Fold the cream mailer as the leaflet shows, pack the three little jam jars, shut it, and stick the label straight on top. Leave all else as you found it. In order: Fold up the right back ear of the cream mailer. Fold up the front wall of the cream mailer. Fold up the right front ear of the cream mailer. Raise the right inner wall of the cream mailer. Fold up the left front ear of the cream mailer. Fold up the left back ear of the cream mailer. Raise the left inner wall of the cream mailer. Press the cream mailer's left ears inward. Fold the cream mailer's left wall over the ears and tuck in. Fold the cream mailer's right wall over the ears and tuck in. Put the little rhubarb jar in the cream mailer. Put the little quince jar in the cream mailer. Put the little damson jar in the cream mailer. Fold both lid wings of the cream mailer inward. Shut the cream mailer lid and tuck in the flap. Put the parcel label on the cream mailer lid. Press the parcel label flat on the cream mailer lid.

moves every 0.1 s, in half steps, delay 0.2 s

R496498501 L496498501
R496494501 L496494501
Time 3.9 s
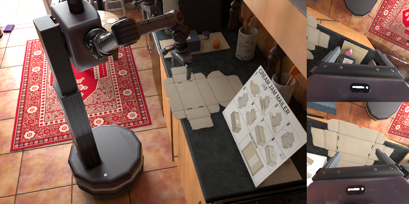C544 R518748558500600500450500587110e463658510 L481735653500600500450500587110e404637669

R497484500e505486504 L497484500e506488498
R498470501e505470504 L498470501e507472500
R496458501e505458504 L497458502e504462499
R496448501e501456504 L496450501e502458499
R496448501e501456504 L496450501e502460496
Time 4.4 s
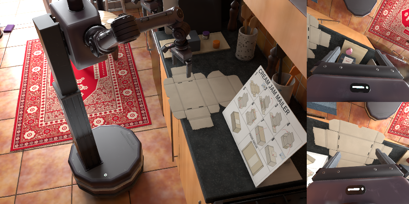C544 R518744558500600500450500587110e463655510 L481730654500600500450500587110e404634669

R497456500e503458505 L497456500e503462498
R497460500e505460504 L498460501e506462498
R498456501e505458504 L498458501e504462499
R497456502e504460502 L496458501e504462499
R496460501e504460502 L496460501e504462499
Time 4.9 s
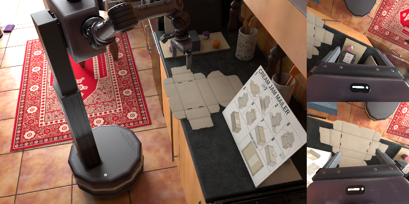C544 R518731558500600500450500587110e462643511 L481718654500600500450500587110e403622669

R496460501e504460502 L496460501e506462498
R496458501e505460504 L496460501e506462498
R497458500e505460504 L496460501e506462498
R497464500e507460503 L498464501e507464500
R496474501e508466501 L498474501e511468502
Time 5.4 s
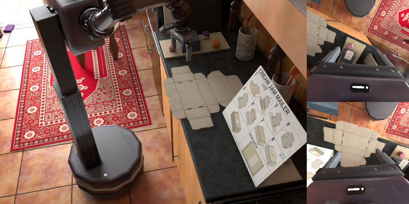C544 R518720558500600500450500587110e462632510 L481707653500600500450500587110e403611669

hold
L496498501
hold
hold
hold
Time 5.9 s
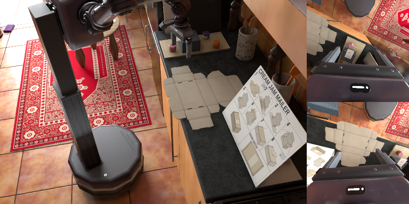C544 R518716558500600500450500587110e463625510 L481703653500600500450500587110e404605669

hold
B499495495
B497486485
B495475474
B493466464
B492459457
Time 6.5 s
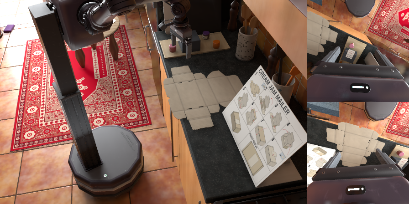C544 R518715555500600499452500588110e462625506 L482703651500600499452500587110e406605666

B490454451
R498498497 B489451449
B489450448
B489453450
B490458455
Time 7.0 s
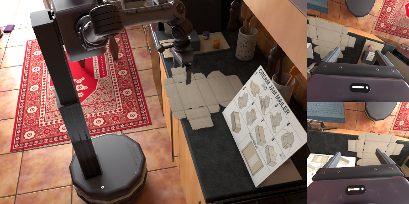C544 R515716509500600500467500594110e452625472 L497703609500600500467500594110e423605639

B492464462
B495473471
B497483481
B498493491
hold
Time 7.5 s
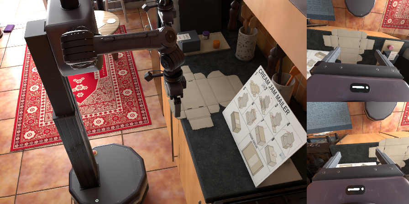C544 R505716467500600501482499598110e437625442 L502702569500600501482499598110e435605611

hold
hold
hold
hold
hold
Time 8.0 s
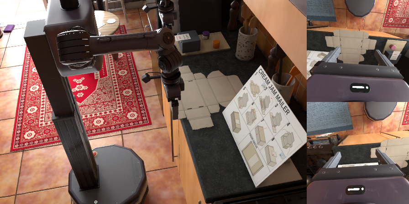C544 R504715466500600500484500599110e435625440 L503702568500600500484500599110e436605609

hold
hold
hold
hold
R497500500
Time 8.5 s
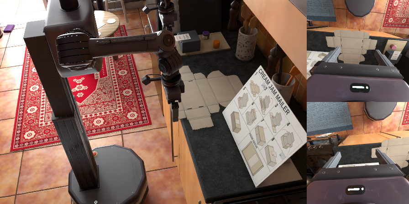C544 R504716464500600500484500599110e435625439 L503702566500600500484500599110e436605609

R498500494502496499500
R499502491502492496500
R497502490504488495500
R499504488503484493500
R500506486503480493500e488520484
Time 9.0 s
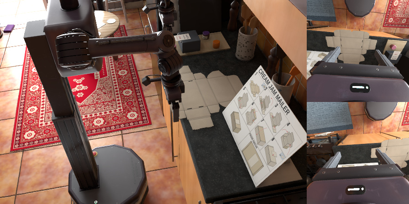C544 R504716463501600501481499598110e434626438 L503702567500600500484500599110e436605608

R500512483504476492500e486528478
R502516482505472489500e483532476
R501518484505466487500e481538474
R502524489505462487500e481542474
R504528495504458485500e487546475
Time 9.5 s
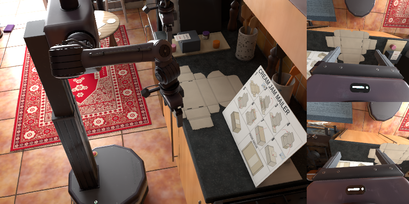C544 R505719459508600506461497592110e429632433 L503702567500600500484500599110e436605609

R507530503503452483500e490552475
R510534510502448482500e495558476
R513538518499444481500e498560477
R514538527498440480500e506562481
R517538537496436478500e510566483
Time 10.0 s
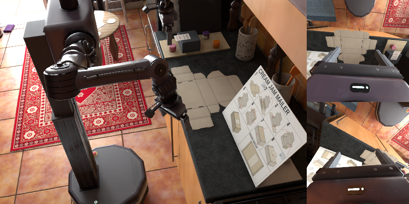C544 R507728458517597516426502567110e424645426 L502702567500600500484500599110e436605609

R521538546494434475500e519566489
R524536557491432474500e526562491
R525530563490430473500e536558499
R526524567487428472500e540552501
R527520572485428472500
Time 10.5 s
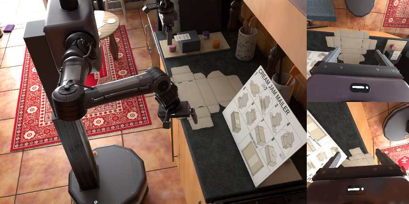C544 R513739468525593525403523512110e427662422 L503702567500600500484500599110e436605609

R525518573482428471500
R524512571481430470500e549534509
R523506570481432470500e548526512
R522502568479434471500e550514515 Le507504495
R520498562476436470500e549508517
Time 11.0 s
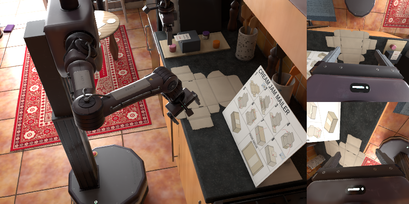C544 R521745487531590531428543446110e439674424 L503702567500600500484500599110e436604609

R517496554475440471500e548502519
R513496549475446476500e544498517
R513494542478452476500e537496518
R511494536480458480500e532494514
R507494530480464482500e529492513
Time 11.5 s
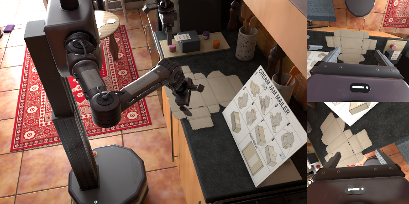C544 R527745503535588531483538409110e451675429 L503702567500600500484500599110e436605609

R507492524482468486500e527496513
R506494518486474488500e520492510
R504496512490482490500
R500494510494490495500
R497496507
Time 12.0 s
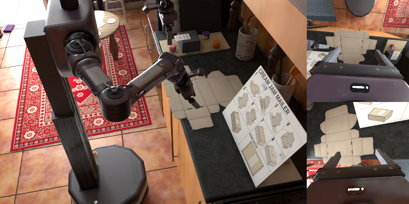C544 R530744511539587528520522405110e458673432 L503702567500600500484500599110e436605609

hold
R498498501
hold
hold
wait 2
R494498502
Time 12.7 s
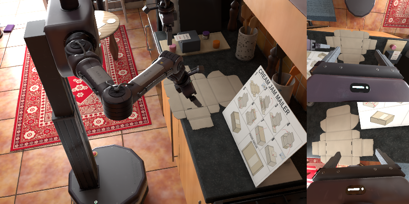C544 R530743512540587528525519405110e459673433 L503702567500600500484500599110e436605609

hold
hold
R497496502
hold
L498502504499494498470
L501514512497468495500
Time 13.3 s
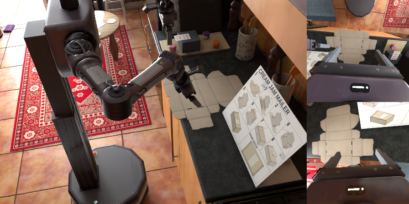C544 R530743512540587528525519405110e459673433 L503702567500600500484500599110e436605609

L505526521493442493460
L507534527491430491460e535526559
L510534527490428490460e544538572
L510534527490426490460e537538562
L508532529491426491460
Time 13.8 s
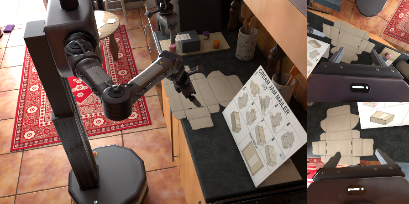C544 R530743512540587528525519405110e459673433 L504707570505600497449505586078e440608617

L506532525490428493460
L506532523487428492466
L509532526484428492500
R498498504499498498500 L510532527481428494500
L510532527478428494500
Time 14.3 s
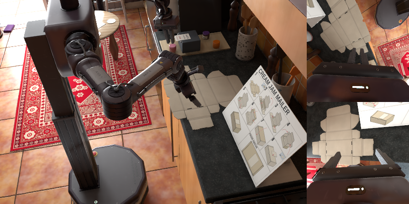C544 R530743512540587528525519405110e459673433 L507717577516598494407517532006e446616631

R497500502500500500500 L507532527478430494500e510530535
L506532525481430494500
R497498500 L507532524479430495500
L507532524475430496500
L509532526472430495500
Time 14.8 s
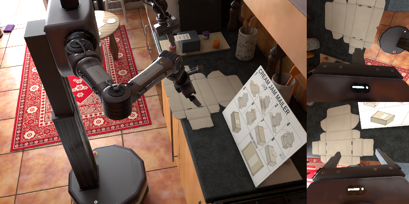C544 R530743512540587528525519405110e459673432 L510726584528596491410522463000e449625642

L510532527470432497500e504554546
L507532527469432498500e501562549
L507532527468432496500e496554542
L509530526468434496500
L509530526469434498500
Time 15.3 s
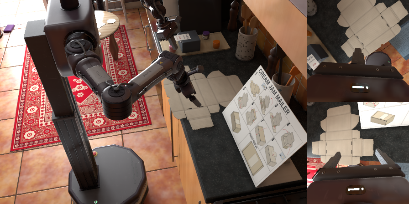C544 R530743512540587528525519405110e459673433 L513736590538592488454507412000e449638655

L506530523469438498500
L503518515482462498500
L499504506494488499500
hold
L497498500500500500500
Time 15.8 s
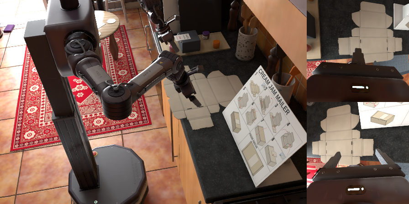C544 R530743512540587528525519405110e459673432 L516743596547587487506482402000e447649662

hold
R501502502500500500460 L501504502
R522528504496502501460 L521528512504498502500
R546556506492502503460 L539556524506496505500e532542487
R557568508491502504500 L549568527506496505500e536548482
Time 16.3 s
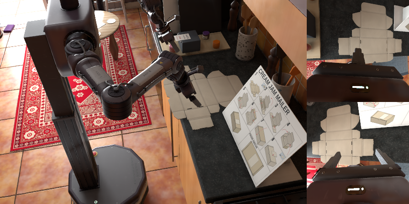C544 R530744512540587528525519405110e459673433 L516744596547587487507482402000e448649662

R555566508491502504500 L547568528506496505500
R546560506491504501460 L540560525507496507500
R538554505491504501460 L535554522506496505500
R532550504491502501460 L530548518506496505500e529540472
R532546504491502501460 L527548517506496505500e526546474
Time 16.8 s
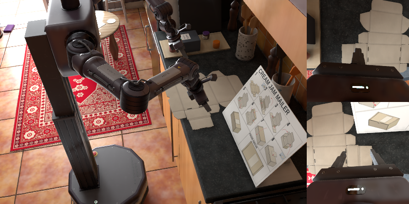C544 R545761514538591520522512403070e472678443 L529761603542591495512489401000e457659656

R530544503491504504460 L524546517506496505500
R525540504491504504464 L519542513506496505500
R515538504491502501500 L514536510509496506500
R508532501491502501500 L509532506508496504500
R504528499494502502500 L502528503505498504500
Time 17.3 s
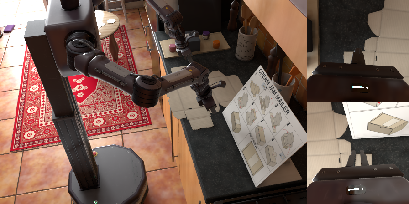C544 R554774515535593511519504402007e481683455 L537774607537593501516495401000e464668649

R500524500 L500524503
R498522501 L498522501
R497520502 L498520501e503524493
R498516501 L498518501e503528493
R498512501 L497514502500498500500e503524493
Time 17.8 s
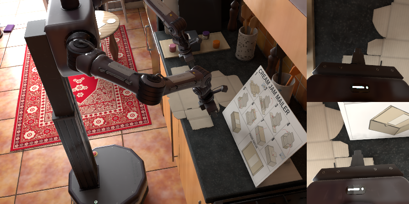C544 R555783515534594507518500402000e484686461 L538783608534594506518500402000e467673643

R498506501 L498506501e503516493
Le503512493
hold
hold
R487502499 L487502499
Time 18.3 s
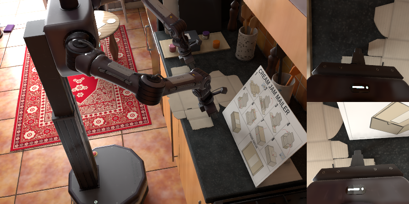C544 R555785515534594507518500402000e484687462 L538785608534594506518500402000e467677643

R477498499 L477498499
R461498504 L464498504
R447498508498502501500 L451498511
R436498514 L441498518500502500500
R437498518 L442498519
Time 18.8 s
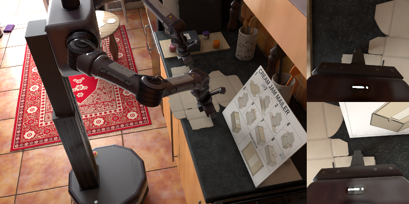C544 R553785515535594507518500402000e483687459 L536785608534594506518500402000e466676646

R446498517 L450500516
R461498514502498503500 L461496511501502502537
R500490507510476507500e499484491 L481472491500506497500
R535480504520450510500e499480491 L497446465500510493540
R540480504527440500500e490490483 L494440430500520483540
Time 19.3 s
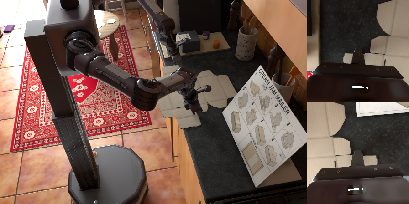C544 R538784519534594506518500402000e480688455 L522784612534594506517500401000e459674655

R525490507532440487500 L485448400499532471540
R515496507536442482500 L474460381500536466540e514490478
R513496508538442480500 L467470371500536466540
R511498509538442480500 L467494368497534468540
R510498510538444480500 L474516371493530470540
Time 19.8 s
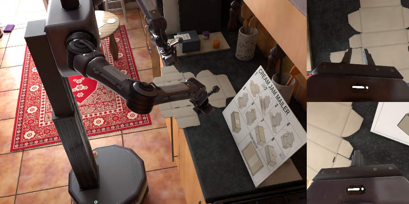C544 R546781521524586544565520427000e476686449 L519771591552585496494499400044e460669654

R508498511536444482500 L479536382491528474528e533548439
R503498510536444482500 L483548397493528476500e520568449
R499498508533448484500 L488544435494518482500e507564468
R496498508528454485500 L495534472496508491500e500546483
R496494508522464486500 L499524488497504495500e499528491
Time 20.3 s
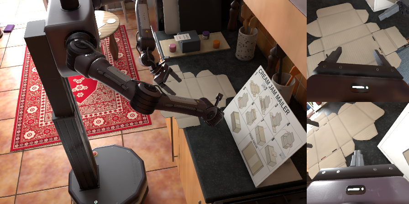C544 R549782523503562579595522479000e480692457 L513776557569568475466500406100e468680640

R492494503513482493500 L498514497e498516497
hold
hold
hold
R497498502
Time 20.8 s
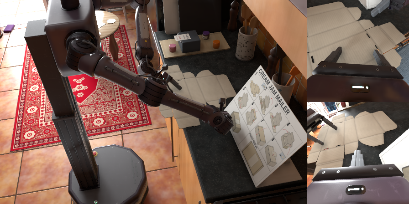C544 R549781524486548586599515508000e484699472 L513782553571564471462500407100e468688637

hold
L499500506
hold
hold
hold
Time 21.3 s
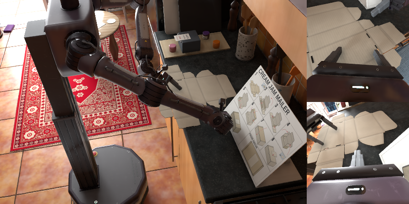C544 R549782523486548586599515508000e484700472 L513782553571565471462500407100e468688637

L500502497
L503504493500500497500
L500502493502500486500e505516479
L496500498504500475500e508520467
L494502502505500469500e510520456
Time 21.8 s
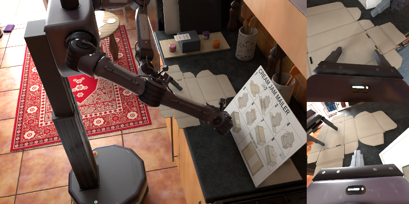C544 R549782523486548586599515508000e484700472 L513783552572563471462501407100e469688636

L494502502507500468500e509528447
L496502501508500467500e490562463
R496498505 L497504502509500464500e467598482
R494498526 L495504506510498466500e457602484
R491498549 L494504509509498469500e458584479
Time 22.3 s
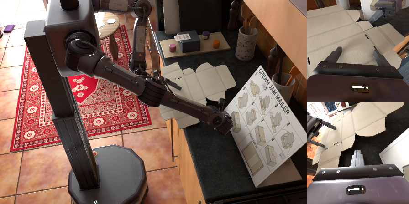C544 R549782523486548586599515508000e484700472 L513782551587541473464515408100e470696626

R490498561500498500500 L499504508508498480500e472550485
R490500561
R491500563
R490500559 L502506503504498502500
R491498539 L503510505500498514500e498492531
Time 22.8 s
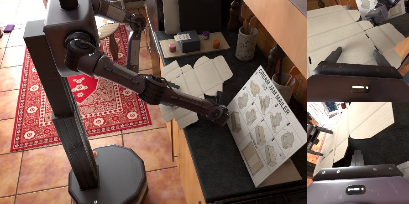C544 R547782537485548586598515509000e485700474 L511781551593524474468524408100e462713622

R490498517 L505514507498498528500e492484565
R489498505 L506516508498498536500e481486580
R485500503 L506518508498500538500e468496579
R485500503 L504520509498500538500e465498572
R485498503 L500524510496500540500
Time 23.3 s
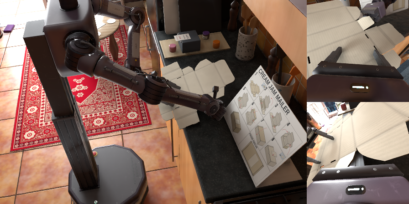C544 R544782544485548586598515509000e486699475 L512782551587541473465514408100e461710632

R491488504510490500500 L496526508494502539500
R495478503522482499500 L494528509494502536500
R498466504526482501500 L494526512494500526500
R491462501525484504500
R477464499522490504500
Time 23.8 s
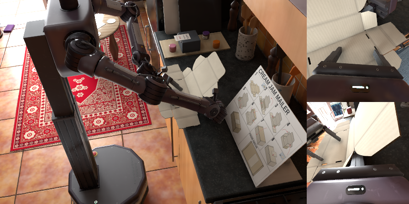C544 R543780543478540589597514517000e485702477 L514783551572564472463501407100e453710646

R465468496520498503500
R458478493511508502500
R455488493503516500500
R458498493500520500500
R465506496498518501500
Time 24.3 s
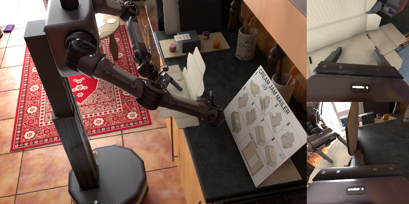C544 R536773543476525594597513521000e483703472 L513783552571564471463499407100e452710647

R476508497498510501500
R490508500496504501500
R508516494480498492500
R524528483463496482500
R537524473455494475500
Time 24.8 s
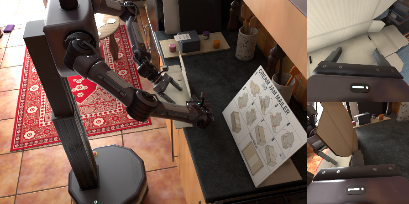C544 R531774541487528595599512510000e476702457 L513783552571564471463500407100e452710647

R544514469456494473500e533436516
R552502465463494465500
R553496464474492460500
R513490471485494472500
R468486479
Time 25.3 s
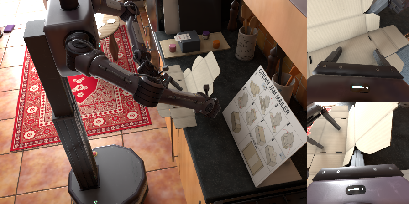C544 R543778533496562578598489514000e483688459 L513783552571564471463500407100e452710647

R443486492
R437486508
R446488531
R455496550
R467506561
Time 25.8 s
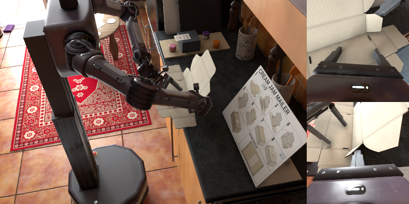C544 R534775530500566575597481516000e478681450 L513783551571565471463500407100e452710647

R478514562
R494524556
R508528541
R490504520
R464472494500502500500 L493520505
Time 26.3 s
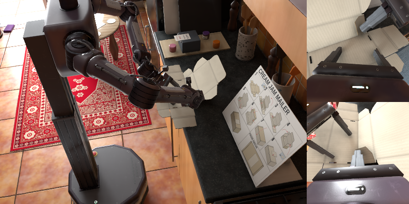C544 R528778545500566575597481517000e480684453 L513783552571565471463500407100e452710647

R458454451493524510500 L494502502500502503500
R465450420486548522500 L496480501501500502500
R464458422484556526500 L502474503503492515500e482518503
R454472439484554526500 L501484509505482531500e467550489
R442488458488548518500 L500498524508478539497e468564469
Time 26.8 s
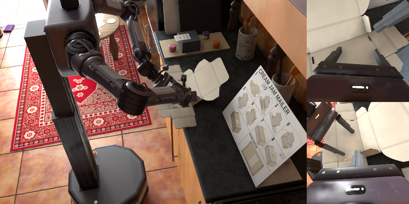C544 R521770535510571570600492494000e471679442 L513781552570566472463500407100e452710648

R427500471497542507500 L500500534511478539500e477560450
R417510481502538499500 L501498539511478539500e489554429
R415516492504536495500 L502498538510478542500e506544409
R415520505504536495500 L504502536510478542500e534514404
R428524520508532494500 L504510529508478541500e575454444
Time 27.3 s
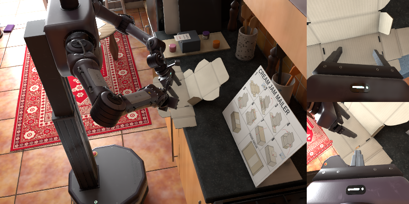C544 R502769525530576558589501454000e452677429 L514780559546588490483498401097e445724638

R444530532510522490500 L509520530505480538500e588416479
R453536544512516489500 L513526532503480532500e568422485
R453548558515516487500 L507524520501488519500e535456487
R449554563516516484500 L500520507e513484493
R464536543510512490500 L496520505
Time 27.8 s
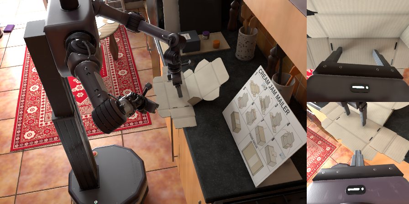C544 R486777533549568555575500434000e451685430 L517784567515599500503500400097e460714625

R487512517
hold
hold
R502498503
hold
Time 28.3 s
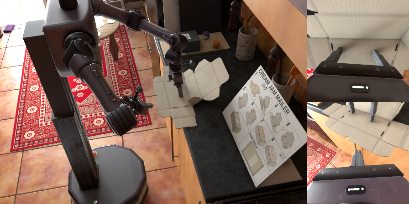C544 R479784539556562556570500429000e459701440 L517785567514599500504500400097e462711624

R501498504
R503498505
hold
hold
hold
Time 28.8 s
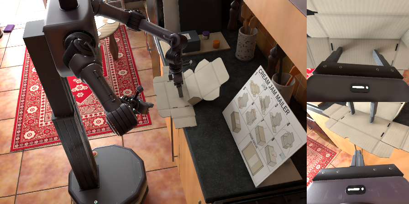C544 R480784540556562556570500429000e459701440 L517785567513599500504500400097e462711624

R495520521500504500500e502534520
R496538540500510500500e505562541
R512532541
R528512529
R529482516
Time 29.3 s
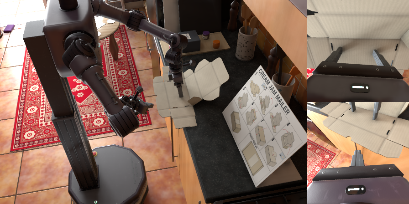C544 R480789545558562554568501426000e460708444 L517785567513599500504500400097e463712624

R522456506
R518446502
R522446504
R531452505
R542460507
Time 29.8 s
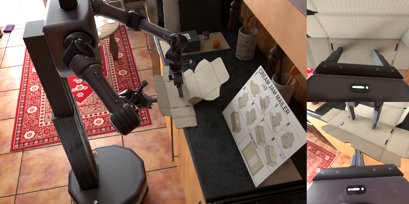C544 R486782548558562553567500426000e462705444 L517785567514599500504500400097e463711624

R550474508
R557488508
R555502508 L495520503500502500500
R552510507e519492513
R546506506
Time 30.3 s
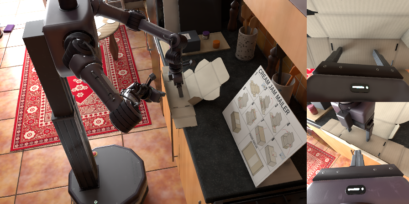C544 R497774549558561554568501426000e463699442 L517785567514599501504500400097e462711624

R533500501
R493496480
R455500454500504500500 L493520505
R442514429500510510500
R453522421502514523500
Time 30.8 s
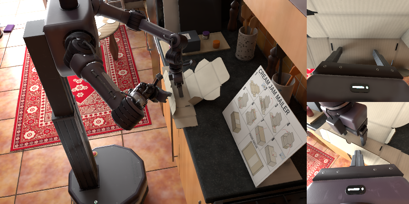C544 R502775547558562553567501426000e465696442 L517785567514599501504500400097e463711624

R473522428508516536500
R491518440515516546500
R502514447519516550500
R510506456520516552500
R529492475521514544500
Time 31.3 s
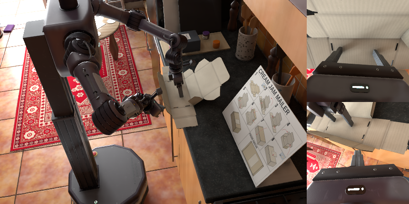C544 R494780528545573552553525419000e452687430 L517785567514599501504500400097e462711625

R545480495522510531500
R549476517514504517500
R546478533
R535484552e547508525
R522492561
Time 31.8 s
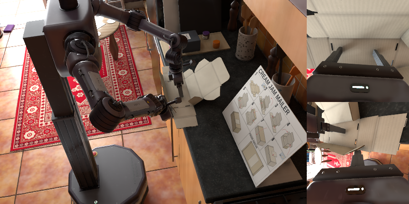C544 R503777525527574561534552422000e451682429 L517785567514599501504500400097e462711625

R504504564
R492514560
R479524547
R478522531
R508500514
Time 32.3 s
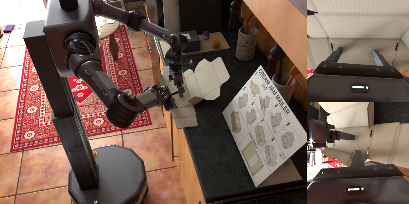C544 R506777540527574561535552422000e462686437 L517785567514599501504500400097e462712625

R540470504499502498500
R537434483492506489500
R511416460483510476500
R483442438478514469500
R469482426479518468500
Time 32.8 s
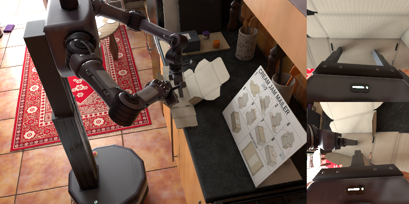C544 R510770540534575557535546419000e464686438 L517785567514599501504500400097e462712625

R460508420482518468500
R455518419483516470500
R462540419484516474500
R473564421488514479500
R488584435490512480500
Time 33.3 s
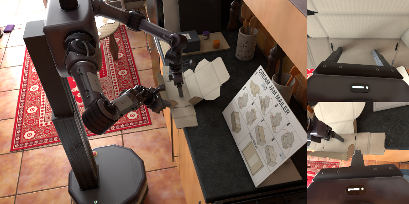C544 R501767519562569537531521407000e445682427 L517785567514599501504500400097e462712625

R501590453494510477500
R514578475498506477500
R527556490502502482500
R544534503500500490500
R561518510499500496500
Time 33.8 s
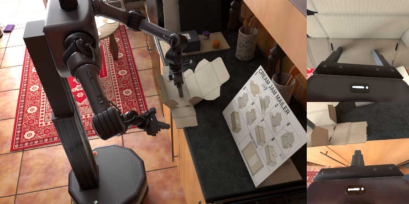C544 R501789505577557527526510404000e449695432 L517785567514599501504500400097e462712625

R548486512
R520450510
R499430513
R497426524
R497432537
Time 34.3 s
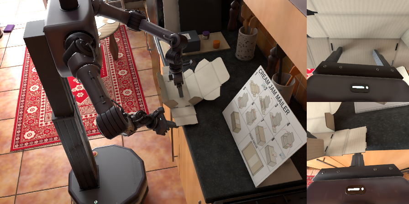C544 R511785507579555527527509404000e452697434 L517785567514599501504500400097e462712625

R497438547
R495446555e520500510
R494456563
R491466570
R490476571
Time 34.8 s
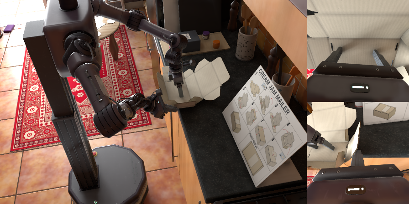C544 R509769518579555527527509404000e451692432 L517785567514599501504500400097e462712625

R471472538
R447462488500500500520
R452470478501500504500
R477486499500500510500
R497496517498500511500
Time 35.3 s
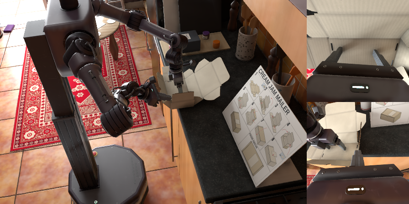C544 R501760526578556527527510404000e455697436 L517785567514599501504500400097e463712624

R502500523499500513500
R499498523499500513500
R496498522498500514500
R497498520498500514500
R495498521498498514500
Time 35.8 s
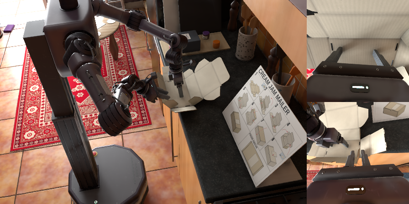C544 R500759530572564527525512404020e455693434 L517785567514599501504500400097e462712624

R495500523498498514500
R497500512497500512500e518504512
R498500501
hold
hold
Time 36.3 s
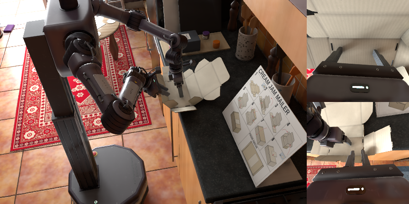C544 R501758534564572526524513404020e457692435 L517785567514599501504500400097e462711624

hold
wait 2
R498502501
R498504501
hold
hold
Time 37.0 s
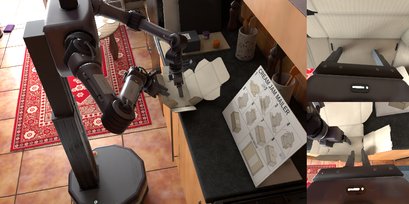C544 R500758534563573525524512404020e457692435 L517785567514599501504500400097e462711624

R501500504501500502514 L493518505500502500475
R509506516497498507500 L492506506499504498500
R517512524497494512500 L490492510496506498500e499492526
R523512528496494515500 L490478510495506496500e502482530
R521510526494494516500e548516547 L491466509495506496500e503476528
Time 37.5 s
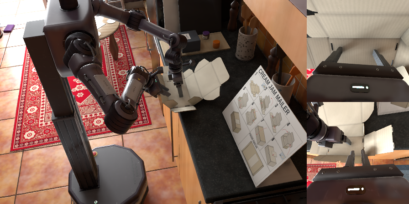C544 R502760536561575526525513404020e459694437 L517784567514599500503500400097e462712625

R525518531491494519521e555514556 L487460519490506493460e494474553
R535536542489490525500 L479452542478504486465e466466608
R539552551487488529520 L467452568467502482460e428468643
R536564550486488525500 L457460588464500481460e378502642
R530568545487490519514 L451468599464500481467e340524620
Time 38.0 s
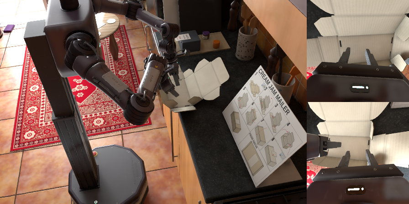C544 R511767545542587524530512405056e473699451 L513774574523596486498486401040e459705642

R516562533487494517500 L441486599466502480500e325500606
R506552523485498513507 L429504590466504480500
R500540514484500509500 L421522569469506481500
R498530511485500506500 L419534545473506483500
R497520507 L428546512483502490500
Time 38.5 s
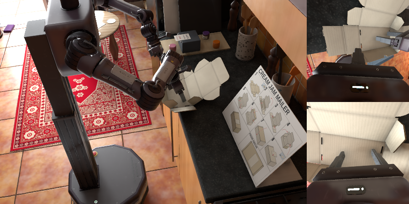C544 R517784556525596512534502406084e483705475 L495771601539580454490454412000e410698677

R498518504500500503500 L450552485
R499518498 L489534461
L524508451500500500500
L550484467
L560470484
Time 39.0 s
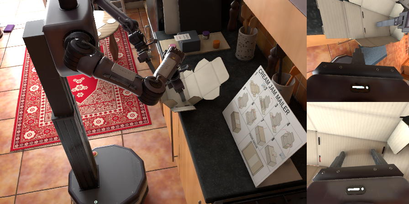C544 R516784557523597508534500406083e484705480 L485780598542574448487448416000e402696678

L556472475
L549480455
L534494441
L521506436
L498522440
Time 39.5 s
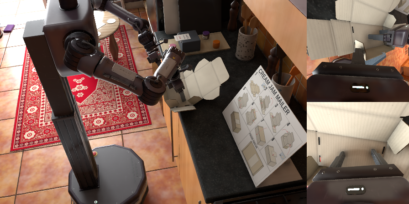C544 R517784557523597508534500406083e484705480 L499775589542574448487448415000e413705673

L487530455
L510506480
L542474504502504499500
L550456521515526490500
L543452529526548479500
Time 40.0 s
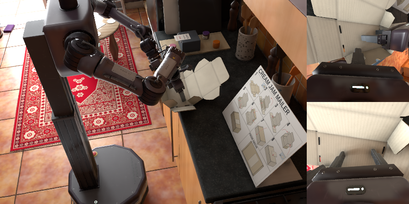C544 R517784557523597508534500406083e484705480 L502777578542574448487448415000e419714667

L540460535533556474500
L540472542535558473500
L540486552531560475500
L539498565527562476500
L540506572524564475500
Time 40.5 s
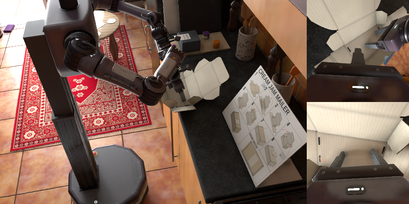C544 R517784557523597508534500406083e484705480 L514768587535580451440478423000e431706667

L541510574524564475500
L551512564521558475500
L559518548518552477500
L561532527513542481500
L558542505507532485500
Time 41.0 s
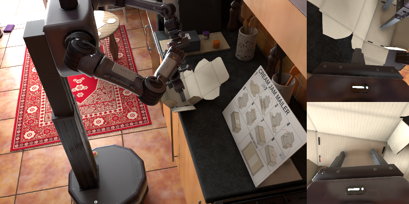C544 R517784557523597508534500406083e484705480 L526770606525584452406509467000e439698666

L539544479499518491500
L515536460492506496500
L483514466493500497500
L459488480496500498500
L443476482492502499500
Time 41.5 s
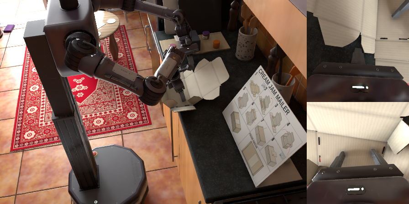C544 R517784557523597508534500406083e484705480 L536780602523582447403519487000e451700656

L436480472486504500500
L453482455480504500500
L471488442479504498500
L482502434482504498500
L492514434486504500500
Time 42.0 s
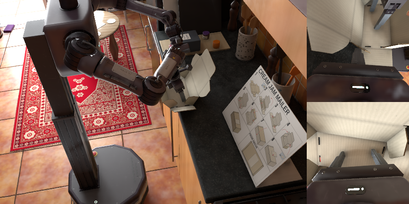C544 R517784557523597508534500406083e484705480 L524774595524574437403520487000e441702664

L506526447492502499500
L512530462
L490502480
L468466493
L474468501
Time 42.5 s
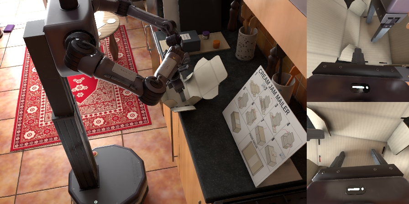C544 R517784557523597508534500406083e484705480 L524779581523568431403519487000e443708659

L488488501
hold
hold
hold
hold
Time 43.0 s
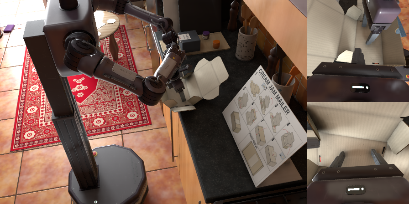C544 R517784557523597508534500406083e484705480 L519774580523568431403520487000e439706662

L502500499
L503500498
hold
hold
hold
L486466515505472514500
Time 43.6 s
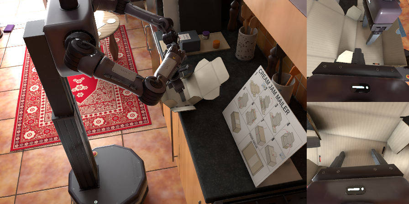C544 R517784557523597508534500406083e484705480 L520774580523568431403520487000e439707662

L468438531510444525500
L451450542507432520500
L443478548501428512500
L431494555496426505500
L422498559494426499500
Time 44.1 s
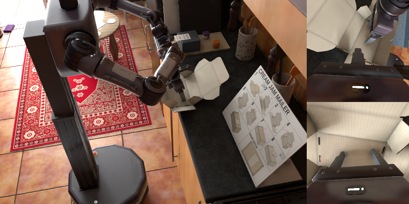C544 R517784557523597508534500406083e484705480 L512764587539575447414509449000e430703669

L424500559493428497500
L433506558492432496500
L445530554487442495500
L456554551481452491500
L468574548479458488500
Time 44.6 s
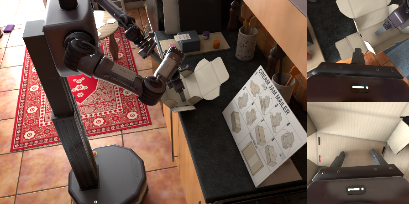C544 R517784557523597508534500406083e484705480 L492765603566572478465504406000e404694679

L476590542480460482500
L491588531486470480500
L511572522495486479500
L537550513500496483500e517550476
L557528508
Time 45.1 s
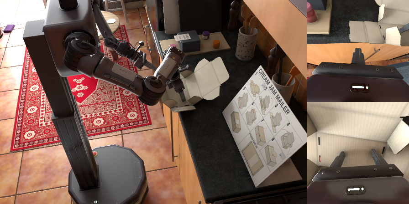C544 R517784557523597508534500406083e484705480 L485786614580560492497489401000e396702676

L554494503
L528454497
L505432489
L502428479
L505432469
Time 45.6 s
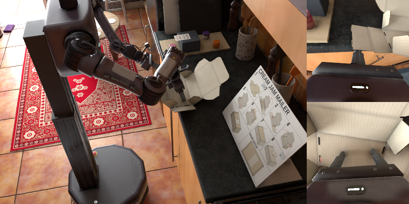C544 R517784557523597508534500406083e484705480 L496785615583555492498490401000e400708673

L507438458
L509446447
L510454439
L510464431
L509474427
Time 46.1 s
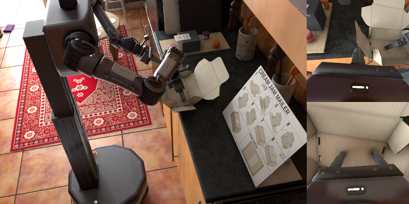C544 R517784557523597508534500406083e484705480 L497768605583555493498490401000e401705675

L491476450
L461470491
R499510496500502497478 L457472511504504502521e486464525
R500498493501506494500 L482484506510512507500e507456527
R501486487503508493500 L507490495517518513500e518460522
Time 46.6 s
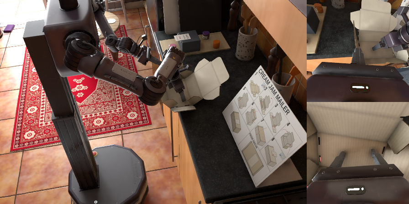C544 R517784557523597508534500406083e484705480 L493760594583556492497490401000e403714670

R501474484503508493500 L513492491518520514500e516468516
R498466484503508493500 L508492487518520514500
R497466485501508492469e505482487 L505492489518520514527
R497470482501508492500e504480485 L504494492518520514500
R500478476503508493500e499484478 L508500494517520517500
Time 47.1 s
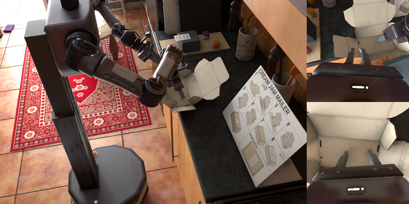C544 R517779554529595508527500404054e484704476 L495757593574566488481504402028e406705675

R503482470501508494500e500482476 L510502493517520517500
R504484468501508494500e501476477 L508502494519520516500e566522475
R502482469501508494500e500478476 L508500494519522516500e575508474
R501482467503508493490e493486473 L511500495521526519522e582500471
R499490451501510492500 L521502492527544527500e598490464
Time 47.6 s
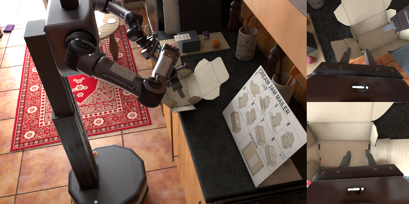C544 R518773547536593507520500402043e484698470 L498757592562578487462516409042e418708671

R497504441501510492500 L530506491530562535540e610464461
R494528457501506494500 L539514492527572537539e604438467
R492542481500502497500 L544520496521574536540e598420464
R494530495 L537524500518576536533e595414451
L527524503516570533520e584420442
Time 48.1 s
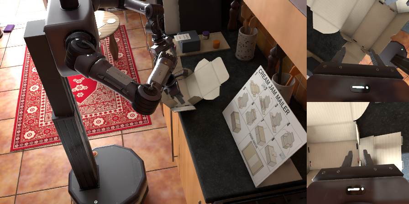C544 R518775536542591505513500401033e480697460 L507759590529594484418516446083e443701662

L512526503510542520500e555450453
L501526502503516508500e522478479
L496516501e507492493
L497504502
hold
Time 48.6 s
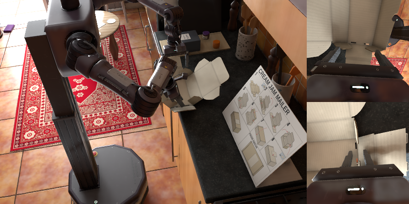C544 R517778535542591505512500401033e479698459 L512766590502599487401500485110e460685652

hold
R498500501
hold
R496498498 L494498499
R496496498
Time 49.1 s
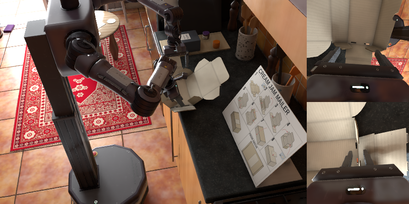C544 R517778536542591505512500401033e479698459 L512767590503599486401501485110e460684652

hold
L497498500
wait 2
L497504500
R499500498 L497512500e505498494
L497516500e507496493
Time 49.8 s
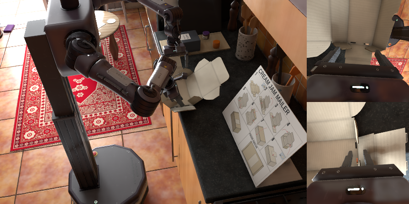C544 R517778535542591505512500401033e478698458 L512766590503599486401501485110e460684652

L499510498500500500496e507494493
L496510501500500500500e505498494
L494510499500500497487e500500500
L493510500
L493512500500500500491
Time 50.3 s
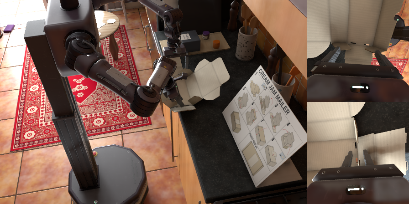C544 R517778535542591505512500401033e478698458 L512768590503599486401501485110e461683652

L492512499
L490514500500500500489
L490514500
L490516500500500503490
hold
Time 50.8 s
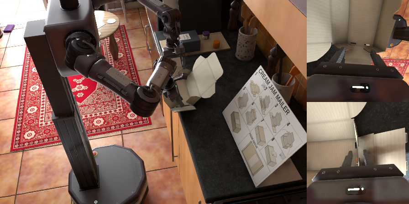C544 R517778535542591505512500401033e478698458 L512769590506599487401504485076e460683653

L493516500501500502488
L491518501
L491518501500500500489
L491520501
L491518501500500503490
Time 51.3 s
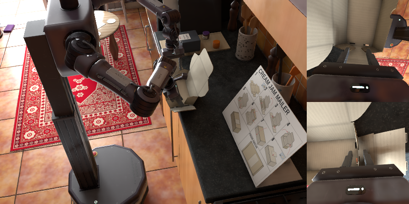C544 R517778535542591505512500401033e478698458 L511770590506599487401504485053e460683653

L488522501501502504500
L491520501501502504489
L491522501501500504500
L492520503501500502493
L491520501501500502500
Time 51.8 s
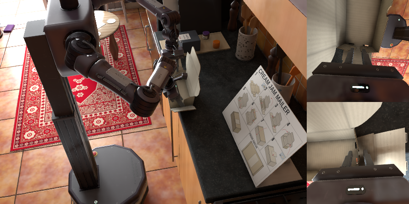C544 R517778535542591505512500401033e478698458 L510772589505599486401503486019e460684653

R498500501500500500489 L494516502501500502489
hold
R500500503500500500466
R498500504
R498500504
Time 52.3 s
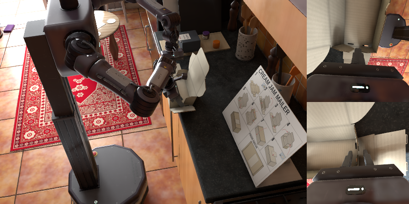C544 R517778535542591505512500401033e478698458 L510773590504599486401502485000e460685652

R498500504
R499500506
hold
hold
R498500501500500500515
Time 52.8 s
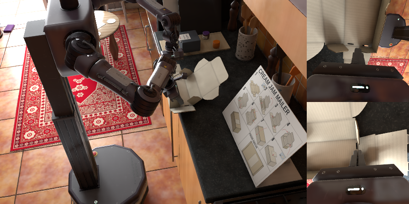C544 R517778536542591505512500401002e479699459 L510774590504599487401502486000e460685652

R496498498500500500532
R495498496
R494498495500502500500 L497504502500500500540
R497498495 L497494502500500497500
L498482501500502497540
L501476502500502497540
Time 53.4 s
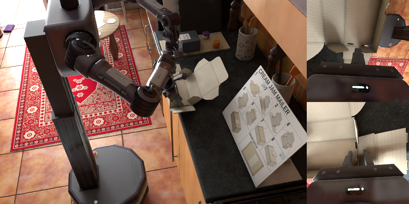C544 R517778535542591505511500401034e478698459 L509773590504599486401502486000e460685653

L501480502502500499540
L503484500500500500540
L504484499500500500540
L504484502498500501540
L503484500500500503540
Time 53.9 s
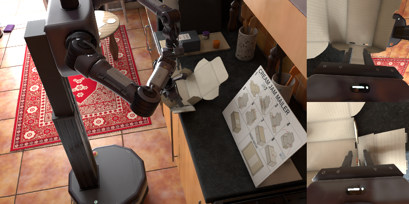C544 R517778535542591505511500401034e478698458 L511769590505599487401503486041e460683653

L501484502500500503540
L500486500500500503533e509486491
L497490500e507486493
L497496500
L497506500
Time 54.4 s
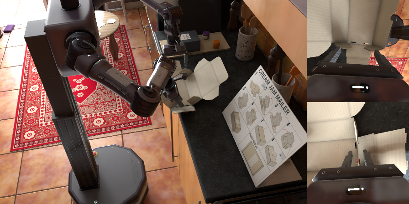C544 R517778535542591505511500401034e478698458 L512765590502599486401501486110e461680652

L497510500e505498494
L497506500e503492498
hold
hold
hold
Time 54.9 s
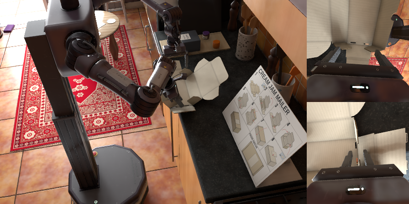C544 R517778535542591505511500401034e478699458 L512766590502599486401500486110e462679652

R500502500 L502512503
R500504500500498500500 L506522505500502500500
R500502500 L505518504
L501510502502500499497
L496508501500500497500
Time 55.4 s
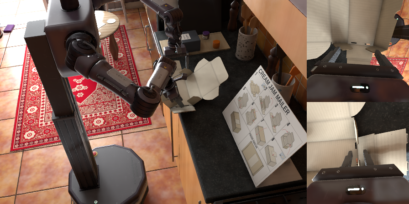C544 R517779535542591505512500401034e478699458 L513769590502599486401500487110e462680651

L493508500500500497488
L493510500500500497500
L493510500500500497484
L491510501
L490512500500500500489
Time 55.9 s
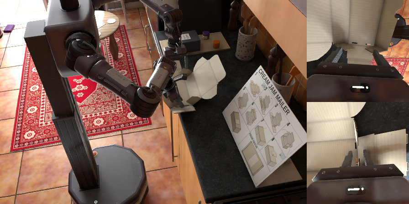C544 R517779535542591505512500401034e478699458 L513769590504599486401502487091e462680651

L490512500
L488514501501500502489
L488516501
L491516501501500502488
L488518501
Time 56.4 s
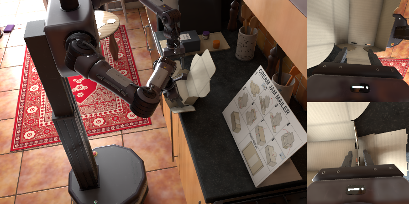C544 R517779535542591505512500401034e478699458 L512769590506599486401504487066e461680652

L490518503501500502489
L488520501
L491518501499500506489
L490522503
L492520503501500504490
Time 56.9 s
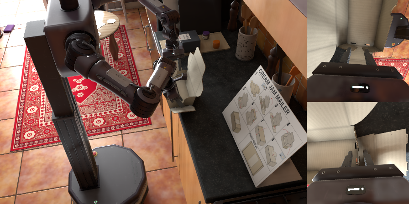C544 R517779535542591505512500401034e478699458 L511771590506599487401505487035e461681653

L492522503
L497520502501500504495
hold
R501500502500500500489 L495516503501498502500
R500500503
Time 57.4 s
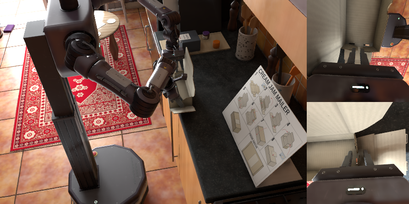C544 R517778535542591505512500401034e478699458 L511772590504599486401502488014e461682652

R499500506500500500466
R499500506
R501502504
hold
R498500504
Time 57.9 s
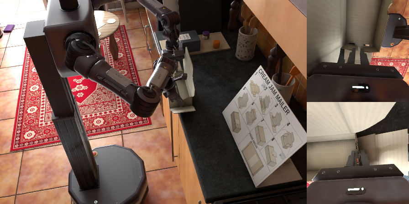C544 R517779536542591505512500401010e479699459 L511772590505599486401503487014e461682652

R500500503
hold
R500500503
hold
L493510505500496503486
L489480508496474498500
L484446519491448491500
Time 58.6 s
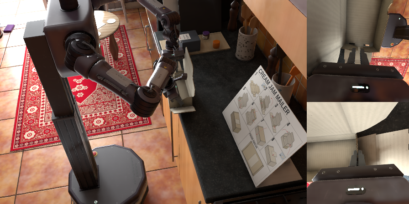C544 R517779536542591505512500401002e479699460 L511772590505599486401503487014e461682652

L488430545482430486500
L494440573474422481500
L500464589470418482500
L503484594468420486500
L509508592463422492500
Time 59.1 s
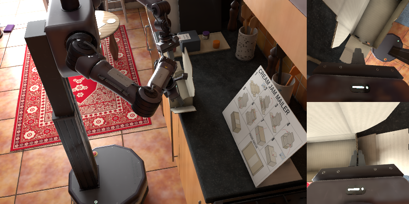C544 R518779536542591505512500401002e479699459 L509760599523595480420507441000e445681668

L513532584458424496500
L513550567458432496500e436510517
L512564548460444492500e454514508
L510584527472470478500e471528501
L504594512488494469500e488542494
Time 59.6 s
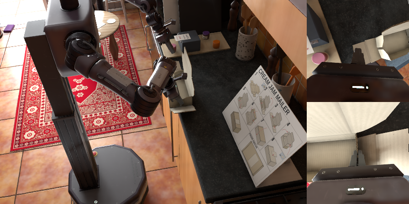C544 R517779537542591505512500401002e479699459 L511765623547584474480481404000e418683680

L500562503498502477500e500532493
Le505512497
hold
hold
L498500497
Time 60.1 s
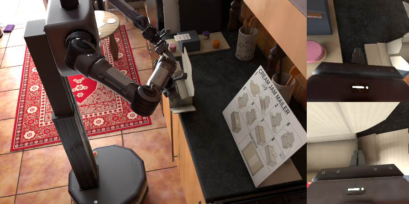C544 R517779537542591505512500401002e479699459 L513782628563571470488471405000e414689679

hold
L498500497
hold
L498500497
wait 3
L500498483492506499500
L502496469484512499500
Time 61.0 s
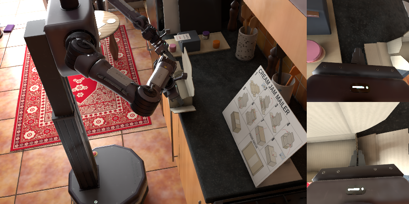C544 R517779537542591505512500401002e479699459 L513782627563571470488471405000e414689679

L502480469486510500500
L503460470491506504500
L504450460
L506446457501500502500
L506448444
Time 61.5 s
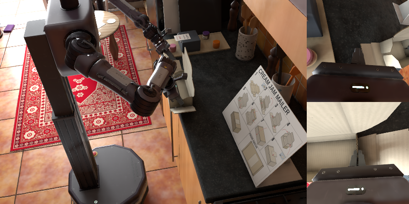C544 R517779536542591505512500401002e479699459 L514778622561569460482462409000e415689679

L508452433501500502500
L508460425503500500500
L508466428503498500500
L502480454
hold
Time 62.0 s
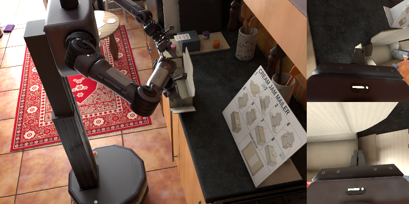C544 R517779536543590505512500401002e479699459 L517765605560570461483464408000e422689678

L499500498
hold
L498502504
L498514528502502499500
L497530554
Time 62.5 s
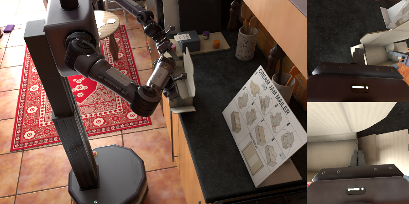C544 R517779536543590505512500401002e479699459 L517763601560570462484464408000e423689677

L494546556
L494558543503500500500
L498564518506498501500e517518490
L499562498506496501500e527522486
L500536493504496499500
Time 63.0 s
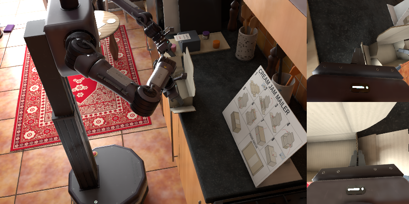C544 R517779537543590505512500401002e479699459 L516773613560571462483465408000e419690678

L498512497
hold
hold
L498506487498498518500
L498512477496498532500
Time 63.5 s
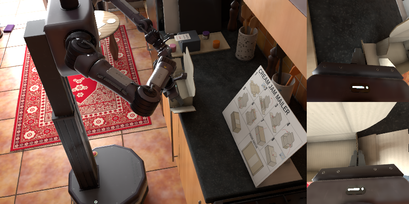C544 R517779537543590505512500401002e479699459 L516781613560572465485468407000e422693677

L502498479498498521500
L501484484501498504500
L502472482503500490500
L502470479503500483500
L502468472502500482500
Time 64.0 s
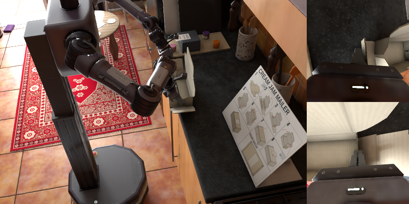C544 R518779536543590505511500401002e479699460 L516781609550579465491464407000e427693675

L502466464502500482500
L504470458500502486500
L503478453
L505486449
L505496449
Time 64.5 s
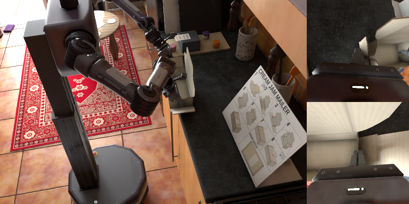C544 R517779536544590505512499401002e478699459 L517773604559573467488468406000e425692676

L502506462
L501514477
hold
hold
hold
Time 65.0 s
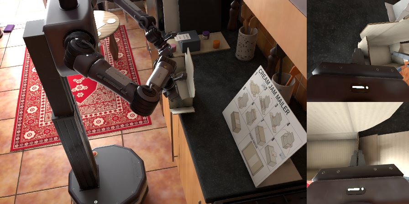C544 R517779536542591504511499401002e479699460 L518769596559573466487466407000e429693674

L498500494504504495500
L500482493504506495500
L505464489
L507456490501502494500
L501470494
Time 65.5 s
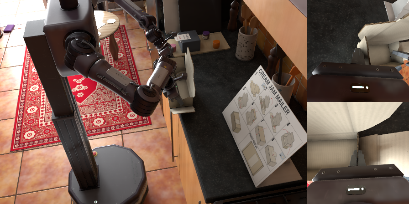C544 R517779536542591505512500401002e479699460 L518768596558573465485467407000e429693674

hold
hold
hold
hold
hold
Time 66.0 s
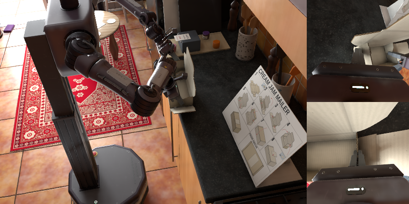C544 R518779536542591505512500401002e479699459 L519762595560572465484468407000e429691674

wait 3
L502492479503496500530
L505492459504494499540e544506476
L506512461504496499540e540512476
L505536477503496500540
L502546486506496501540
L501546487510492500521
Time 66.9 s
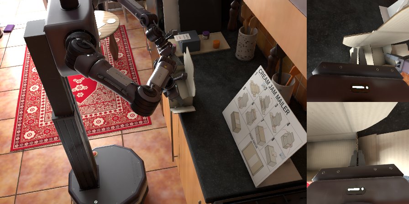C544 R517779536542591505512500401002e479699460 L520762589561573469487471405012e435692671

L503542490522482504500
L504538495533474506483
L504528502535474504500
L503524508530478503469
L502510516517486500500
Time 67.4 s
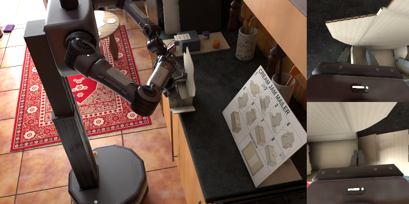C544 R517779536542591505512500401002e479699460 L522774586562578489500486401052e444700662

L497504512506496501490
L497500512500500500490
L498498511501500502490
L499500508504500502490
L497502507504500502491
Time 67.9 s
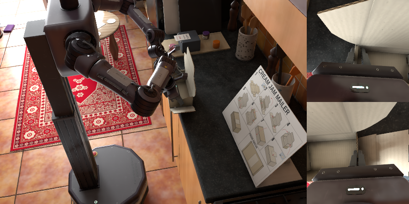C544 R517779536542591505512500401002e479699460 L522776588562579505511498401019e449703656

L499502506506500501491
hold
L498502504504500499492
L500502503503500500493
L498504501503500500494
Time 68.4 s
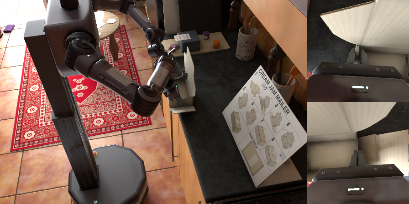C544 R517779536542591505512500401002e479699460 L522776589561579505510499401014e448703657

L499504498501498502495
hold
hold
R515502504500498500507 L514504502500498500507
R533502506500496500500 L528504505500496500500
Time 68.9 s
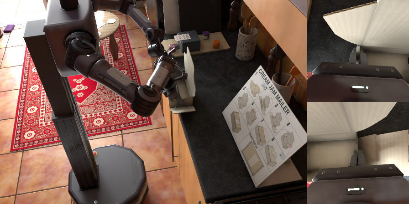C544 R517779536542591505512500401002e479699460 L522776589561579507511500401009e449703656

R547500508500494500500 L540502508498494501500
R553500509500494500500 L543502509498494501500
R549502509502494499500 L539504509500494500500
R539500506502494499500 L530506508500494500500
R522500504 L512524503500496503500
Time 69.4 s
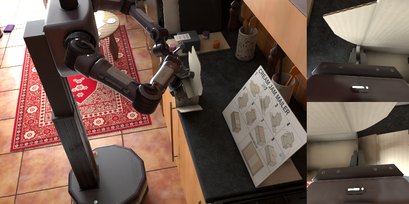C544 R527779538541591506515500401002e481698462 L530776591561579509514500401009e451703654

L496542501498498504500
L491554501498500504507
L491556501
L494544502
L497544502
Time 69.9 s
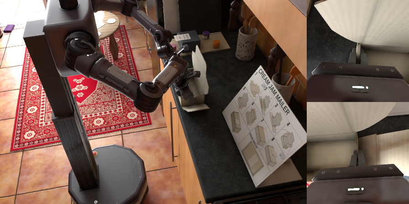C544 R532779539542591508518500402003e481697463 L533780592560579510516500401010e453704651

L497544502
hold
hold
R500500503500500500490 L498520504503500493490
R500500503500500500517 L498504504
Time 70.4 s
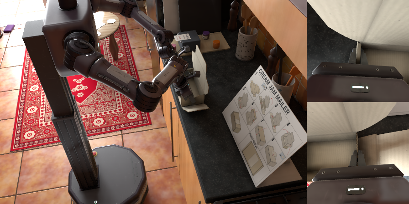C544 R532779539542591508518500402002e482697464 L533781592557582509516499401010e453705650

L500500503
R498500501
hold
hold
hold
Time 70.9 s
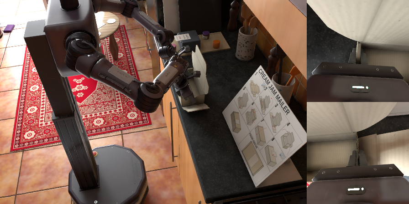C544 R532779539542591508518500402020e481698463 L532781592557582510517500401009e453705651

R499492498500500500504
R491460491502498506500
R487426482507498513494
R499418461512496513500
R521430436515494511476 L500504503501500494500
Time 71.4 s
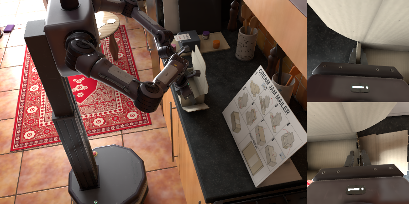C544 R532776538540591508518501402023e481696462 L532781592557581510517500401009e453705651

R543454405520492503500
R556480386524492495500
R553512388527490486500
R542542411527488476500
R526574447525488470500
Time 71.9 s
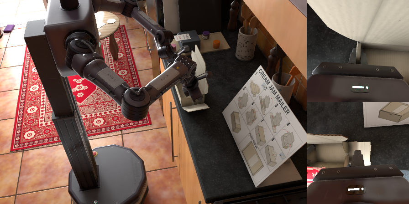C544 R539761518534591525523518404000e469687443 L532781592558581510517500401009e453705651

R515590480521490470500
R505562497512496482500e494520502
R500522503504500492500
hold
hold
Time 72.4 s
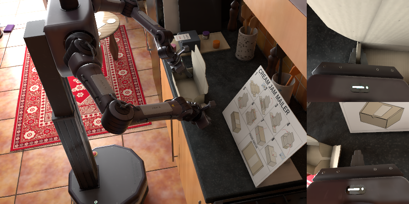C544 R546777504548575546537530412000e457691434 L532781592557581510517500401009e452705651

hold
hold
R498500504
R499500506
hold
hold
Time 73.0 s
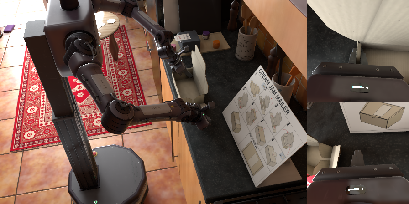C544 R546778504549574546537530412000e457691434 L532781592558581510517500401009e453705651

hold
R492490523506494498500
R487480547512490499500
R486462559510492500500
R488444565507494500500
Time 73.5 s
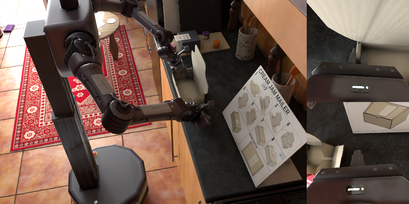C544 R546776508548572549540532414000e457691434 L532781592558581510517500401009e453705651

R489444570
R487456571500500500500
R485470572497504500500
R487478568492506499517
R488482563492506499500
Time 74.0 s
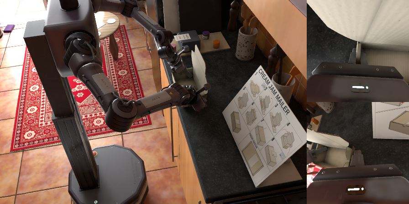C544 R543764526547570554542536417000e460691436 L532781592558581510517500401009e453705651

R491486556492506499540
R493502545494504499540
R496522532497502500540
R494540526497502500537 L500506500
R497550520494504499515
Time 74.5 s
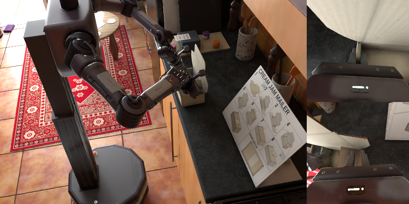C544 R541762540550573546538529412025e467694443 L532781592558581509517499401009e452705651

R499550513483514497500
R502544506470524497482
R504536502464528494500
R507530495464526494466e537522569
R506516488478518496500e523510543
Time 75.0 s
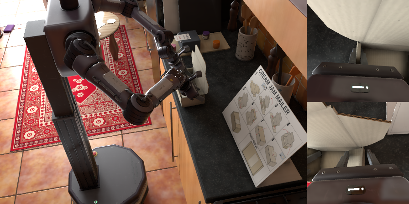C544 R541774543557578527527514405053e472701452 L532781592557581510517500401009e453705651

R504502485492506499490
R499498488498500501490
R502498489500500500490
R503500490500502500490
hold
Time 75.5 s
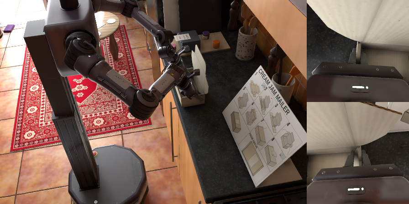C544 R542777542561579511517500401022e477704460 L532781592557581510517500401009e453705651

R503500493
R503500493496500498490
R503500493494500499490
R501502494494502499491
R499502496494502499492
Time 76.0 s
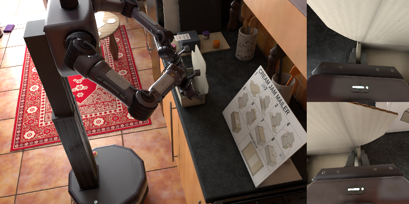C544 R542776541560579513517502402017e476703459 L532781592557581510517500402009e453705651

R500502497494500499493
R500504500497500500495
hold
hold
B501501500
B507506500
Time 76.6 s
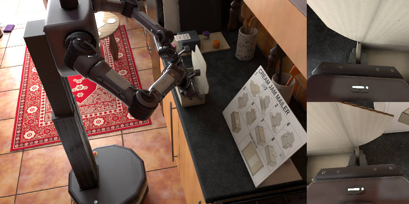C544 R542776540561579510517500401008e476703459 L532781592557582510517500402009e453705650

R500502503500500500500 B517514500
B527523500
B533527500
B532526500
B524520500
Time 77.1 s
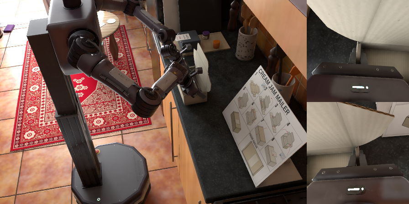C544 R547776545561578510517500401008e482703466 L537781597557581511518500402009e458705657

B511511500
hold
hold
hold
hold
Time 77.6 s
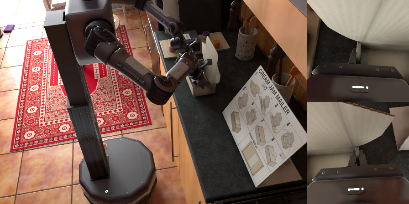C544 R557776558561579510517499401008e491703476 L548781610556582510517500402009e467705668

hold
hold
hold
hold
R500498517500500500507 L499500516500500500507
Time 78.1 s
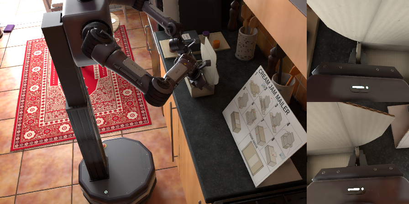C544 R556776557560579510517499401008e490703476 L546781608556582510518500402009e467705667

R502500533 L501500532
R503498542 L502498540
R500502537500498500500 L500498537499498498500
R494518522 L498498521
R487538507500500503500 L497498507500500497500
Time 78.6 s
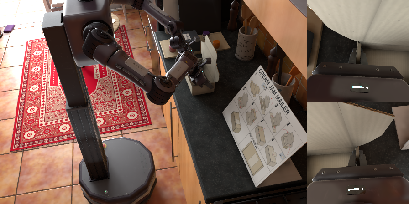C544 R557776562560579510517499401009e493705481 L547782614555583510518500402009e465704670

R486550498501500504507
R489554495
R493544497
R495546496499500498500
hold
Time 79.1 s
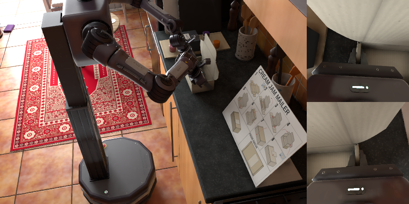C544 R556781565558580511518500402010e493706484 L546781617555583511519500402010e464703671

hold
R498540497
L503498498
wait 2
R498540497500500493513 L503498498500502497513
hold
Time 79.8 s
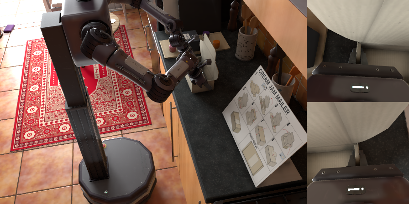C544 R556781565556582510518500402009e493707485 L546782617555583511519500402009e464704671

hold
hold
hold
hold
R496520501497502490500 L499496506
R490490507497504490500 L495484513500502500500
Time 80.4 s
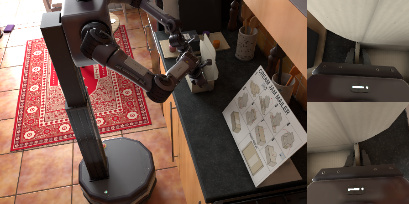C544 R556782565555583511518501402022e493707485 L546781616556582510518500402022e464703671

R480454514499504491503 L489462515500504500503
R474414511501504494500 L479440505500502503500
R462392495502500503504 L469424498499502508505
R454384474507496513500e507472483 L466416497495502511500
R455396451510494517500e507442451 L459412508492504513505
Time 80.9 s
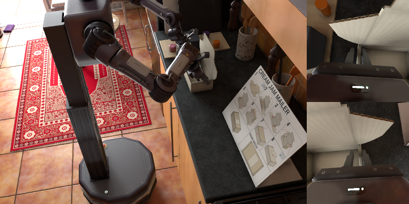C544 R552770568555583509517500401029e493708486 L544772619554584509516500401028e462701675

R458422434513492518500e491424418 L446408521487506517500e487440537
R466450411518490519500e453432386 L437432545491502519515e473416551
R480472384524488517500e408446369 L429474573498496518500e460420551
R491484395520488510503 L420506594504492519517e440446550
R496492444 L411518613505490521500
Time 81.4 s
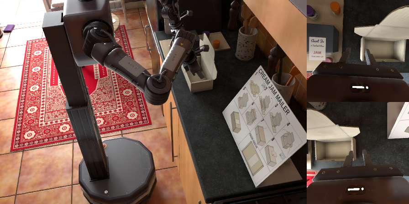C544 R541749551540588524523516404029e489694468 L530751626543590501514495401047e459687684

L405518615506488518505
L396512599503484510500
L417524567501486504500
L464556528
L499560506
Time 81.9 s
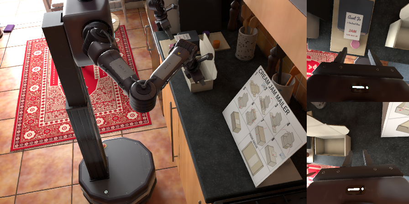C544 R541748540537588531526523406032e477689455 L505755653530595508526500403066e434678697

R501502494501500502500 L508532497
hold
hold
hold
hold
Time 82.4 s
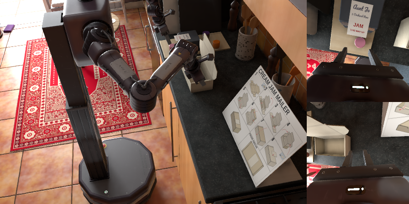C544 R542748540536588532526523406032e478689455 L504764655529595509527501404066e430680697

hold
R498500497
L499498498
R496498498 L497498500
hold
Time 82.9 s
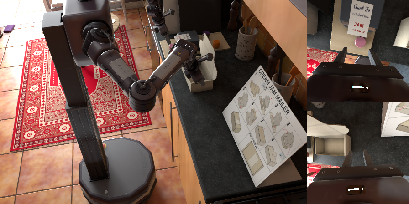C544 R541748540536588532526523406032e477689455 L504764655529595509527501404066e430680697

hold
L508534504500500500496
L519566509500500500488
L521568509
L516550506
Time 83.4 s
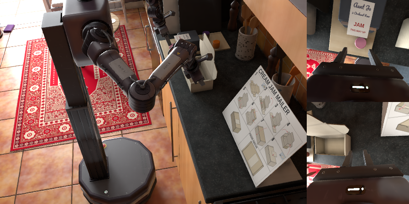C544 R541748540536588532526523406032e477688454 L505769656529595509527501404066e431681697

L507526503
hold
hold
L497498500500500500460
L498498501500500500460
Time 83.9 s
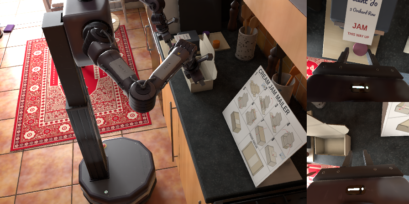C544 R541748540536588532526523406032e477688454 L508778657529595509527501404054e434685696

L500498500500500500460
L500498500502500499490
L496496498502500499490
L485484496500500500490
L475468496
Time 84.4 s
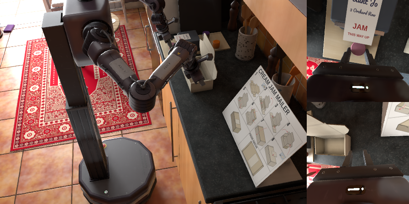C544 R541748540536588532526523406032e477688454 L508778657529595509527501404042e434685696

L475450496
L480436497
L486416498
L489408498
L493440500
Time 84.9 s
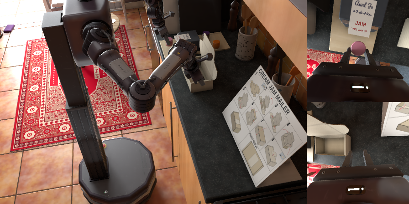C544 R541748540536588532526523406032e477688454 L503766656529595509527501404042e429681697

L497480500
L499498498
hold
hold
hold
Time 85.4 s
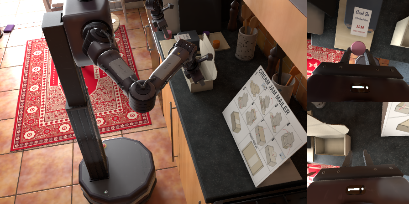C544 R541748540536588532526523406032e477688454 L502756656529595509527501404042e428678698

L536492464500504500500e559502487
L572488426500510500500e614500467
L579492397500508500500e634486453
L565498382500504500500e634466436
L552500374e631452421
L543500371500502497500e620452404
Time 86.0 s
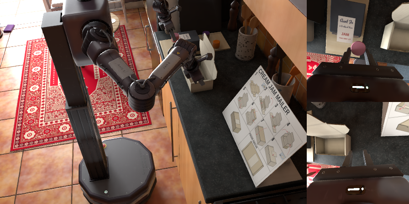C544 R541748540536588532526523406032e477688454 L514755643529595507522500403042e447677692

L539502369e605460393
L538504372500502500500e589482387
L537506377e573500386
L533512385499502498500e556510393
L530514397499504498500e542518404
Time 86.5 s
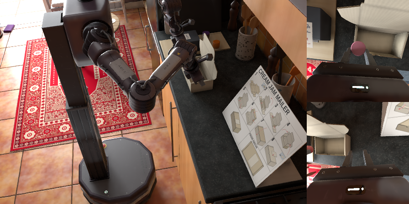C544 R541748539536588532526523406032e477688454 L528756608530595507521501402042e478667666

L526518413e530520412
L519540430
L514560448
L507572473
L501574494
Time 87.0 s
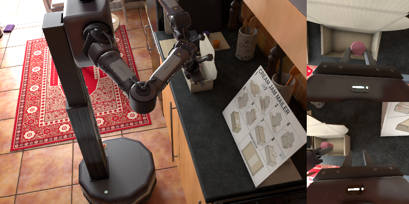C544 R541748539536588532526523406032e477689454 L537762581529595507519501402042e489671640

L498558504
L495536503499500498510e497530495
L497514502500500500505e496522498
L496502501e499506496
hold
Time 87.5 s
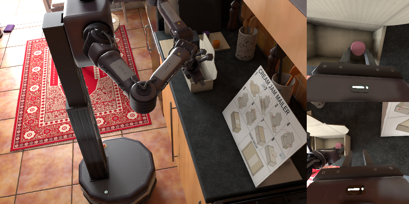C544 R541748540536588532526523406032e477689454 L538779577530595507519501402042e489682634

hold
hold
hold
hold
hold
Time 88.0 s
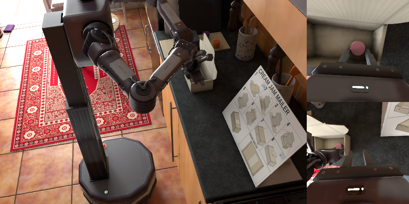C544 R541748539536588532526523406032e477689454 L538780577529595507519501402047e489682634

hold
L498500504
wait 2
L497498502
hold
L497492502
L496468501
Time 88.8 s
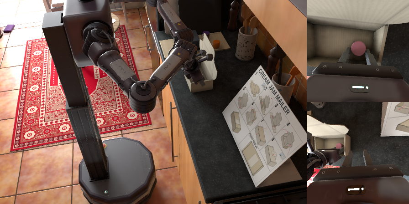C544 R541748539536588532526523406032e477689454 L538780577529595507519501402047e489682634

L492440503499500498506
L485418510
L477412526500500500508e498444536
L468432555e489452557
L464462587501500502503e477460578
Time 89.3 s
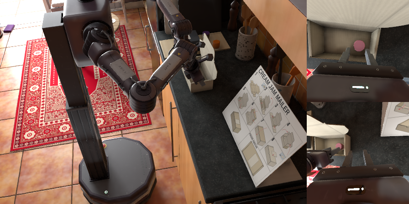C544 R541748539536588532526523406032e477689454 L536766579530595506519500402048e489676638

L461478621e458466606
L457482646500500500503e438478626
L457484664e411486637
L464486669500500500503e394490627
L475490661e389498606
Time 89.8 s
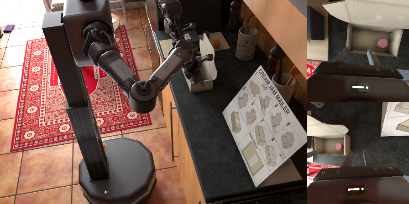C544 R541748539536588532526523406032e477689454 L526757609530595507519501402061e479665664

L487492647501500502503e401504578
L510494621e434504545
L535498590e468498518
L575498560
L610496537
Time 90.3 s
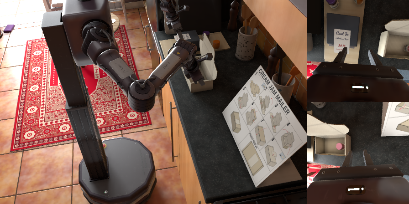C544 R540748540536588532526523406032e477688454 L524754648530595506519501402067e452664689

L636496521
L642500516e597500418
L626498511e589500411
L599498508
L560528504
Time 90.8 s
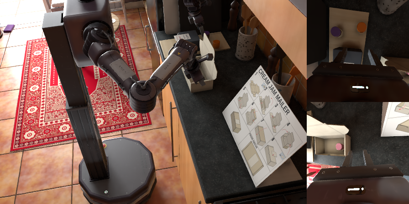C544 R541748540536588532526523406032e477689454 L557755657529595506519501402067e467664678

L527560503
L507554503
L498522501499500498500
hold
hold
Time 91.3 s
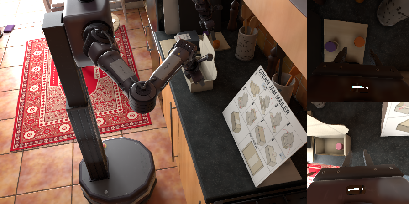C544 R541748540536588532526523406032e477689454 L570764658529595507519501402067e479671664

hold
L497500500
L501512502500500500496
L510544510
L515566514500500500488
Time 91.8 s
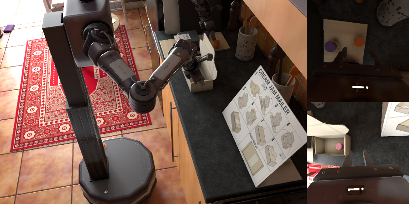C544 R541748540536588532526523406032e477689454 L570764658530595506519500402067e479671665

L516562508
L512540503
L499532506503500500460
L496532508504500502460
L495532513503498505460
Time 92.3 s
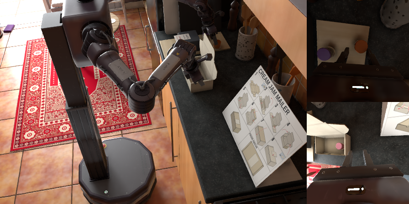C544 R540747539536587532526523406032e477689454 L574774659531595505518499402048e483680657

hold
hold
hold
hold
hold
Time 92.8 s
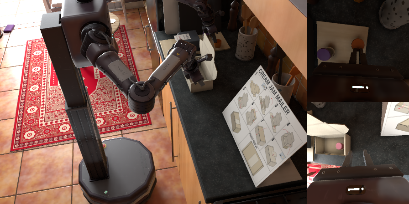C544 R540748539536588532526523406032e478689455 L575773659532595505518499402000e483680656

L490536514
L490522514
L490506514
L491480511
L492450506
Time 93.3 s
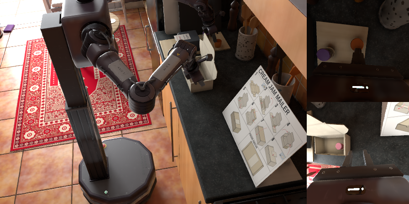C544 R541748539536588532526523406032e478689455 L574773659531595505518500402000e483680655

L492416499
L489402495
L492430499
hold
L498500501
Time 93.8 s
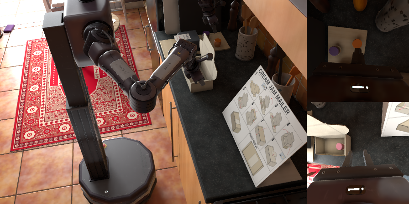C544 R541747540536588532526523406032e477689454 L574756660530595506518501402000e481670662

hold
hold
hold
hold
L492498499
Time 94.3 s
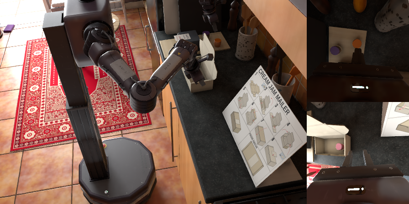C544 R541748540536588532526523406032e477689454 L574756660530595506518501402000e481668661

hold
hold
L476532497500500500540
L459558495500500500540
L469544498500500500540
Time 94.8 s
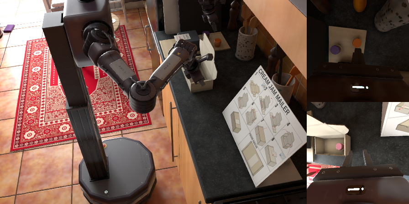C544 R541748540536588532526523406032e477689454 L573756660530595506518501402000e480668662

L487512499500500500540
L496500498500500500540
L496498498500500500540
L497498500500500500530
hold
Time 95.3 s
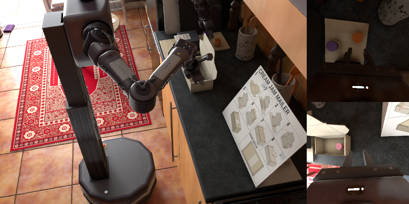C544 R541748540536588532526523406032e477689454 L568764659530595506518501402044e478671666

hold
hold
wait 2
L498500501
hold
L497500500
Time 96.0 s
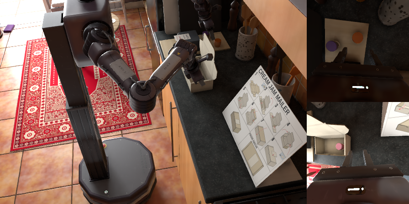C544 R541748540536588532526523406032e477689454 L568764659529595506518501402066e478671666

hold
hold
L514520512499500498497
L529544523500500500494
L528550522
L522542514500500500490
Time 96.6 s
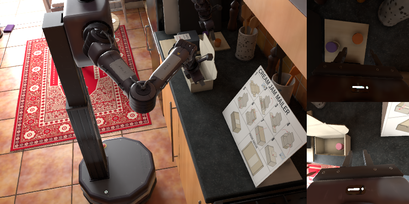C544 R541748540536588532526523406032e477689454 L570766660530595506519500402066e479673664

L512534506500500497500
L504530502
L496532505501500502460
L494532509502498503460
L494532512503498505460
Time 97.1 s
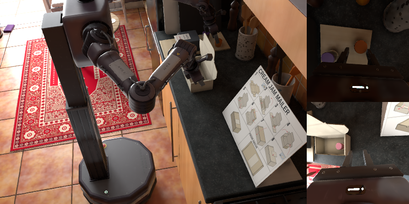C544 R540747539536588532526523406032e477689454 L577774663531595505518499402055e484683652

hold
hold
hold
L488538504
hold
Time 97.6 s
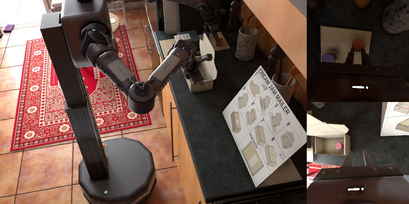C544 R540748539536588532526523406032e478689455 L577773663532595505518499402011e485684649

L487528509
L487512509
L487488509
L489460508
L491426501
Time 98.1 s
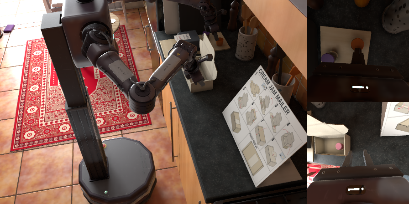C544 R541748539536588532526523406032e478689455 L578773663531595506518500402000e485683650

L488404497
L488418497
L492462499
hold
hold
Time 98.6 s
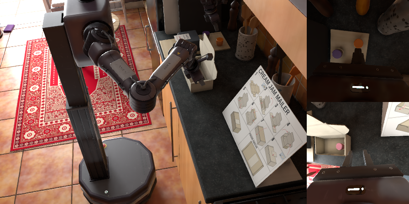C544 R540747539536588532526523406032e477689454 L576755664530595506518501402000e482670658

hold
hold
hold
L490496500
hold
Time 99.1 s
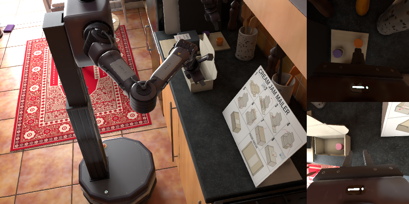C544 R541748540536588532526523406032e477689454 L577756664529595506518501402000e483670658

hold
hold
L476532497500500500540e494510512
Re502498503 L458558493500500500540e485516530
L466544497499500498540
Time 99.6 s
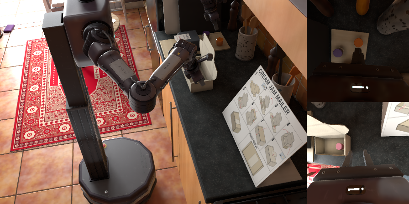C544 R541748540536588532526523406032e477689454 L576756664529595506518501402000e482670659

L487510499499500498540
L494502499500500500540
L499498498500500500540
L497498500500500500540
L496498501500500500527
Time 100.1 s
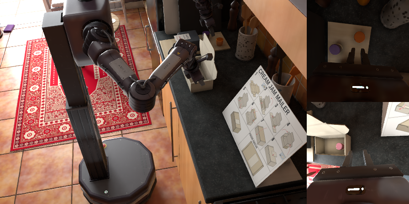C544 R541748540536588532526523406032e477688454 L571764663530595506518500402025e479672664

hold
hold
hold
hold
hold
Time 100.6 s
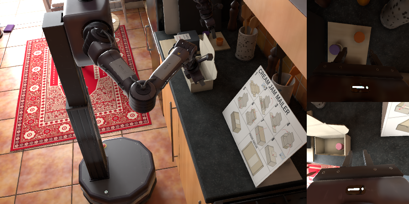C544 R541748540536588532526523406032e477688454 L571764663530595506518500402066e479672664

L499498498
L499500498
L497500500
hold
hold
L520522503502502489497
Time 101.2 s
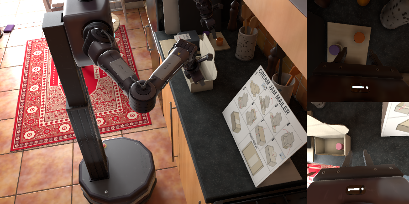C544 R541748540536588532526523406032e477688454 L571764663530595506518501402066e479672664

L543544506503502480500
L545550507504502478500
L535544507503502480500
L523538505501502487500
L512532503501500494491
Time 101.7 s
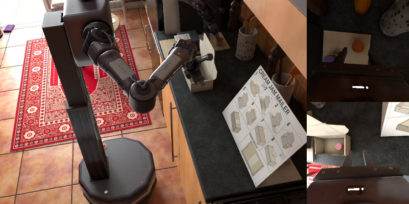C544 R541748540536588532526523406032e477688454 L581774664543590507517500401063e481681660

L504518502
L499504498
hold
L493498500500500500460
L494496502500500500460
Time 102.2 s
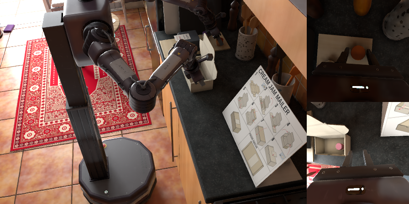C544 R541748539536588532526523406032e477688454 L583779665545589508517500401054e482686655

L496496501500500500460
L496496501500500500490
L494496499500500500490
L494480499499500498490
L494460499
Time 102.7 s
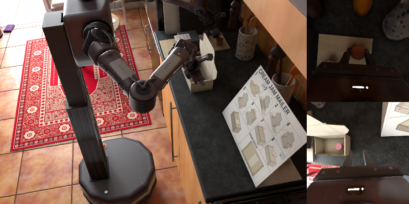C544 R541748540536588532526523406032e477688454 L583779665544589508517500401042e483686655

L494444502
L493434500
L493418500
L494414499
L496444501
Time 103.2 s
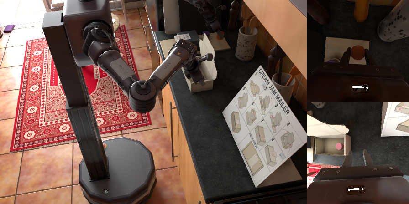C544 R541748540536588532526523406032e477688454 L583766665545589508517500401042e481678661

L496480501
hold
hold
L454500494
Re505500504 L410498488e441506582
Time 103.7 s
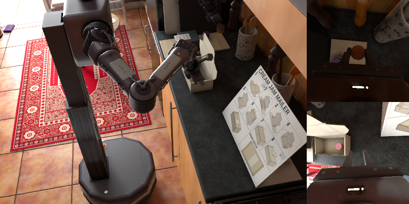C544 R541748540536588532526523406032e477688454 L583756665545589507517500401042e479671664

L393494491500500500500e426524585
L386494488e425534571
L375494477
L371496464
L381496457
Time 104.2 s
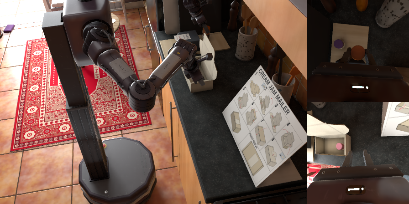C544 R540748540536588532526523406032e477688454 L559755661545589508517500401042e463674682

L397498456
L415500460
L437502454
L466504436
L497506406e570502464
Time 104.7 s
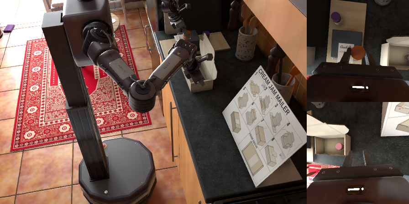C544 R541748540536588532526523406032e477688454 L530755649545589508517500401042e445675693

L526510375
L542514359
L540520368
L532530393
L523550422
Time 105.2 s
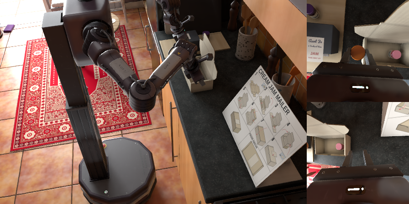C544 R541748540536588532526523406032e477688454 L535758620544589508517500401042e465677680

L512568455
L503576483e512532472
L500568500
L498548504
L497528502500500500510
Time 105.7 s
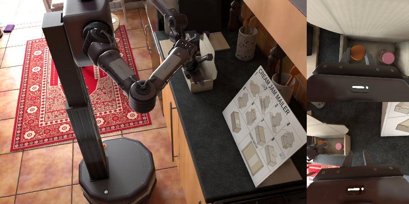C544 R541748539536588532526523406032e477688454 L540775605544589508517501401042e478686663

L497510502500500500505
hold
hold
hold
hold
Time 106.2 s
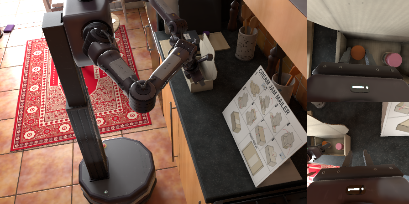C544 R541748539536588532526523406032e477688454 L541780605545589508517500401045e478689662

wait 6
L497468502
L492434503500500500506
L485414513
L474412529500498500510
L467430563499496506500
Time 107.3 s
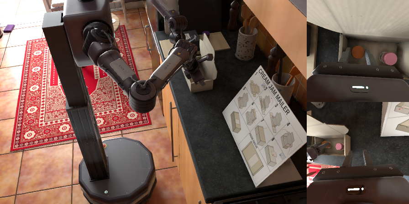C544 R541748539536588532526523406032e477688454 L540773605545589508517500401047e477686664

L462454601498494511515
L461470634498492511500
L462478650497492510504e407474579
L477486642497492510500
L497492626499492508500
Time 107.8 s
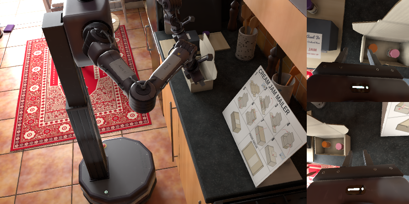C544 R541748539536588532526523406032e477688454 L532757626539592509521500402062e464678681

L536496612499492506500
L572498611500494503500
L596498610501494502500
L605498609502492499500
L593498588502492499500
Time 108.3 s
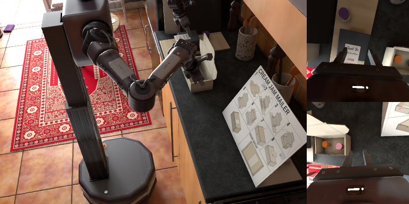C544 R541748540536588532526523406032e477688454 L539755665532594509528500404066e453675689

L573502564502494499500
L546530533
L521562512
L506552501
hold
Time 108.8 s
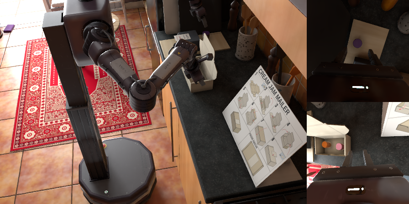C544 R541748540536588532526523406032e477688454 L559758683532594511533500406066e464676681

hold
hold
hold
hold
L499500496
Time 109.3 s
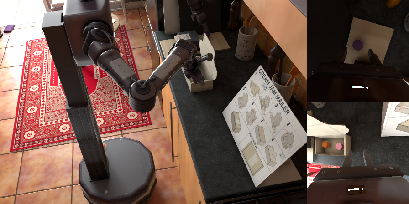C544 R541748540536588532526523406032e477688454 L560765683532594511533500406066e466679679

hold
hold
hold
L505532504500498500496
L517562510500498500488
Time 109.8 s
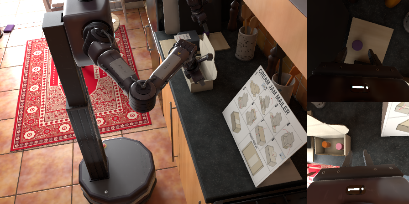C544 R541748540536588532526523406032e477688454 L561765683532594511533500406066e466679679

L519566509
L515548504
L506524501
hold
hold
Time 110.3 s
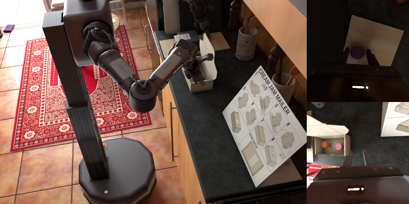C544 R541748540536588532526523406032e477688454 L565779685532594512534500406054e472686671

L493496500499500498460
L496498501500500500460
L497500500500500500460
L499500498500500500490
L497496500500500500490
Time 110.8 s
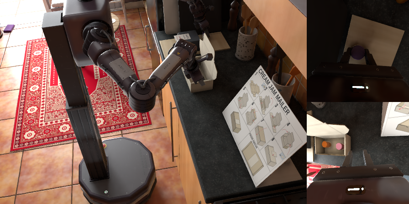C544 R541748540536588532526523406032e477688454 L565778685532594512534500406042e472686671

L496482498500500500490
L497464500
L496446501
L494432499
L494416499e501456509
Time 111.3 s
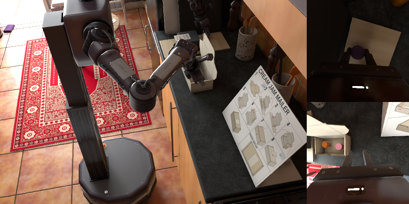C544 R541748540536588532526523406032e477688454 L565774685532594512534500406042e472685672

L496412498
L496442498
hold
L497498500
hold
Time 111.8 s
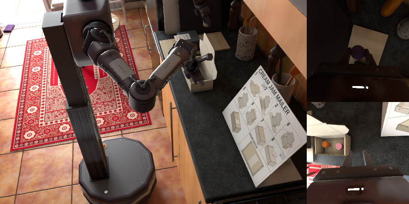C544 R541748540536588532526523406032e477688454 L565756685532594511534500406042e469675677

hold
hold
hold
hold
L496498501
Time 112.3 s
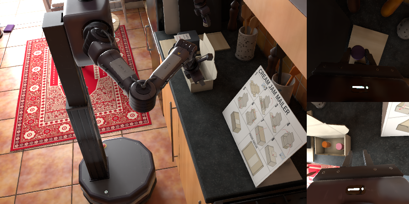C544 R541748540536588532526523406032e477688454 L565756685532594511534500406042e469675676

hold
hold
hold
L457496471500502500500
L420494447500504500500
L405492436500506500500
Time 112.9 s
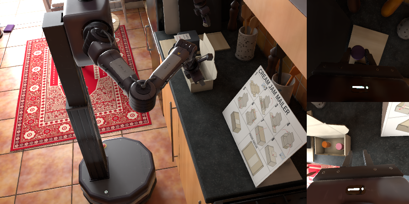C544 R541748540536588532526523406032e477688454 L564756684532594511534500406042e469675677

L398494423500508500500
L399496407500508500500
L410498402498508501500
L423500403498508501500
L440500403498506501500
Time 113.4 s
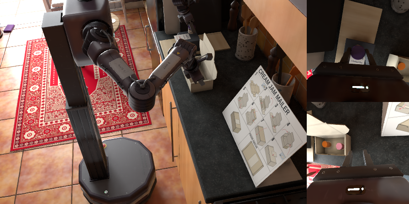C544 R540748540536588532526523406032e477688454 L538755663533594510528500404042e452675690

L457500398500506500500
L475502380501506502500
L493504363500506500500e589500439
L508508349500506500500e606482411
L518510350500506500500e608464393
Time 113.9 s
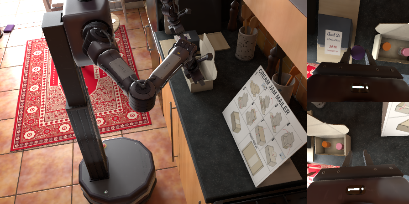C544 R541748540536588532526523406032e477688454 L527756634533594507522500402042e456676687

L524514365500506500500e590480391
L523520385e567506401
L519542410e547528417
L516562437e530540432
L509574469499502498500e514542458
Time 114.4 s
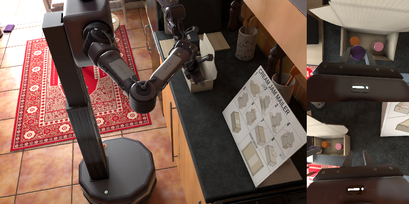C544 R541748539536588532526523406032e477688454 L533761597534594506518501402042e481673660

L501576492e500552483
L498560504
L496538505500500500510
L497516502500500500505
hold
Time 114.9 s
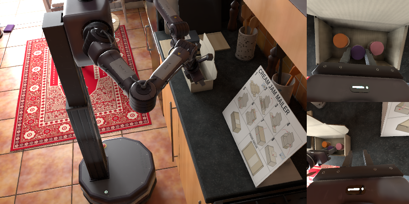C544 R541748540536588532526523406032e477688454 L535780591534594506517501401042e485685650

hold
hold
hold
hold
hold
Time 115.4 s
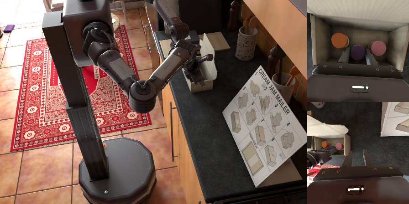C544 R541748539536588532526523406032e477688454 L535780591534594506517500401047e485685650

hold
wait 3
L499498506
hold
hold
R499496506497496500500 L497494502
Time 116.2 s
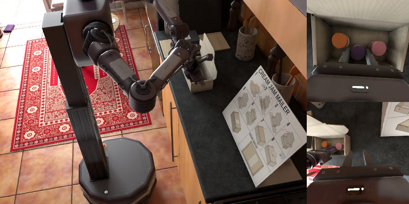C544 R541748539536588532526523406032e477688454 L535780591534594506517500401047e485685650

R503480525487474499500 L496470501
R509464547476450500500 L494440502500500500505
R514460557471438501500e584462573 L487418512
R515464556470436502500e580436578 L478406528500506500496
R517468547468436501500e570424580 L475402557503522500500e472428564
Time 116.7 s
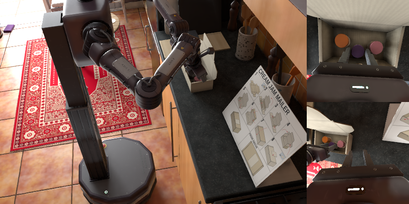C544 R543743546528591529549512414032e489685465 L534771591534594506517500401047e484680653

R518476542470438499500e558422584 L475408585506538501482e450422588
R523484535470438499500e546418588 L479416604507546500500e427436601
R528488532471438501500e537418596 L490424606507548500481
R533494526476436505500e527426599 L508444580508552504500
R535502522480434510500e517436603 L523460545511554509500
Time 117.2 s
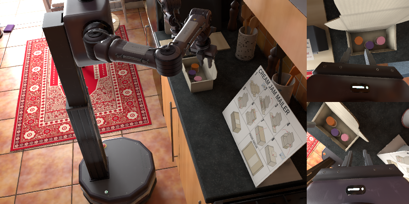C544 R548737557515598516587495452032e502667482 L529749609535594501492504400035e473664672

R538512515482434513500e510448613 L532472524515558514500
R537514510487438512500e503462618 L535476514514562517500
R522506504492462506500e499482574 L533482511516562518500
R504498499 L530488511514562517500e538462446
R495500496500498500500 L531494505513564518500e542464435
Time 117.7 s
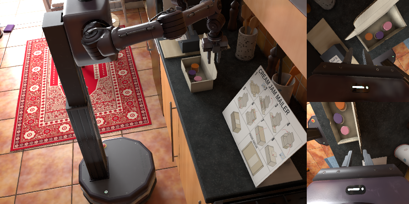C544 R558739563500600502599500512032e506651511 L536738622524597494442510419031e467657677

L534498500512564516500e548480426
R497500495 L537508493512564516500
L537514490510558515500
L523508494507536510500
hold
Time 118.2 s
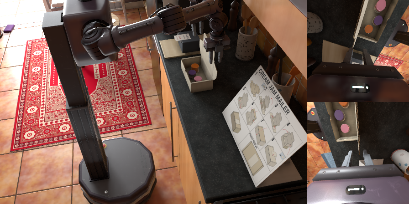C544 R559739563500600500598500518032e506650513 L546738624504600497406503467031e478650660

hold
L494498502
hold
R497504500500500500495 L496504498500500500496
R498526497500502500500 L498524497
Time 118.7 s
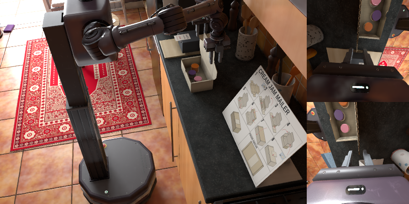C544 R559739563500600500598500518032e506650513 L549739623500600500401500483031e482650652

R495544496 L498544497500502500495
R494546499 L496546498
R496534501 L496536501499500498495
R494516499499500498495 L496518501
R494504499 L496504501500500500495
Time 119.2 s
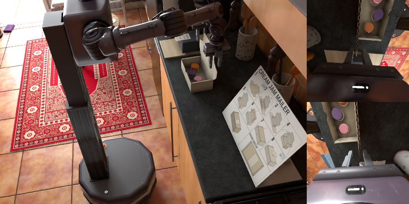C544 R559747563499600500599500517027e507654513 L549747623500600500401500484026e483654652

R496498498502500499495
L496498498502500499495
R499498498500500500495
L497498500500500500497
R496500501500500500497
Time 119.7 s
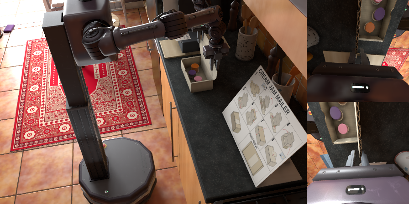C544 R559749563500600500599500517012e507655513 L549749623500600500401500484012e483655652

L496498501500500500497
R496498498500500500497
hold
R496498498500500500497 L497498500
L497498500500500500497
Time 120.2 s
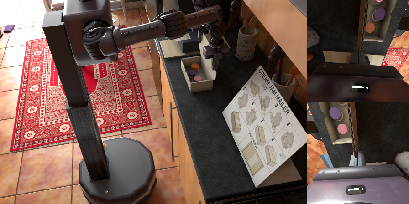C544 R559749563500600500599500517002e507655513 L549749623500600500401500484002e483655652

hold
R496498498500504500505 L496498501500496500500
R493498497500516500500 L493498500500484500505
R489498498500532500500 L489498498500468500500
R484498499500550500500 L485498496500450500500
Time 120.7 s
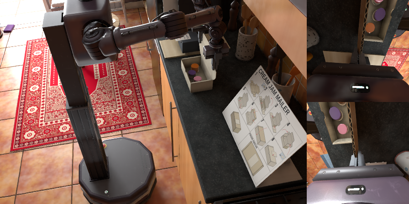C544 R559749563500600500599500516002e507655513 L549749623500600500402500483002e483655652

R483498500500566500500 L484498494500434500500
R480498502500576500500e502512499 L483498490500424500500e502506499
R479498505500582500500e501504504 L482500488500418500500e500504500
R480498510500584497500e501502504 L482498486499416498500e500504500
R481498511500582497500e500500503 L484500484499418496500e502502499
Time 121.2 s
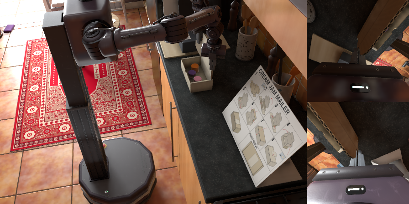C544 R556749563500600500594500466002e507657510 L546749622500600500422500437002e482657655

R482498513502580496500e501506502 L487500482499420496500e502508499
R482500513504578495500e503522498 L489500481498422494500e503524505
R485502513505572494500e503528488 L490502483497428492500
R484502512506564488500 L488504484498436487500
R477506506510544476500 L481508487499454474500
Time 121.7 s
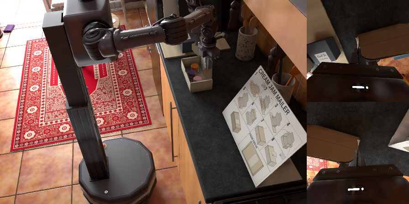C544 R551749566504600500543498410002e507659508 L543749617504600501488502401002e482659658

R471512501512526465500 L473512490500474463500
R466518497511510453500 L465520493505490452500
R464526494509500447500 L464526494510500446500
R465530493509496444500 L465532496511504443500
R469534495506496444500 L471534494512506445500
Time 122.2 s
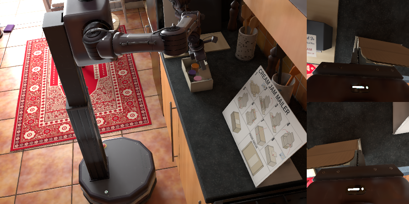C544 R546752567532595505509502400002e506663496 L538752614532595506524498403002e476663668

R475534496505496449500e505532514 L477534495511504450500e503530500
R482530498505496455500e506528523 L480530497510504456500e509522489
R486524498504498468500 L486522498508502467500e515510480
R490516500502498479500 L490514497505502479500e514500482
R494508499500500490500 L496506498503500490500e511500487
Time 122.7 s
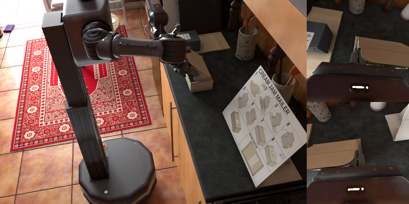C544 R539760566574567512514503401002e506670495 L531761613574566512519497402002e474671671

hold
hold
hold
R497500500500498500514 L497498500500500500490
hold
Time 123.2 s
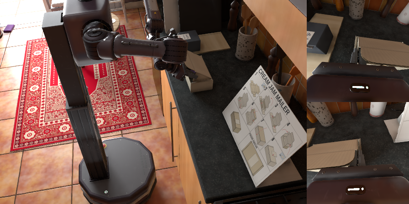C544 R538762566580558513514503401002e507673497 L530763613580558514519498402002e476671668

hold
hold
L499498498500500500500
hold
R488492497
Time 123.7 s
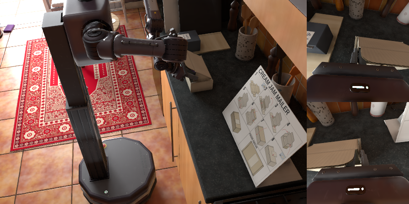C544 R538763566580559514515503401016e507672498 L530763613580559514519497402002e476671669

R469482488
R467478467503502508496
R479478444510504520500
R485468444523514535484
R483446466538530549500e454456408
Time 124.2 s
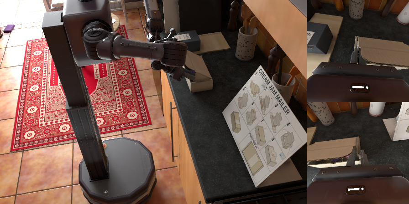C544 R533760562579560514514504401016e506672492 L530762613580559514519497402002e476671669

R484436482545544559500e452468423
R487438489544550562500 L498500501
R491450504541556557500
R492466520532568548500
R494480539524576544500
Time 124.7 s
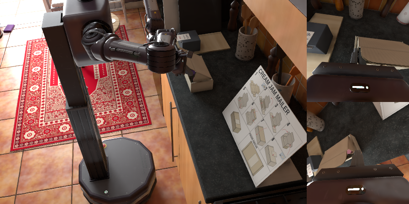C544 R529747553549585520475535410000e494660470 L530762613580559514519498402002e476671669

R492486555521578544500e538494564
R491490566522576541500e535498566
R489492570520570538500
R488502575514552529500 L498500501500500500514
R488516583506526515500
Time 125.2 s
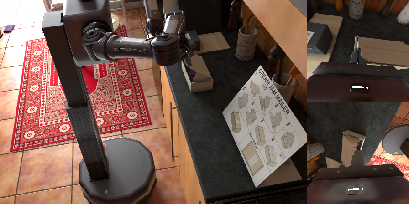C544 R528741564523596519413529460000e500658481 L530763613580559514519498402002e476671669

R490520569
R494508533500500500500
L487494499
L468480496
L462476515497502507500
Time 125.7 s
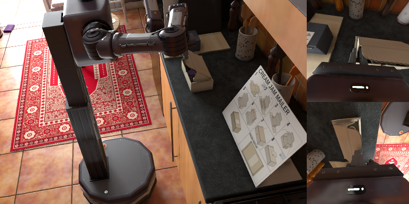C544 R526744582514597519403517484000e506662497 L530763614580559514519498402016e476671669

R496500498 L469482549494504519500e451442555
L504486564493504535511e430458567
L550486560493504549500e446498551
L579486559496502557520e483520517
L582496542491502556500e517514486
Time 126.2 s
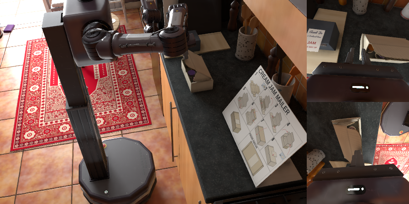C544 R525744582514597520403517484000e506662497 L524758622571570510517497401027e465665680

L578506520482504550500
L575510505477506544522
L566516485476506535500e563506433
L556524465478504528500e568512417
L552528455480504524500
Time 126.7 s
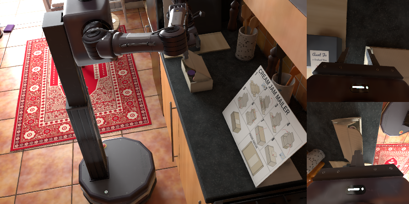C544 R526744582514597520403517484000e506662497 L547759632530595497515492401061e469668677

L543532430482502520513
L530540390486500515500
L509544378490500510508
L489540402495500506500
L478532442495500503500
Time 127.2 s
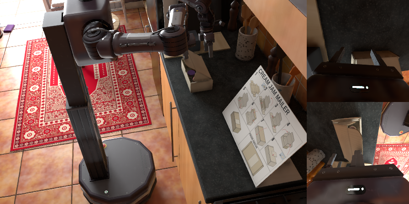C544 R526744582514597520403517484000e506662497 L560768615508597478515477404082e486675650

L473524470
L476516487
hold
hold
hold
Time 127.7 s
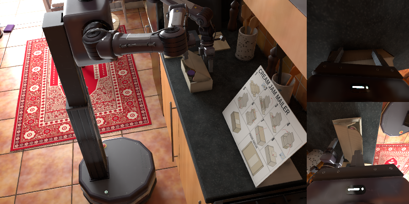C544 R526744581514597520403517484000e506662496 L556776599504597474516474405090e488681643

L496498501
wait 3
R500498500
hold
hold
R497500500
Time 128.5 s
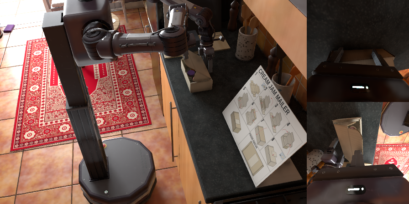C544 R526743582514597520403517484000e506662497 L556777599505597474516474405090e488681643

R483514497
R459540495
R448560493
R453574492e503538500
R467578494e503540505
R479578495e503540505
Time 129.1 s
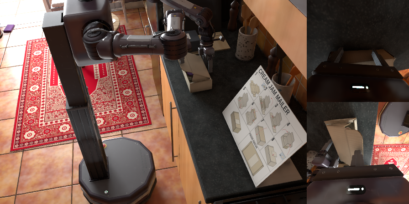C544 R519751581514597520403517484000e506666496 L556777599504597474516474405090e488681643

R492570499e501540509
R502558499e501532509
R508544501e502522506
R514532502e501518512
R507514500e501508504
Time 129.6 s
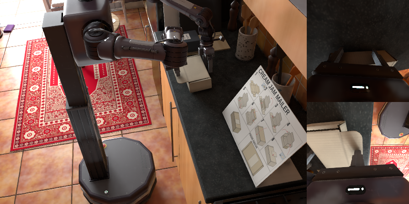C544 R515771580514597520403517484000e507676497 L556777599504597474516474405090e488681643

R485488496500502503500e500492497
R471464494499502508500e500482490
R467454494497500517500e500482493
R473446497496500525500e501476502
R487442499495500531500
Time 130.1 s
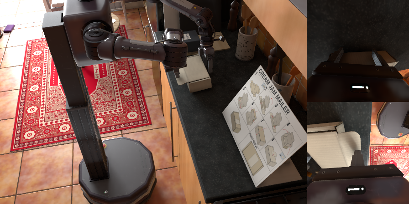C544 R514771579511597519402515484000e507676497 L556777599504597474516474405090e488681643

R498450501495500528500
hold
R498494501
hold
hold
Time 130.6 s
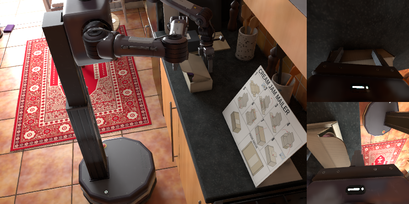C544 R511759579490598516402493484000e507670498 L556777599505597474516474405090e488681643

hold
R508490501500500503500
R518486504500498507500
R521492505
R520502503500500500500
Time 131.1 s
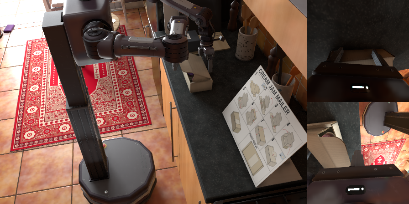C544 R511758579489598516402492484000e507670498 L556777599505597474516474405090e488681643

R522510504499500496500
R527516503500500493500
R538520505502502486500
R546526506503502480500
R549528507504502478500
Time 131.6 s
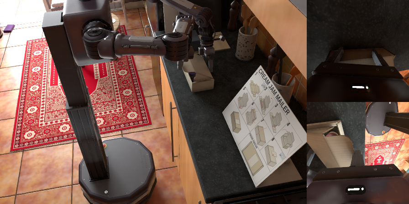C544 R517759580489598516402492483000e508670501 L557777599505597475516474405090e488681643

R547528508504502475500
R545528507505500472500
R533522506505500472500
R492510499502500486500e500502493
R447500491501500502500e498498487
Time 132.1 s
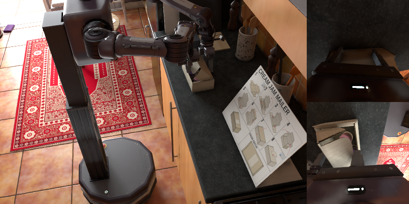C544 R530767582509598519402513483000e508673501 L557777599505597475517474405090e487681643

R427488488500500507500e497498485
R426476486499500508512e498492484
R443458489498500504500e500482490
R465442496500500497516e497472490
R486440500501500492500
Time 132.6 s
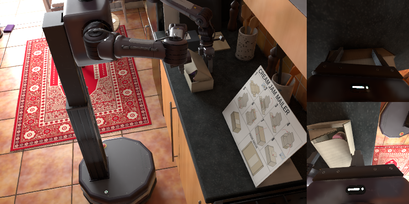C544 R519766580512597520403515484000e507673497 L556777599505597474516474405090e487681643

R501448502500500490520
R520460503501500492500
R533474506501500492522
R547482508501500494500
R554492510501500494500
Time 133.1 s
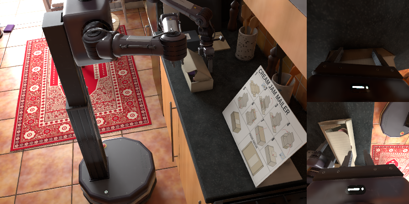C544 R517752580518596521404522484034e506665495 L556777599505597474516474405090e488681643

R540516508
R520538503500500497500
R506548501500500493500e503520510
R506546501502500486500
R508538501504500478500
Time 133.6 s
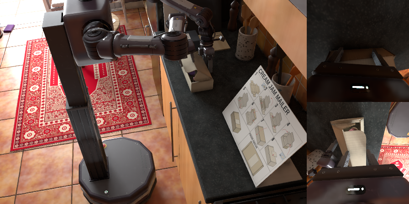C544 R527754582522595521405525484051e507667497 L557777599505597474516474405090e488681643

R511522502505500472500
R518510502503500488500
R528498505499500508500
R536492506497500520500
R532492507497500524500
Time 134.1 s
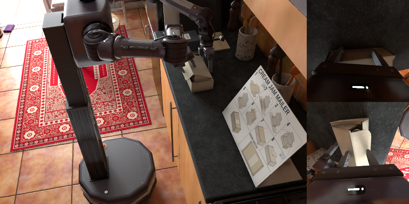C544 R531762582537590524410541485052e507671497 L556777599505597474516474405090e487682643

R518502504497500517500
R504510502499500508500
R497508500
hold
hold
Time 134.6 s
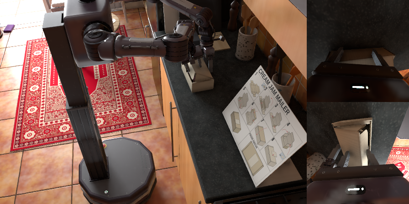C544 R537763583522595521405525484052e508671500 L556777599505597474516474405090e487682644

hold
R490508500500500500504
R484516499500500500515
R482514498
R483510500
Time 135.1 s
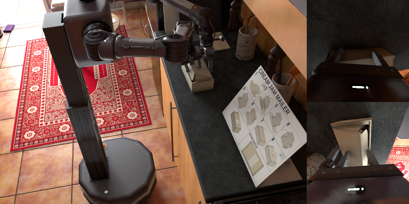C544 R536764583522595521405526484053e507672500 L556777599505597474516474405090e487682644

R482514498
R476524497
R480532497
R486532498
R489520498
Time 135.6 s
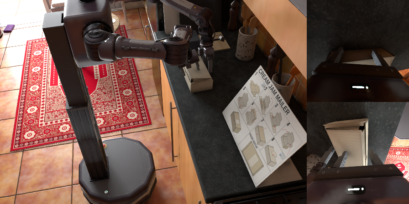C544 R532769583523595521405526484068e507674500 L556777599504597474516474405090e487682644

hold
R492506499
R492506499500500503500
hold
R492500499500500503494 L497494502500498500490
R489474498500498503500 L501470512500496500500
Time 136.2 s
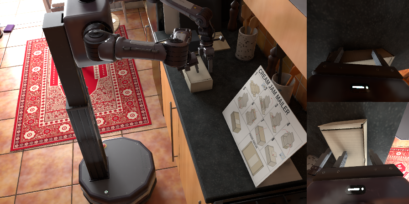C544 R532772583524595522405527484068e507677500 L556777599505597474516474405090e487682643

R491446494501494504478 L504442522502496499470
R511436470505494511500e491466460 L498426541507496493500
R530444442510496517478e482472437 L489420560512498486462
R540448429511498519500e477478433 L481416583514500485500
R542450428511498519482 L470418595512496486490
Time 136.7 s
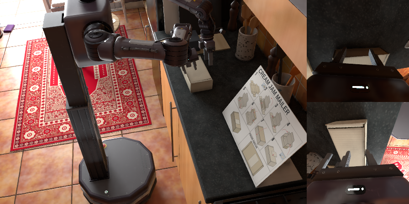C544 R532763580519595524405524482046e506672494 L557766604508597477518476405063e486676650

R537456439510498517500 L443446588502482486500
R531460451508498514500 L419472573488468484500
R524468458507498513500 L406486568483460483500e384504610
R514480475 L400488569479454481500e363500598
R503492490501500502500 L394490569476450477496
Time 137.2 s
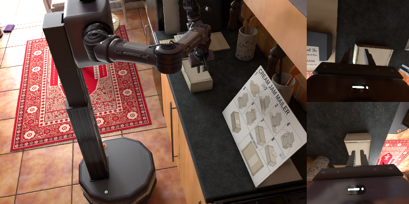C544 R543751562503594533402509481014e500667479 L545749626525596483527477407039e467667679

L399492568475446476500
L406492568474442474500
L417492562474440474500
L428494554474440474497
L445498544474442474500
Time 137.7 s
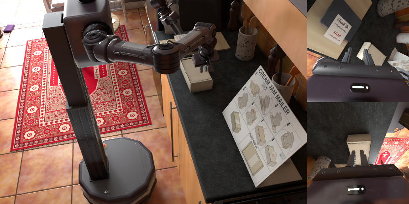C544 R545748559500594535402507481014e499667478 L519747645554583483559449437035e421673699

L457498536473440473500
L470498527473440473500
L481498518474442474500
L494510512484460482500
L503526508493480490500e552500517
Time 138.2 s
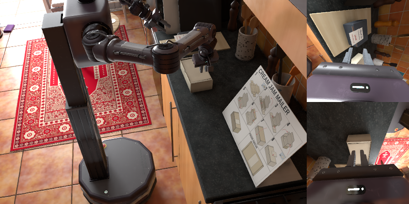C544 R545748559500594535402507481014e500667478 L504746657577564503564424491032e389674694

L518548504e577504521
L528564502
L522550499
hold
hold
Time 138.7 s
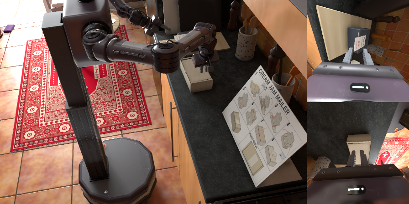C544 R545748559500594535402507481014e500666478 L507756659580558514557418509032e403676698

L495496496
hold
hold
L500500497
R500502497 L501500494
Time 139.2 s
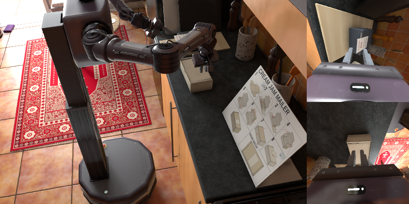C544 R545748559500594535402507481014e500666478 L508759659581558514557418509032e406677699

hold
hold
L514508502499498498497
R499498498 L533520506499498498496
L541526505
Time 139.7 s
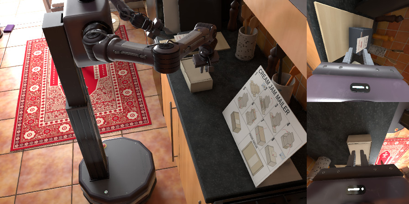C544 R545748559500594535402507481014e500666478 L508759659581558513557418509032e407677699

L536526506500500500495
L520514503
L502502499500500500495
hold
L496498498500500500495
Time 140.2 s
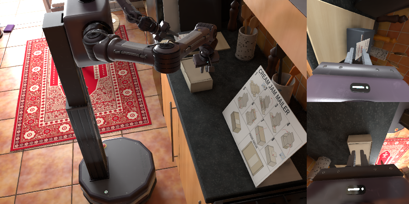C544 R546748559499594535402507481014e500666478 L518765661581557514556418510025e418680699

hold
L502498499500500500496
L499498498
L496498498500500500497
hold
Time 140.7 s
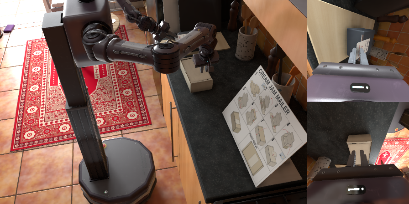C544 R545748559500594535402507481014e500666478 L517765661581557514556418510011e418680699

L496502498500500500497
hold
L496510498
L497502500
L502490499
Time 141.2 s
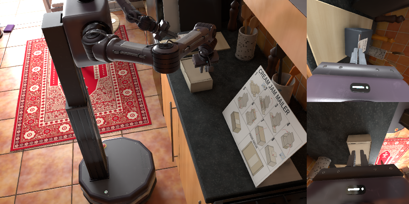C544 R545748559500594535402507481014e500666478 L518763661582555514555417510003e417679699

L507478500
L513466501
L522448504
L524446500
L519448474
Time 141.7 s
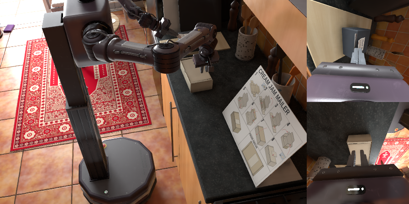C544 R545748559500594535402507481014e500666478 L519758661581557514556418510000e414678699

L514456443
L516462402500498500500
R497500500 L518470371
R504504509502500506500 L519478368
R511506522505500511500 L517488382
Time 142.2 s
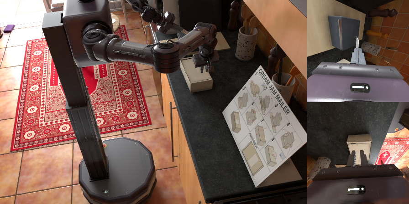C544 R545748559500594535402507481014e500666478 L525746650581557514556418510000e421677699

R512506531505500514500 L515492393
R511508536506502515500 L514498399e604594423
R511508539506502515500 L512504403500498500500e583616406
R514508537506500515500 L511508406e555618399
R514508537506500515500 L510514407e535594408
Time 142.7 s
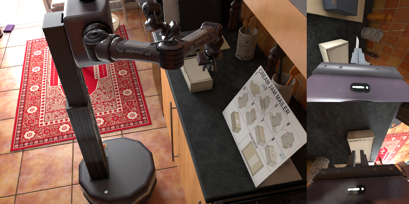C544 R549750566490592538402497482014e504668486 L531743618581557514556418510000e454692686

R514510537506502515500 L509520410e532554421
R511508532505502514500 L508526415e543516430
L510532421500500500500e551492437
L508528440
R496498498 L501514470
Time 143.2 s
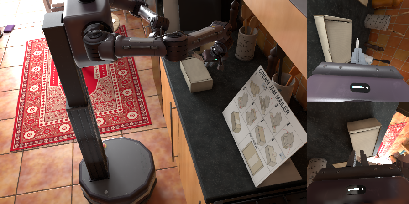C544 R553753576477587543403484482014e508672503 L535748593581557515556418511000e465714662

hold
L496498501500500500500
hold
hold
L498498501
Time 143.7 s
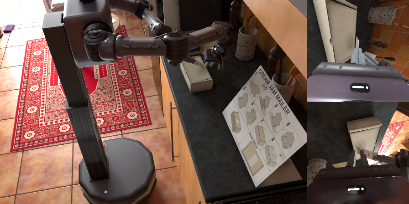C544 R553753576477587543403483482014e508672504 L536752585581557516556418511000e470713656

hold
R494498499 L494496502
R493496500
hold
hold
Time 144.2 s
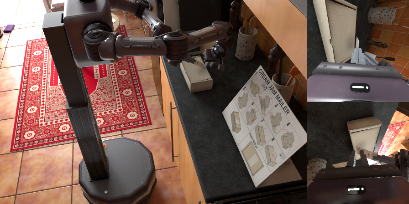C544 R553753576477587543403483482014e508672503 L536752585581557515556418511000e470713656

hold
R488502518 L496518501
R481508536497498500500 L492536503
R480512541494498499500 L489540505499500508500
R485514540494498499500 L484538502496500518500
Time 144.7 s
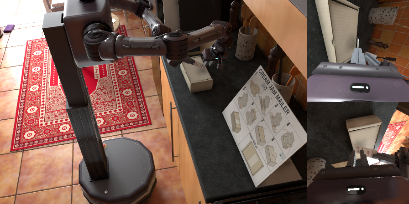C544 R552753578477587543403483482014e508672504 L536755585581557515556418511000e471712656

R487522537 L482536498496500522500
R489526530 L485530496496500522500
R492518516 L490518497498500514500
hold
R497498500
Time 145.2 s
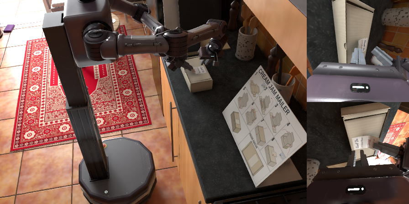C544 R549759588476589540403483481014e509675513 L533765585570570514569429514000e467718655

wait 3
L496498498
hold
L496496498
L496496498
hold
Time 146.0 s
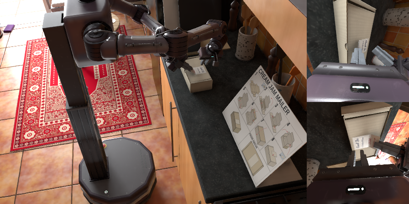C544 R549759588477589540403483481014e509675513 L533765585570570514569429514000e467719654

hold
R493516497499500498500
R490534497496500498500
R490542497494500499500
R490536497496498498500 L497498500500500500514
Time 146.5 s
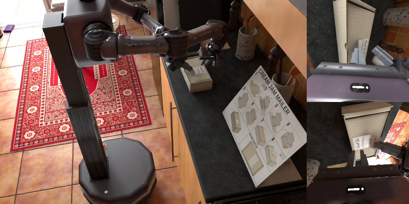C544 R549761588477589540403483481014e509676513 L532765585570570514569429513000e467719654

R493522497
hold
hold
hold
hold
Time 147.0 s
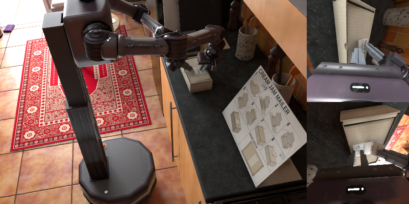C544 R548768588478590538403484481014e508679515 L532765585570570514569429514000e467719654

L493494497
L470476492498502501500
L448458493498504501523e424580473
R494506499498502501500 L448446520502510503500e395584484
R494504499 L456440551505518507532e378572499
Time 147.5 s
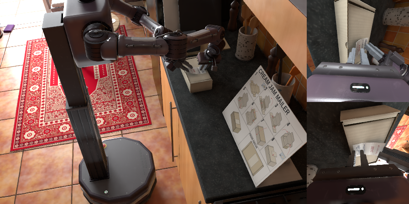C544 R548768588478590538403484481013e508679515 L530763584569571513570429513015e463723653

R494498499498500501500 L456440573507522507500e367558497
R494490499 L453444583506520505500e359550475
R488488497498500497500 L456452576505516504500e369542441
R467494492492500481500 L471472545
R451504486486498466500 L489488515
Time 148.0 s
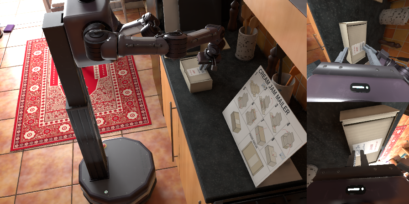C544 R548767588477590537403484481014e508679515 L517748598566575504575434500061e428743647

R466512490491498470500
R488520497499500481500
R498516501501500492500
hold
R496498501500500500500
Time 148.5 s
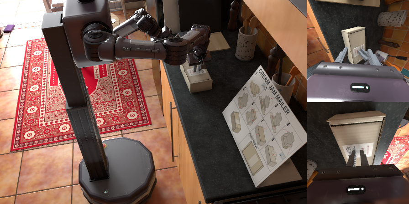C544 R540769586497595531402503481013e508678504 L513745603566575503575434496061e418746640

R493488500 L498500501
R473488497494500499500
R451496491490500497500
R459508490493500497500
R482516496
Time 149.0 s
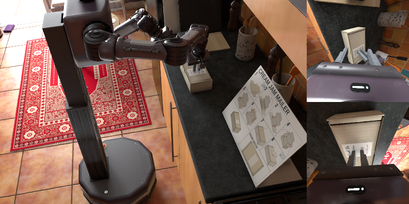C544 R538768586499596529402504481014e508677502 L514745604566575503575434496061e418746641

R497516500
R500506500
R500484500
R502458499499498498533
R505430487497488492500e499456488
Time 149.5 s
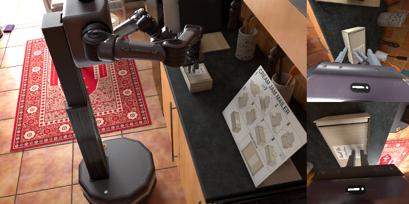C544 R533769585500597526402505481014e507678501 L513745604566575503575434496061e418746641

R511416467496476484540e495440472
R524404441495468479540e486434453
R534402424495468479540
R525434445495480486540
R508478480498492497536
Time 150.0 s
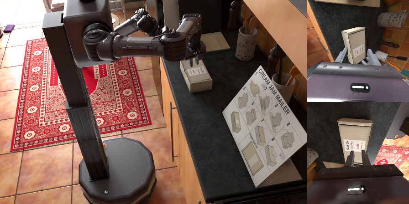C544 R537751578506597524407514465029e506666494 L513745604566575503575434497061e418746640

R500498500500498500500
hold
hold
hold
hold
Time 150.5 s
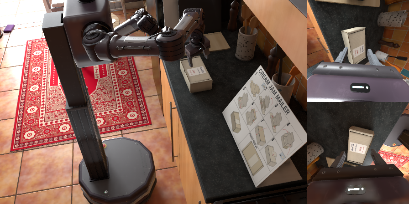C544 R540743571510597523412519456079e504661489 L514745604566575503575434496061e418746641

hold
hold
hold
hold
R498498501
L498500501
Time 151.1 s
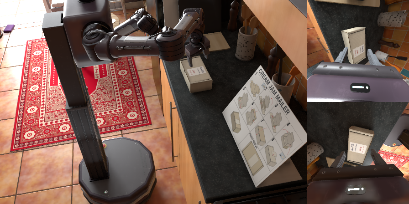C544 R540743571510597523412519457079e504661489 L514745604566575503575434496061e418746641

R498498501
hold
hold
hold
hold
hold
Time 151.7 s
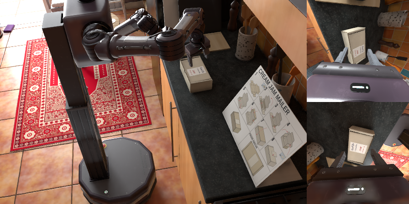C544 R540742571510597523412519457079e504661489 L514745604566575503575434496061e418746641

hold
hold
hold
hold
hold
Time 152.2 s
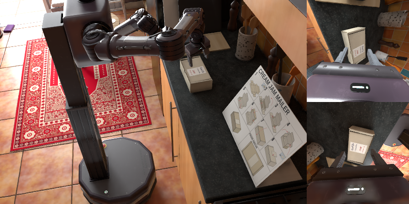C544 R540742571510597523412519457079e504661489 L514745604566575503575434496061e418746641

done
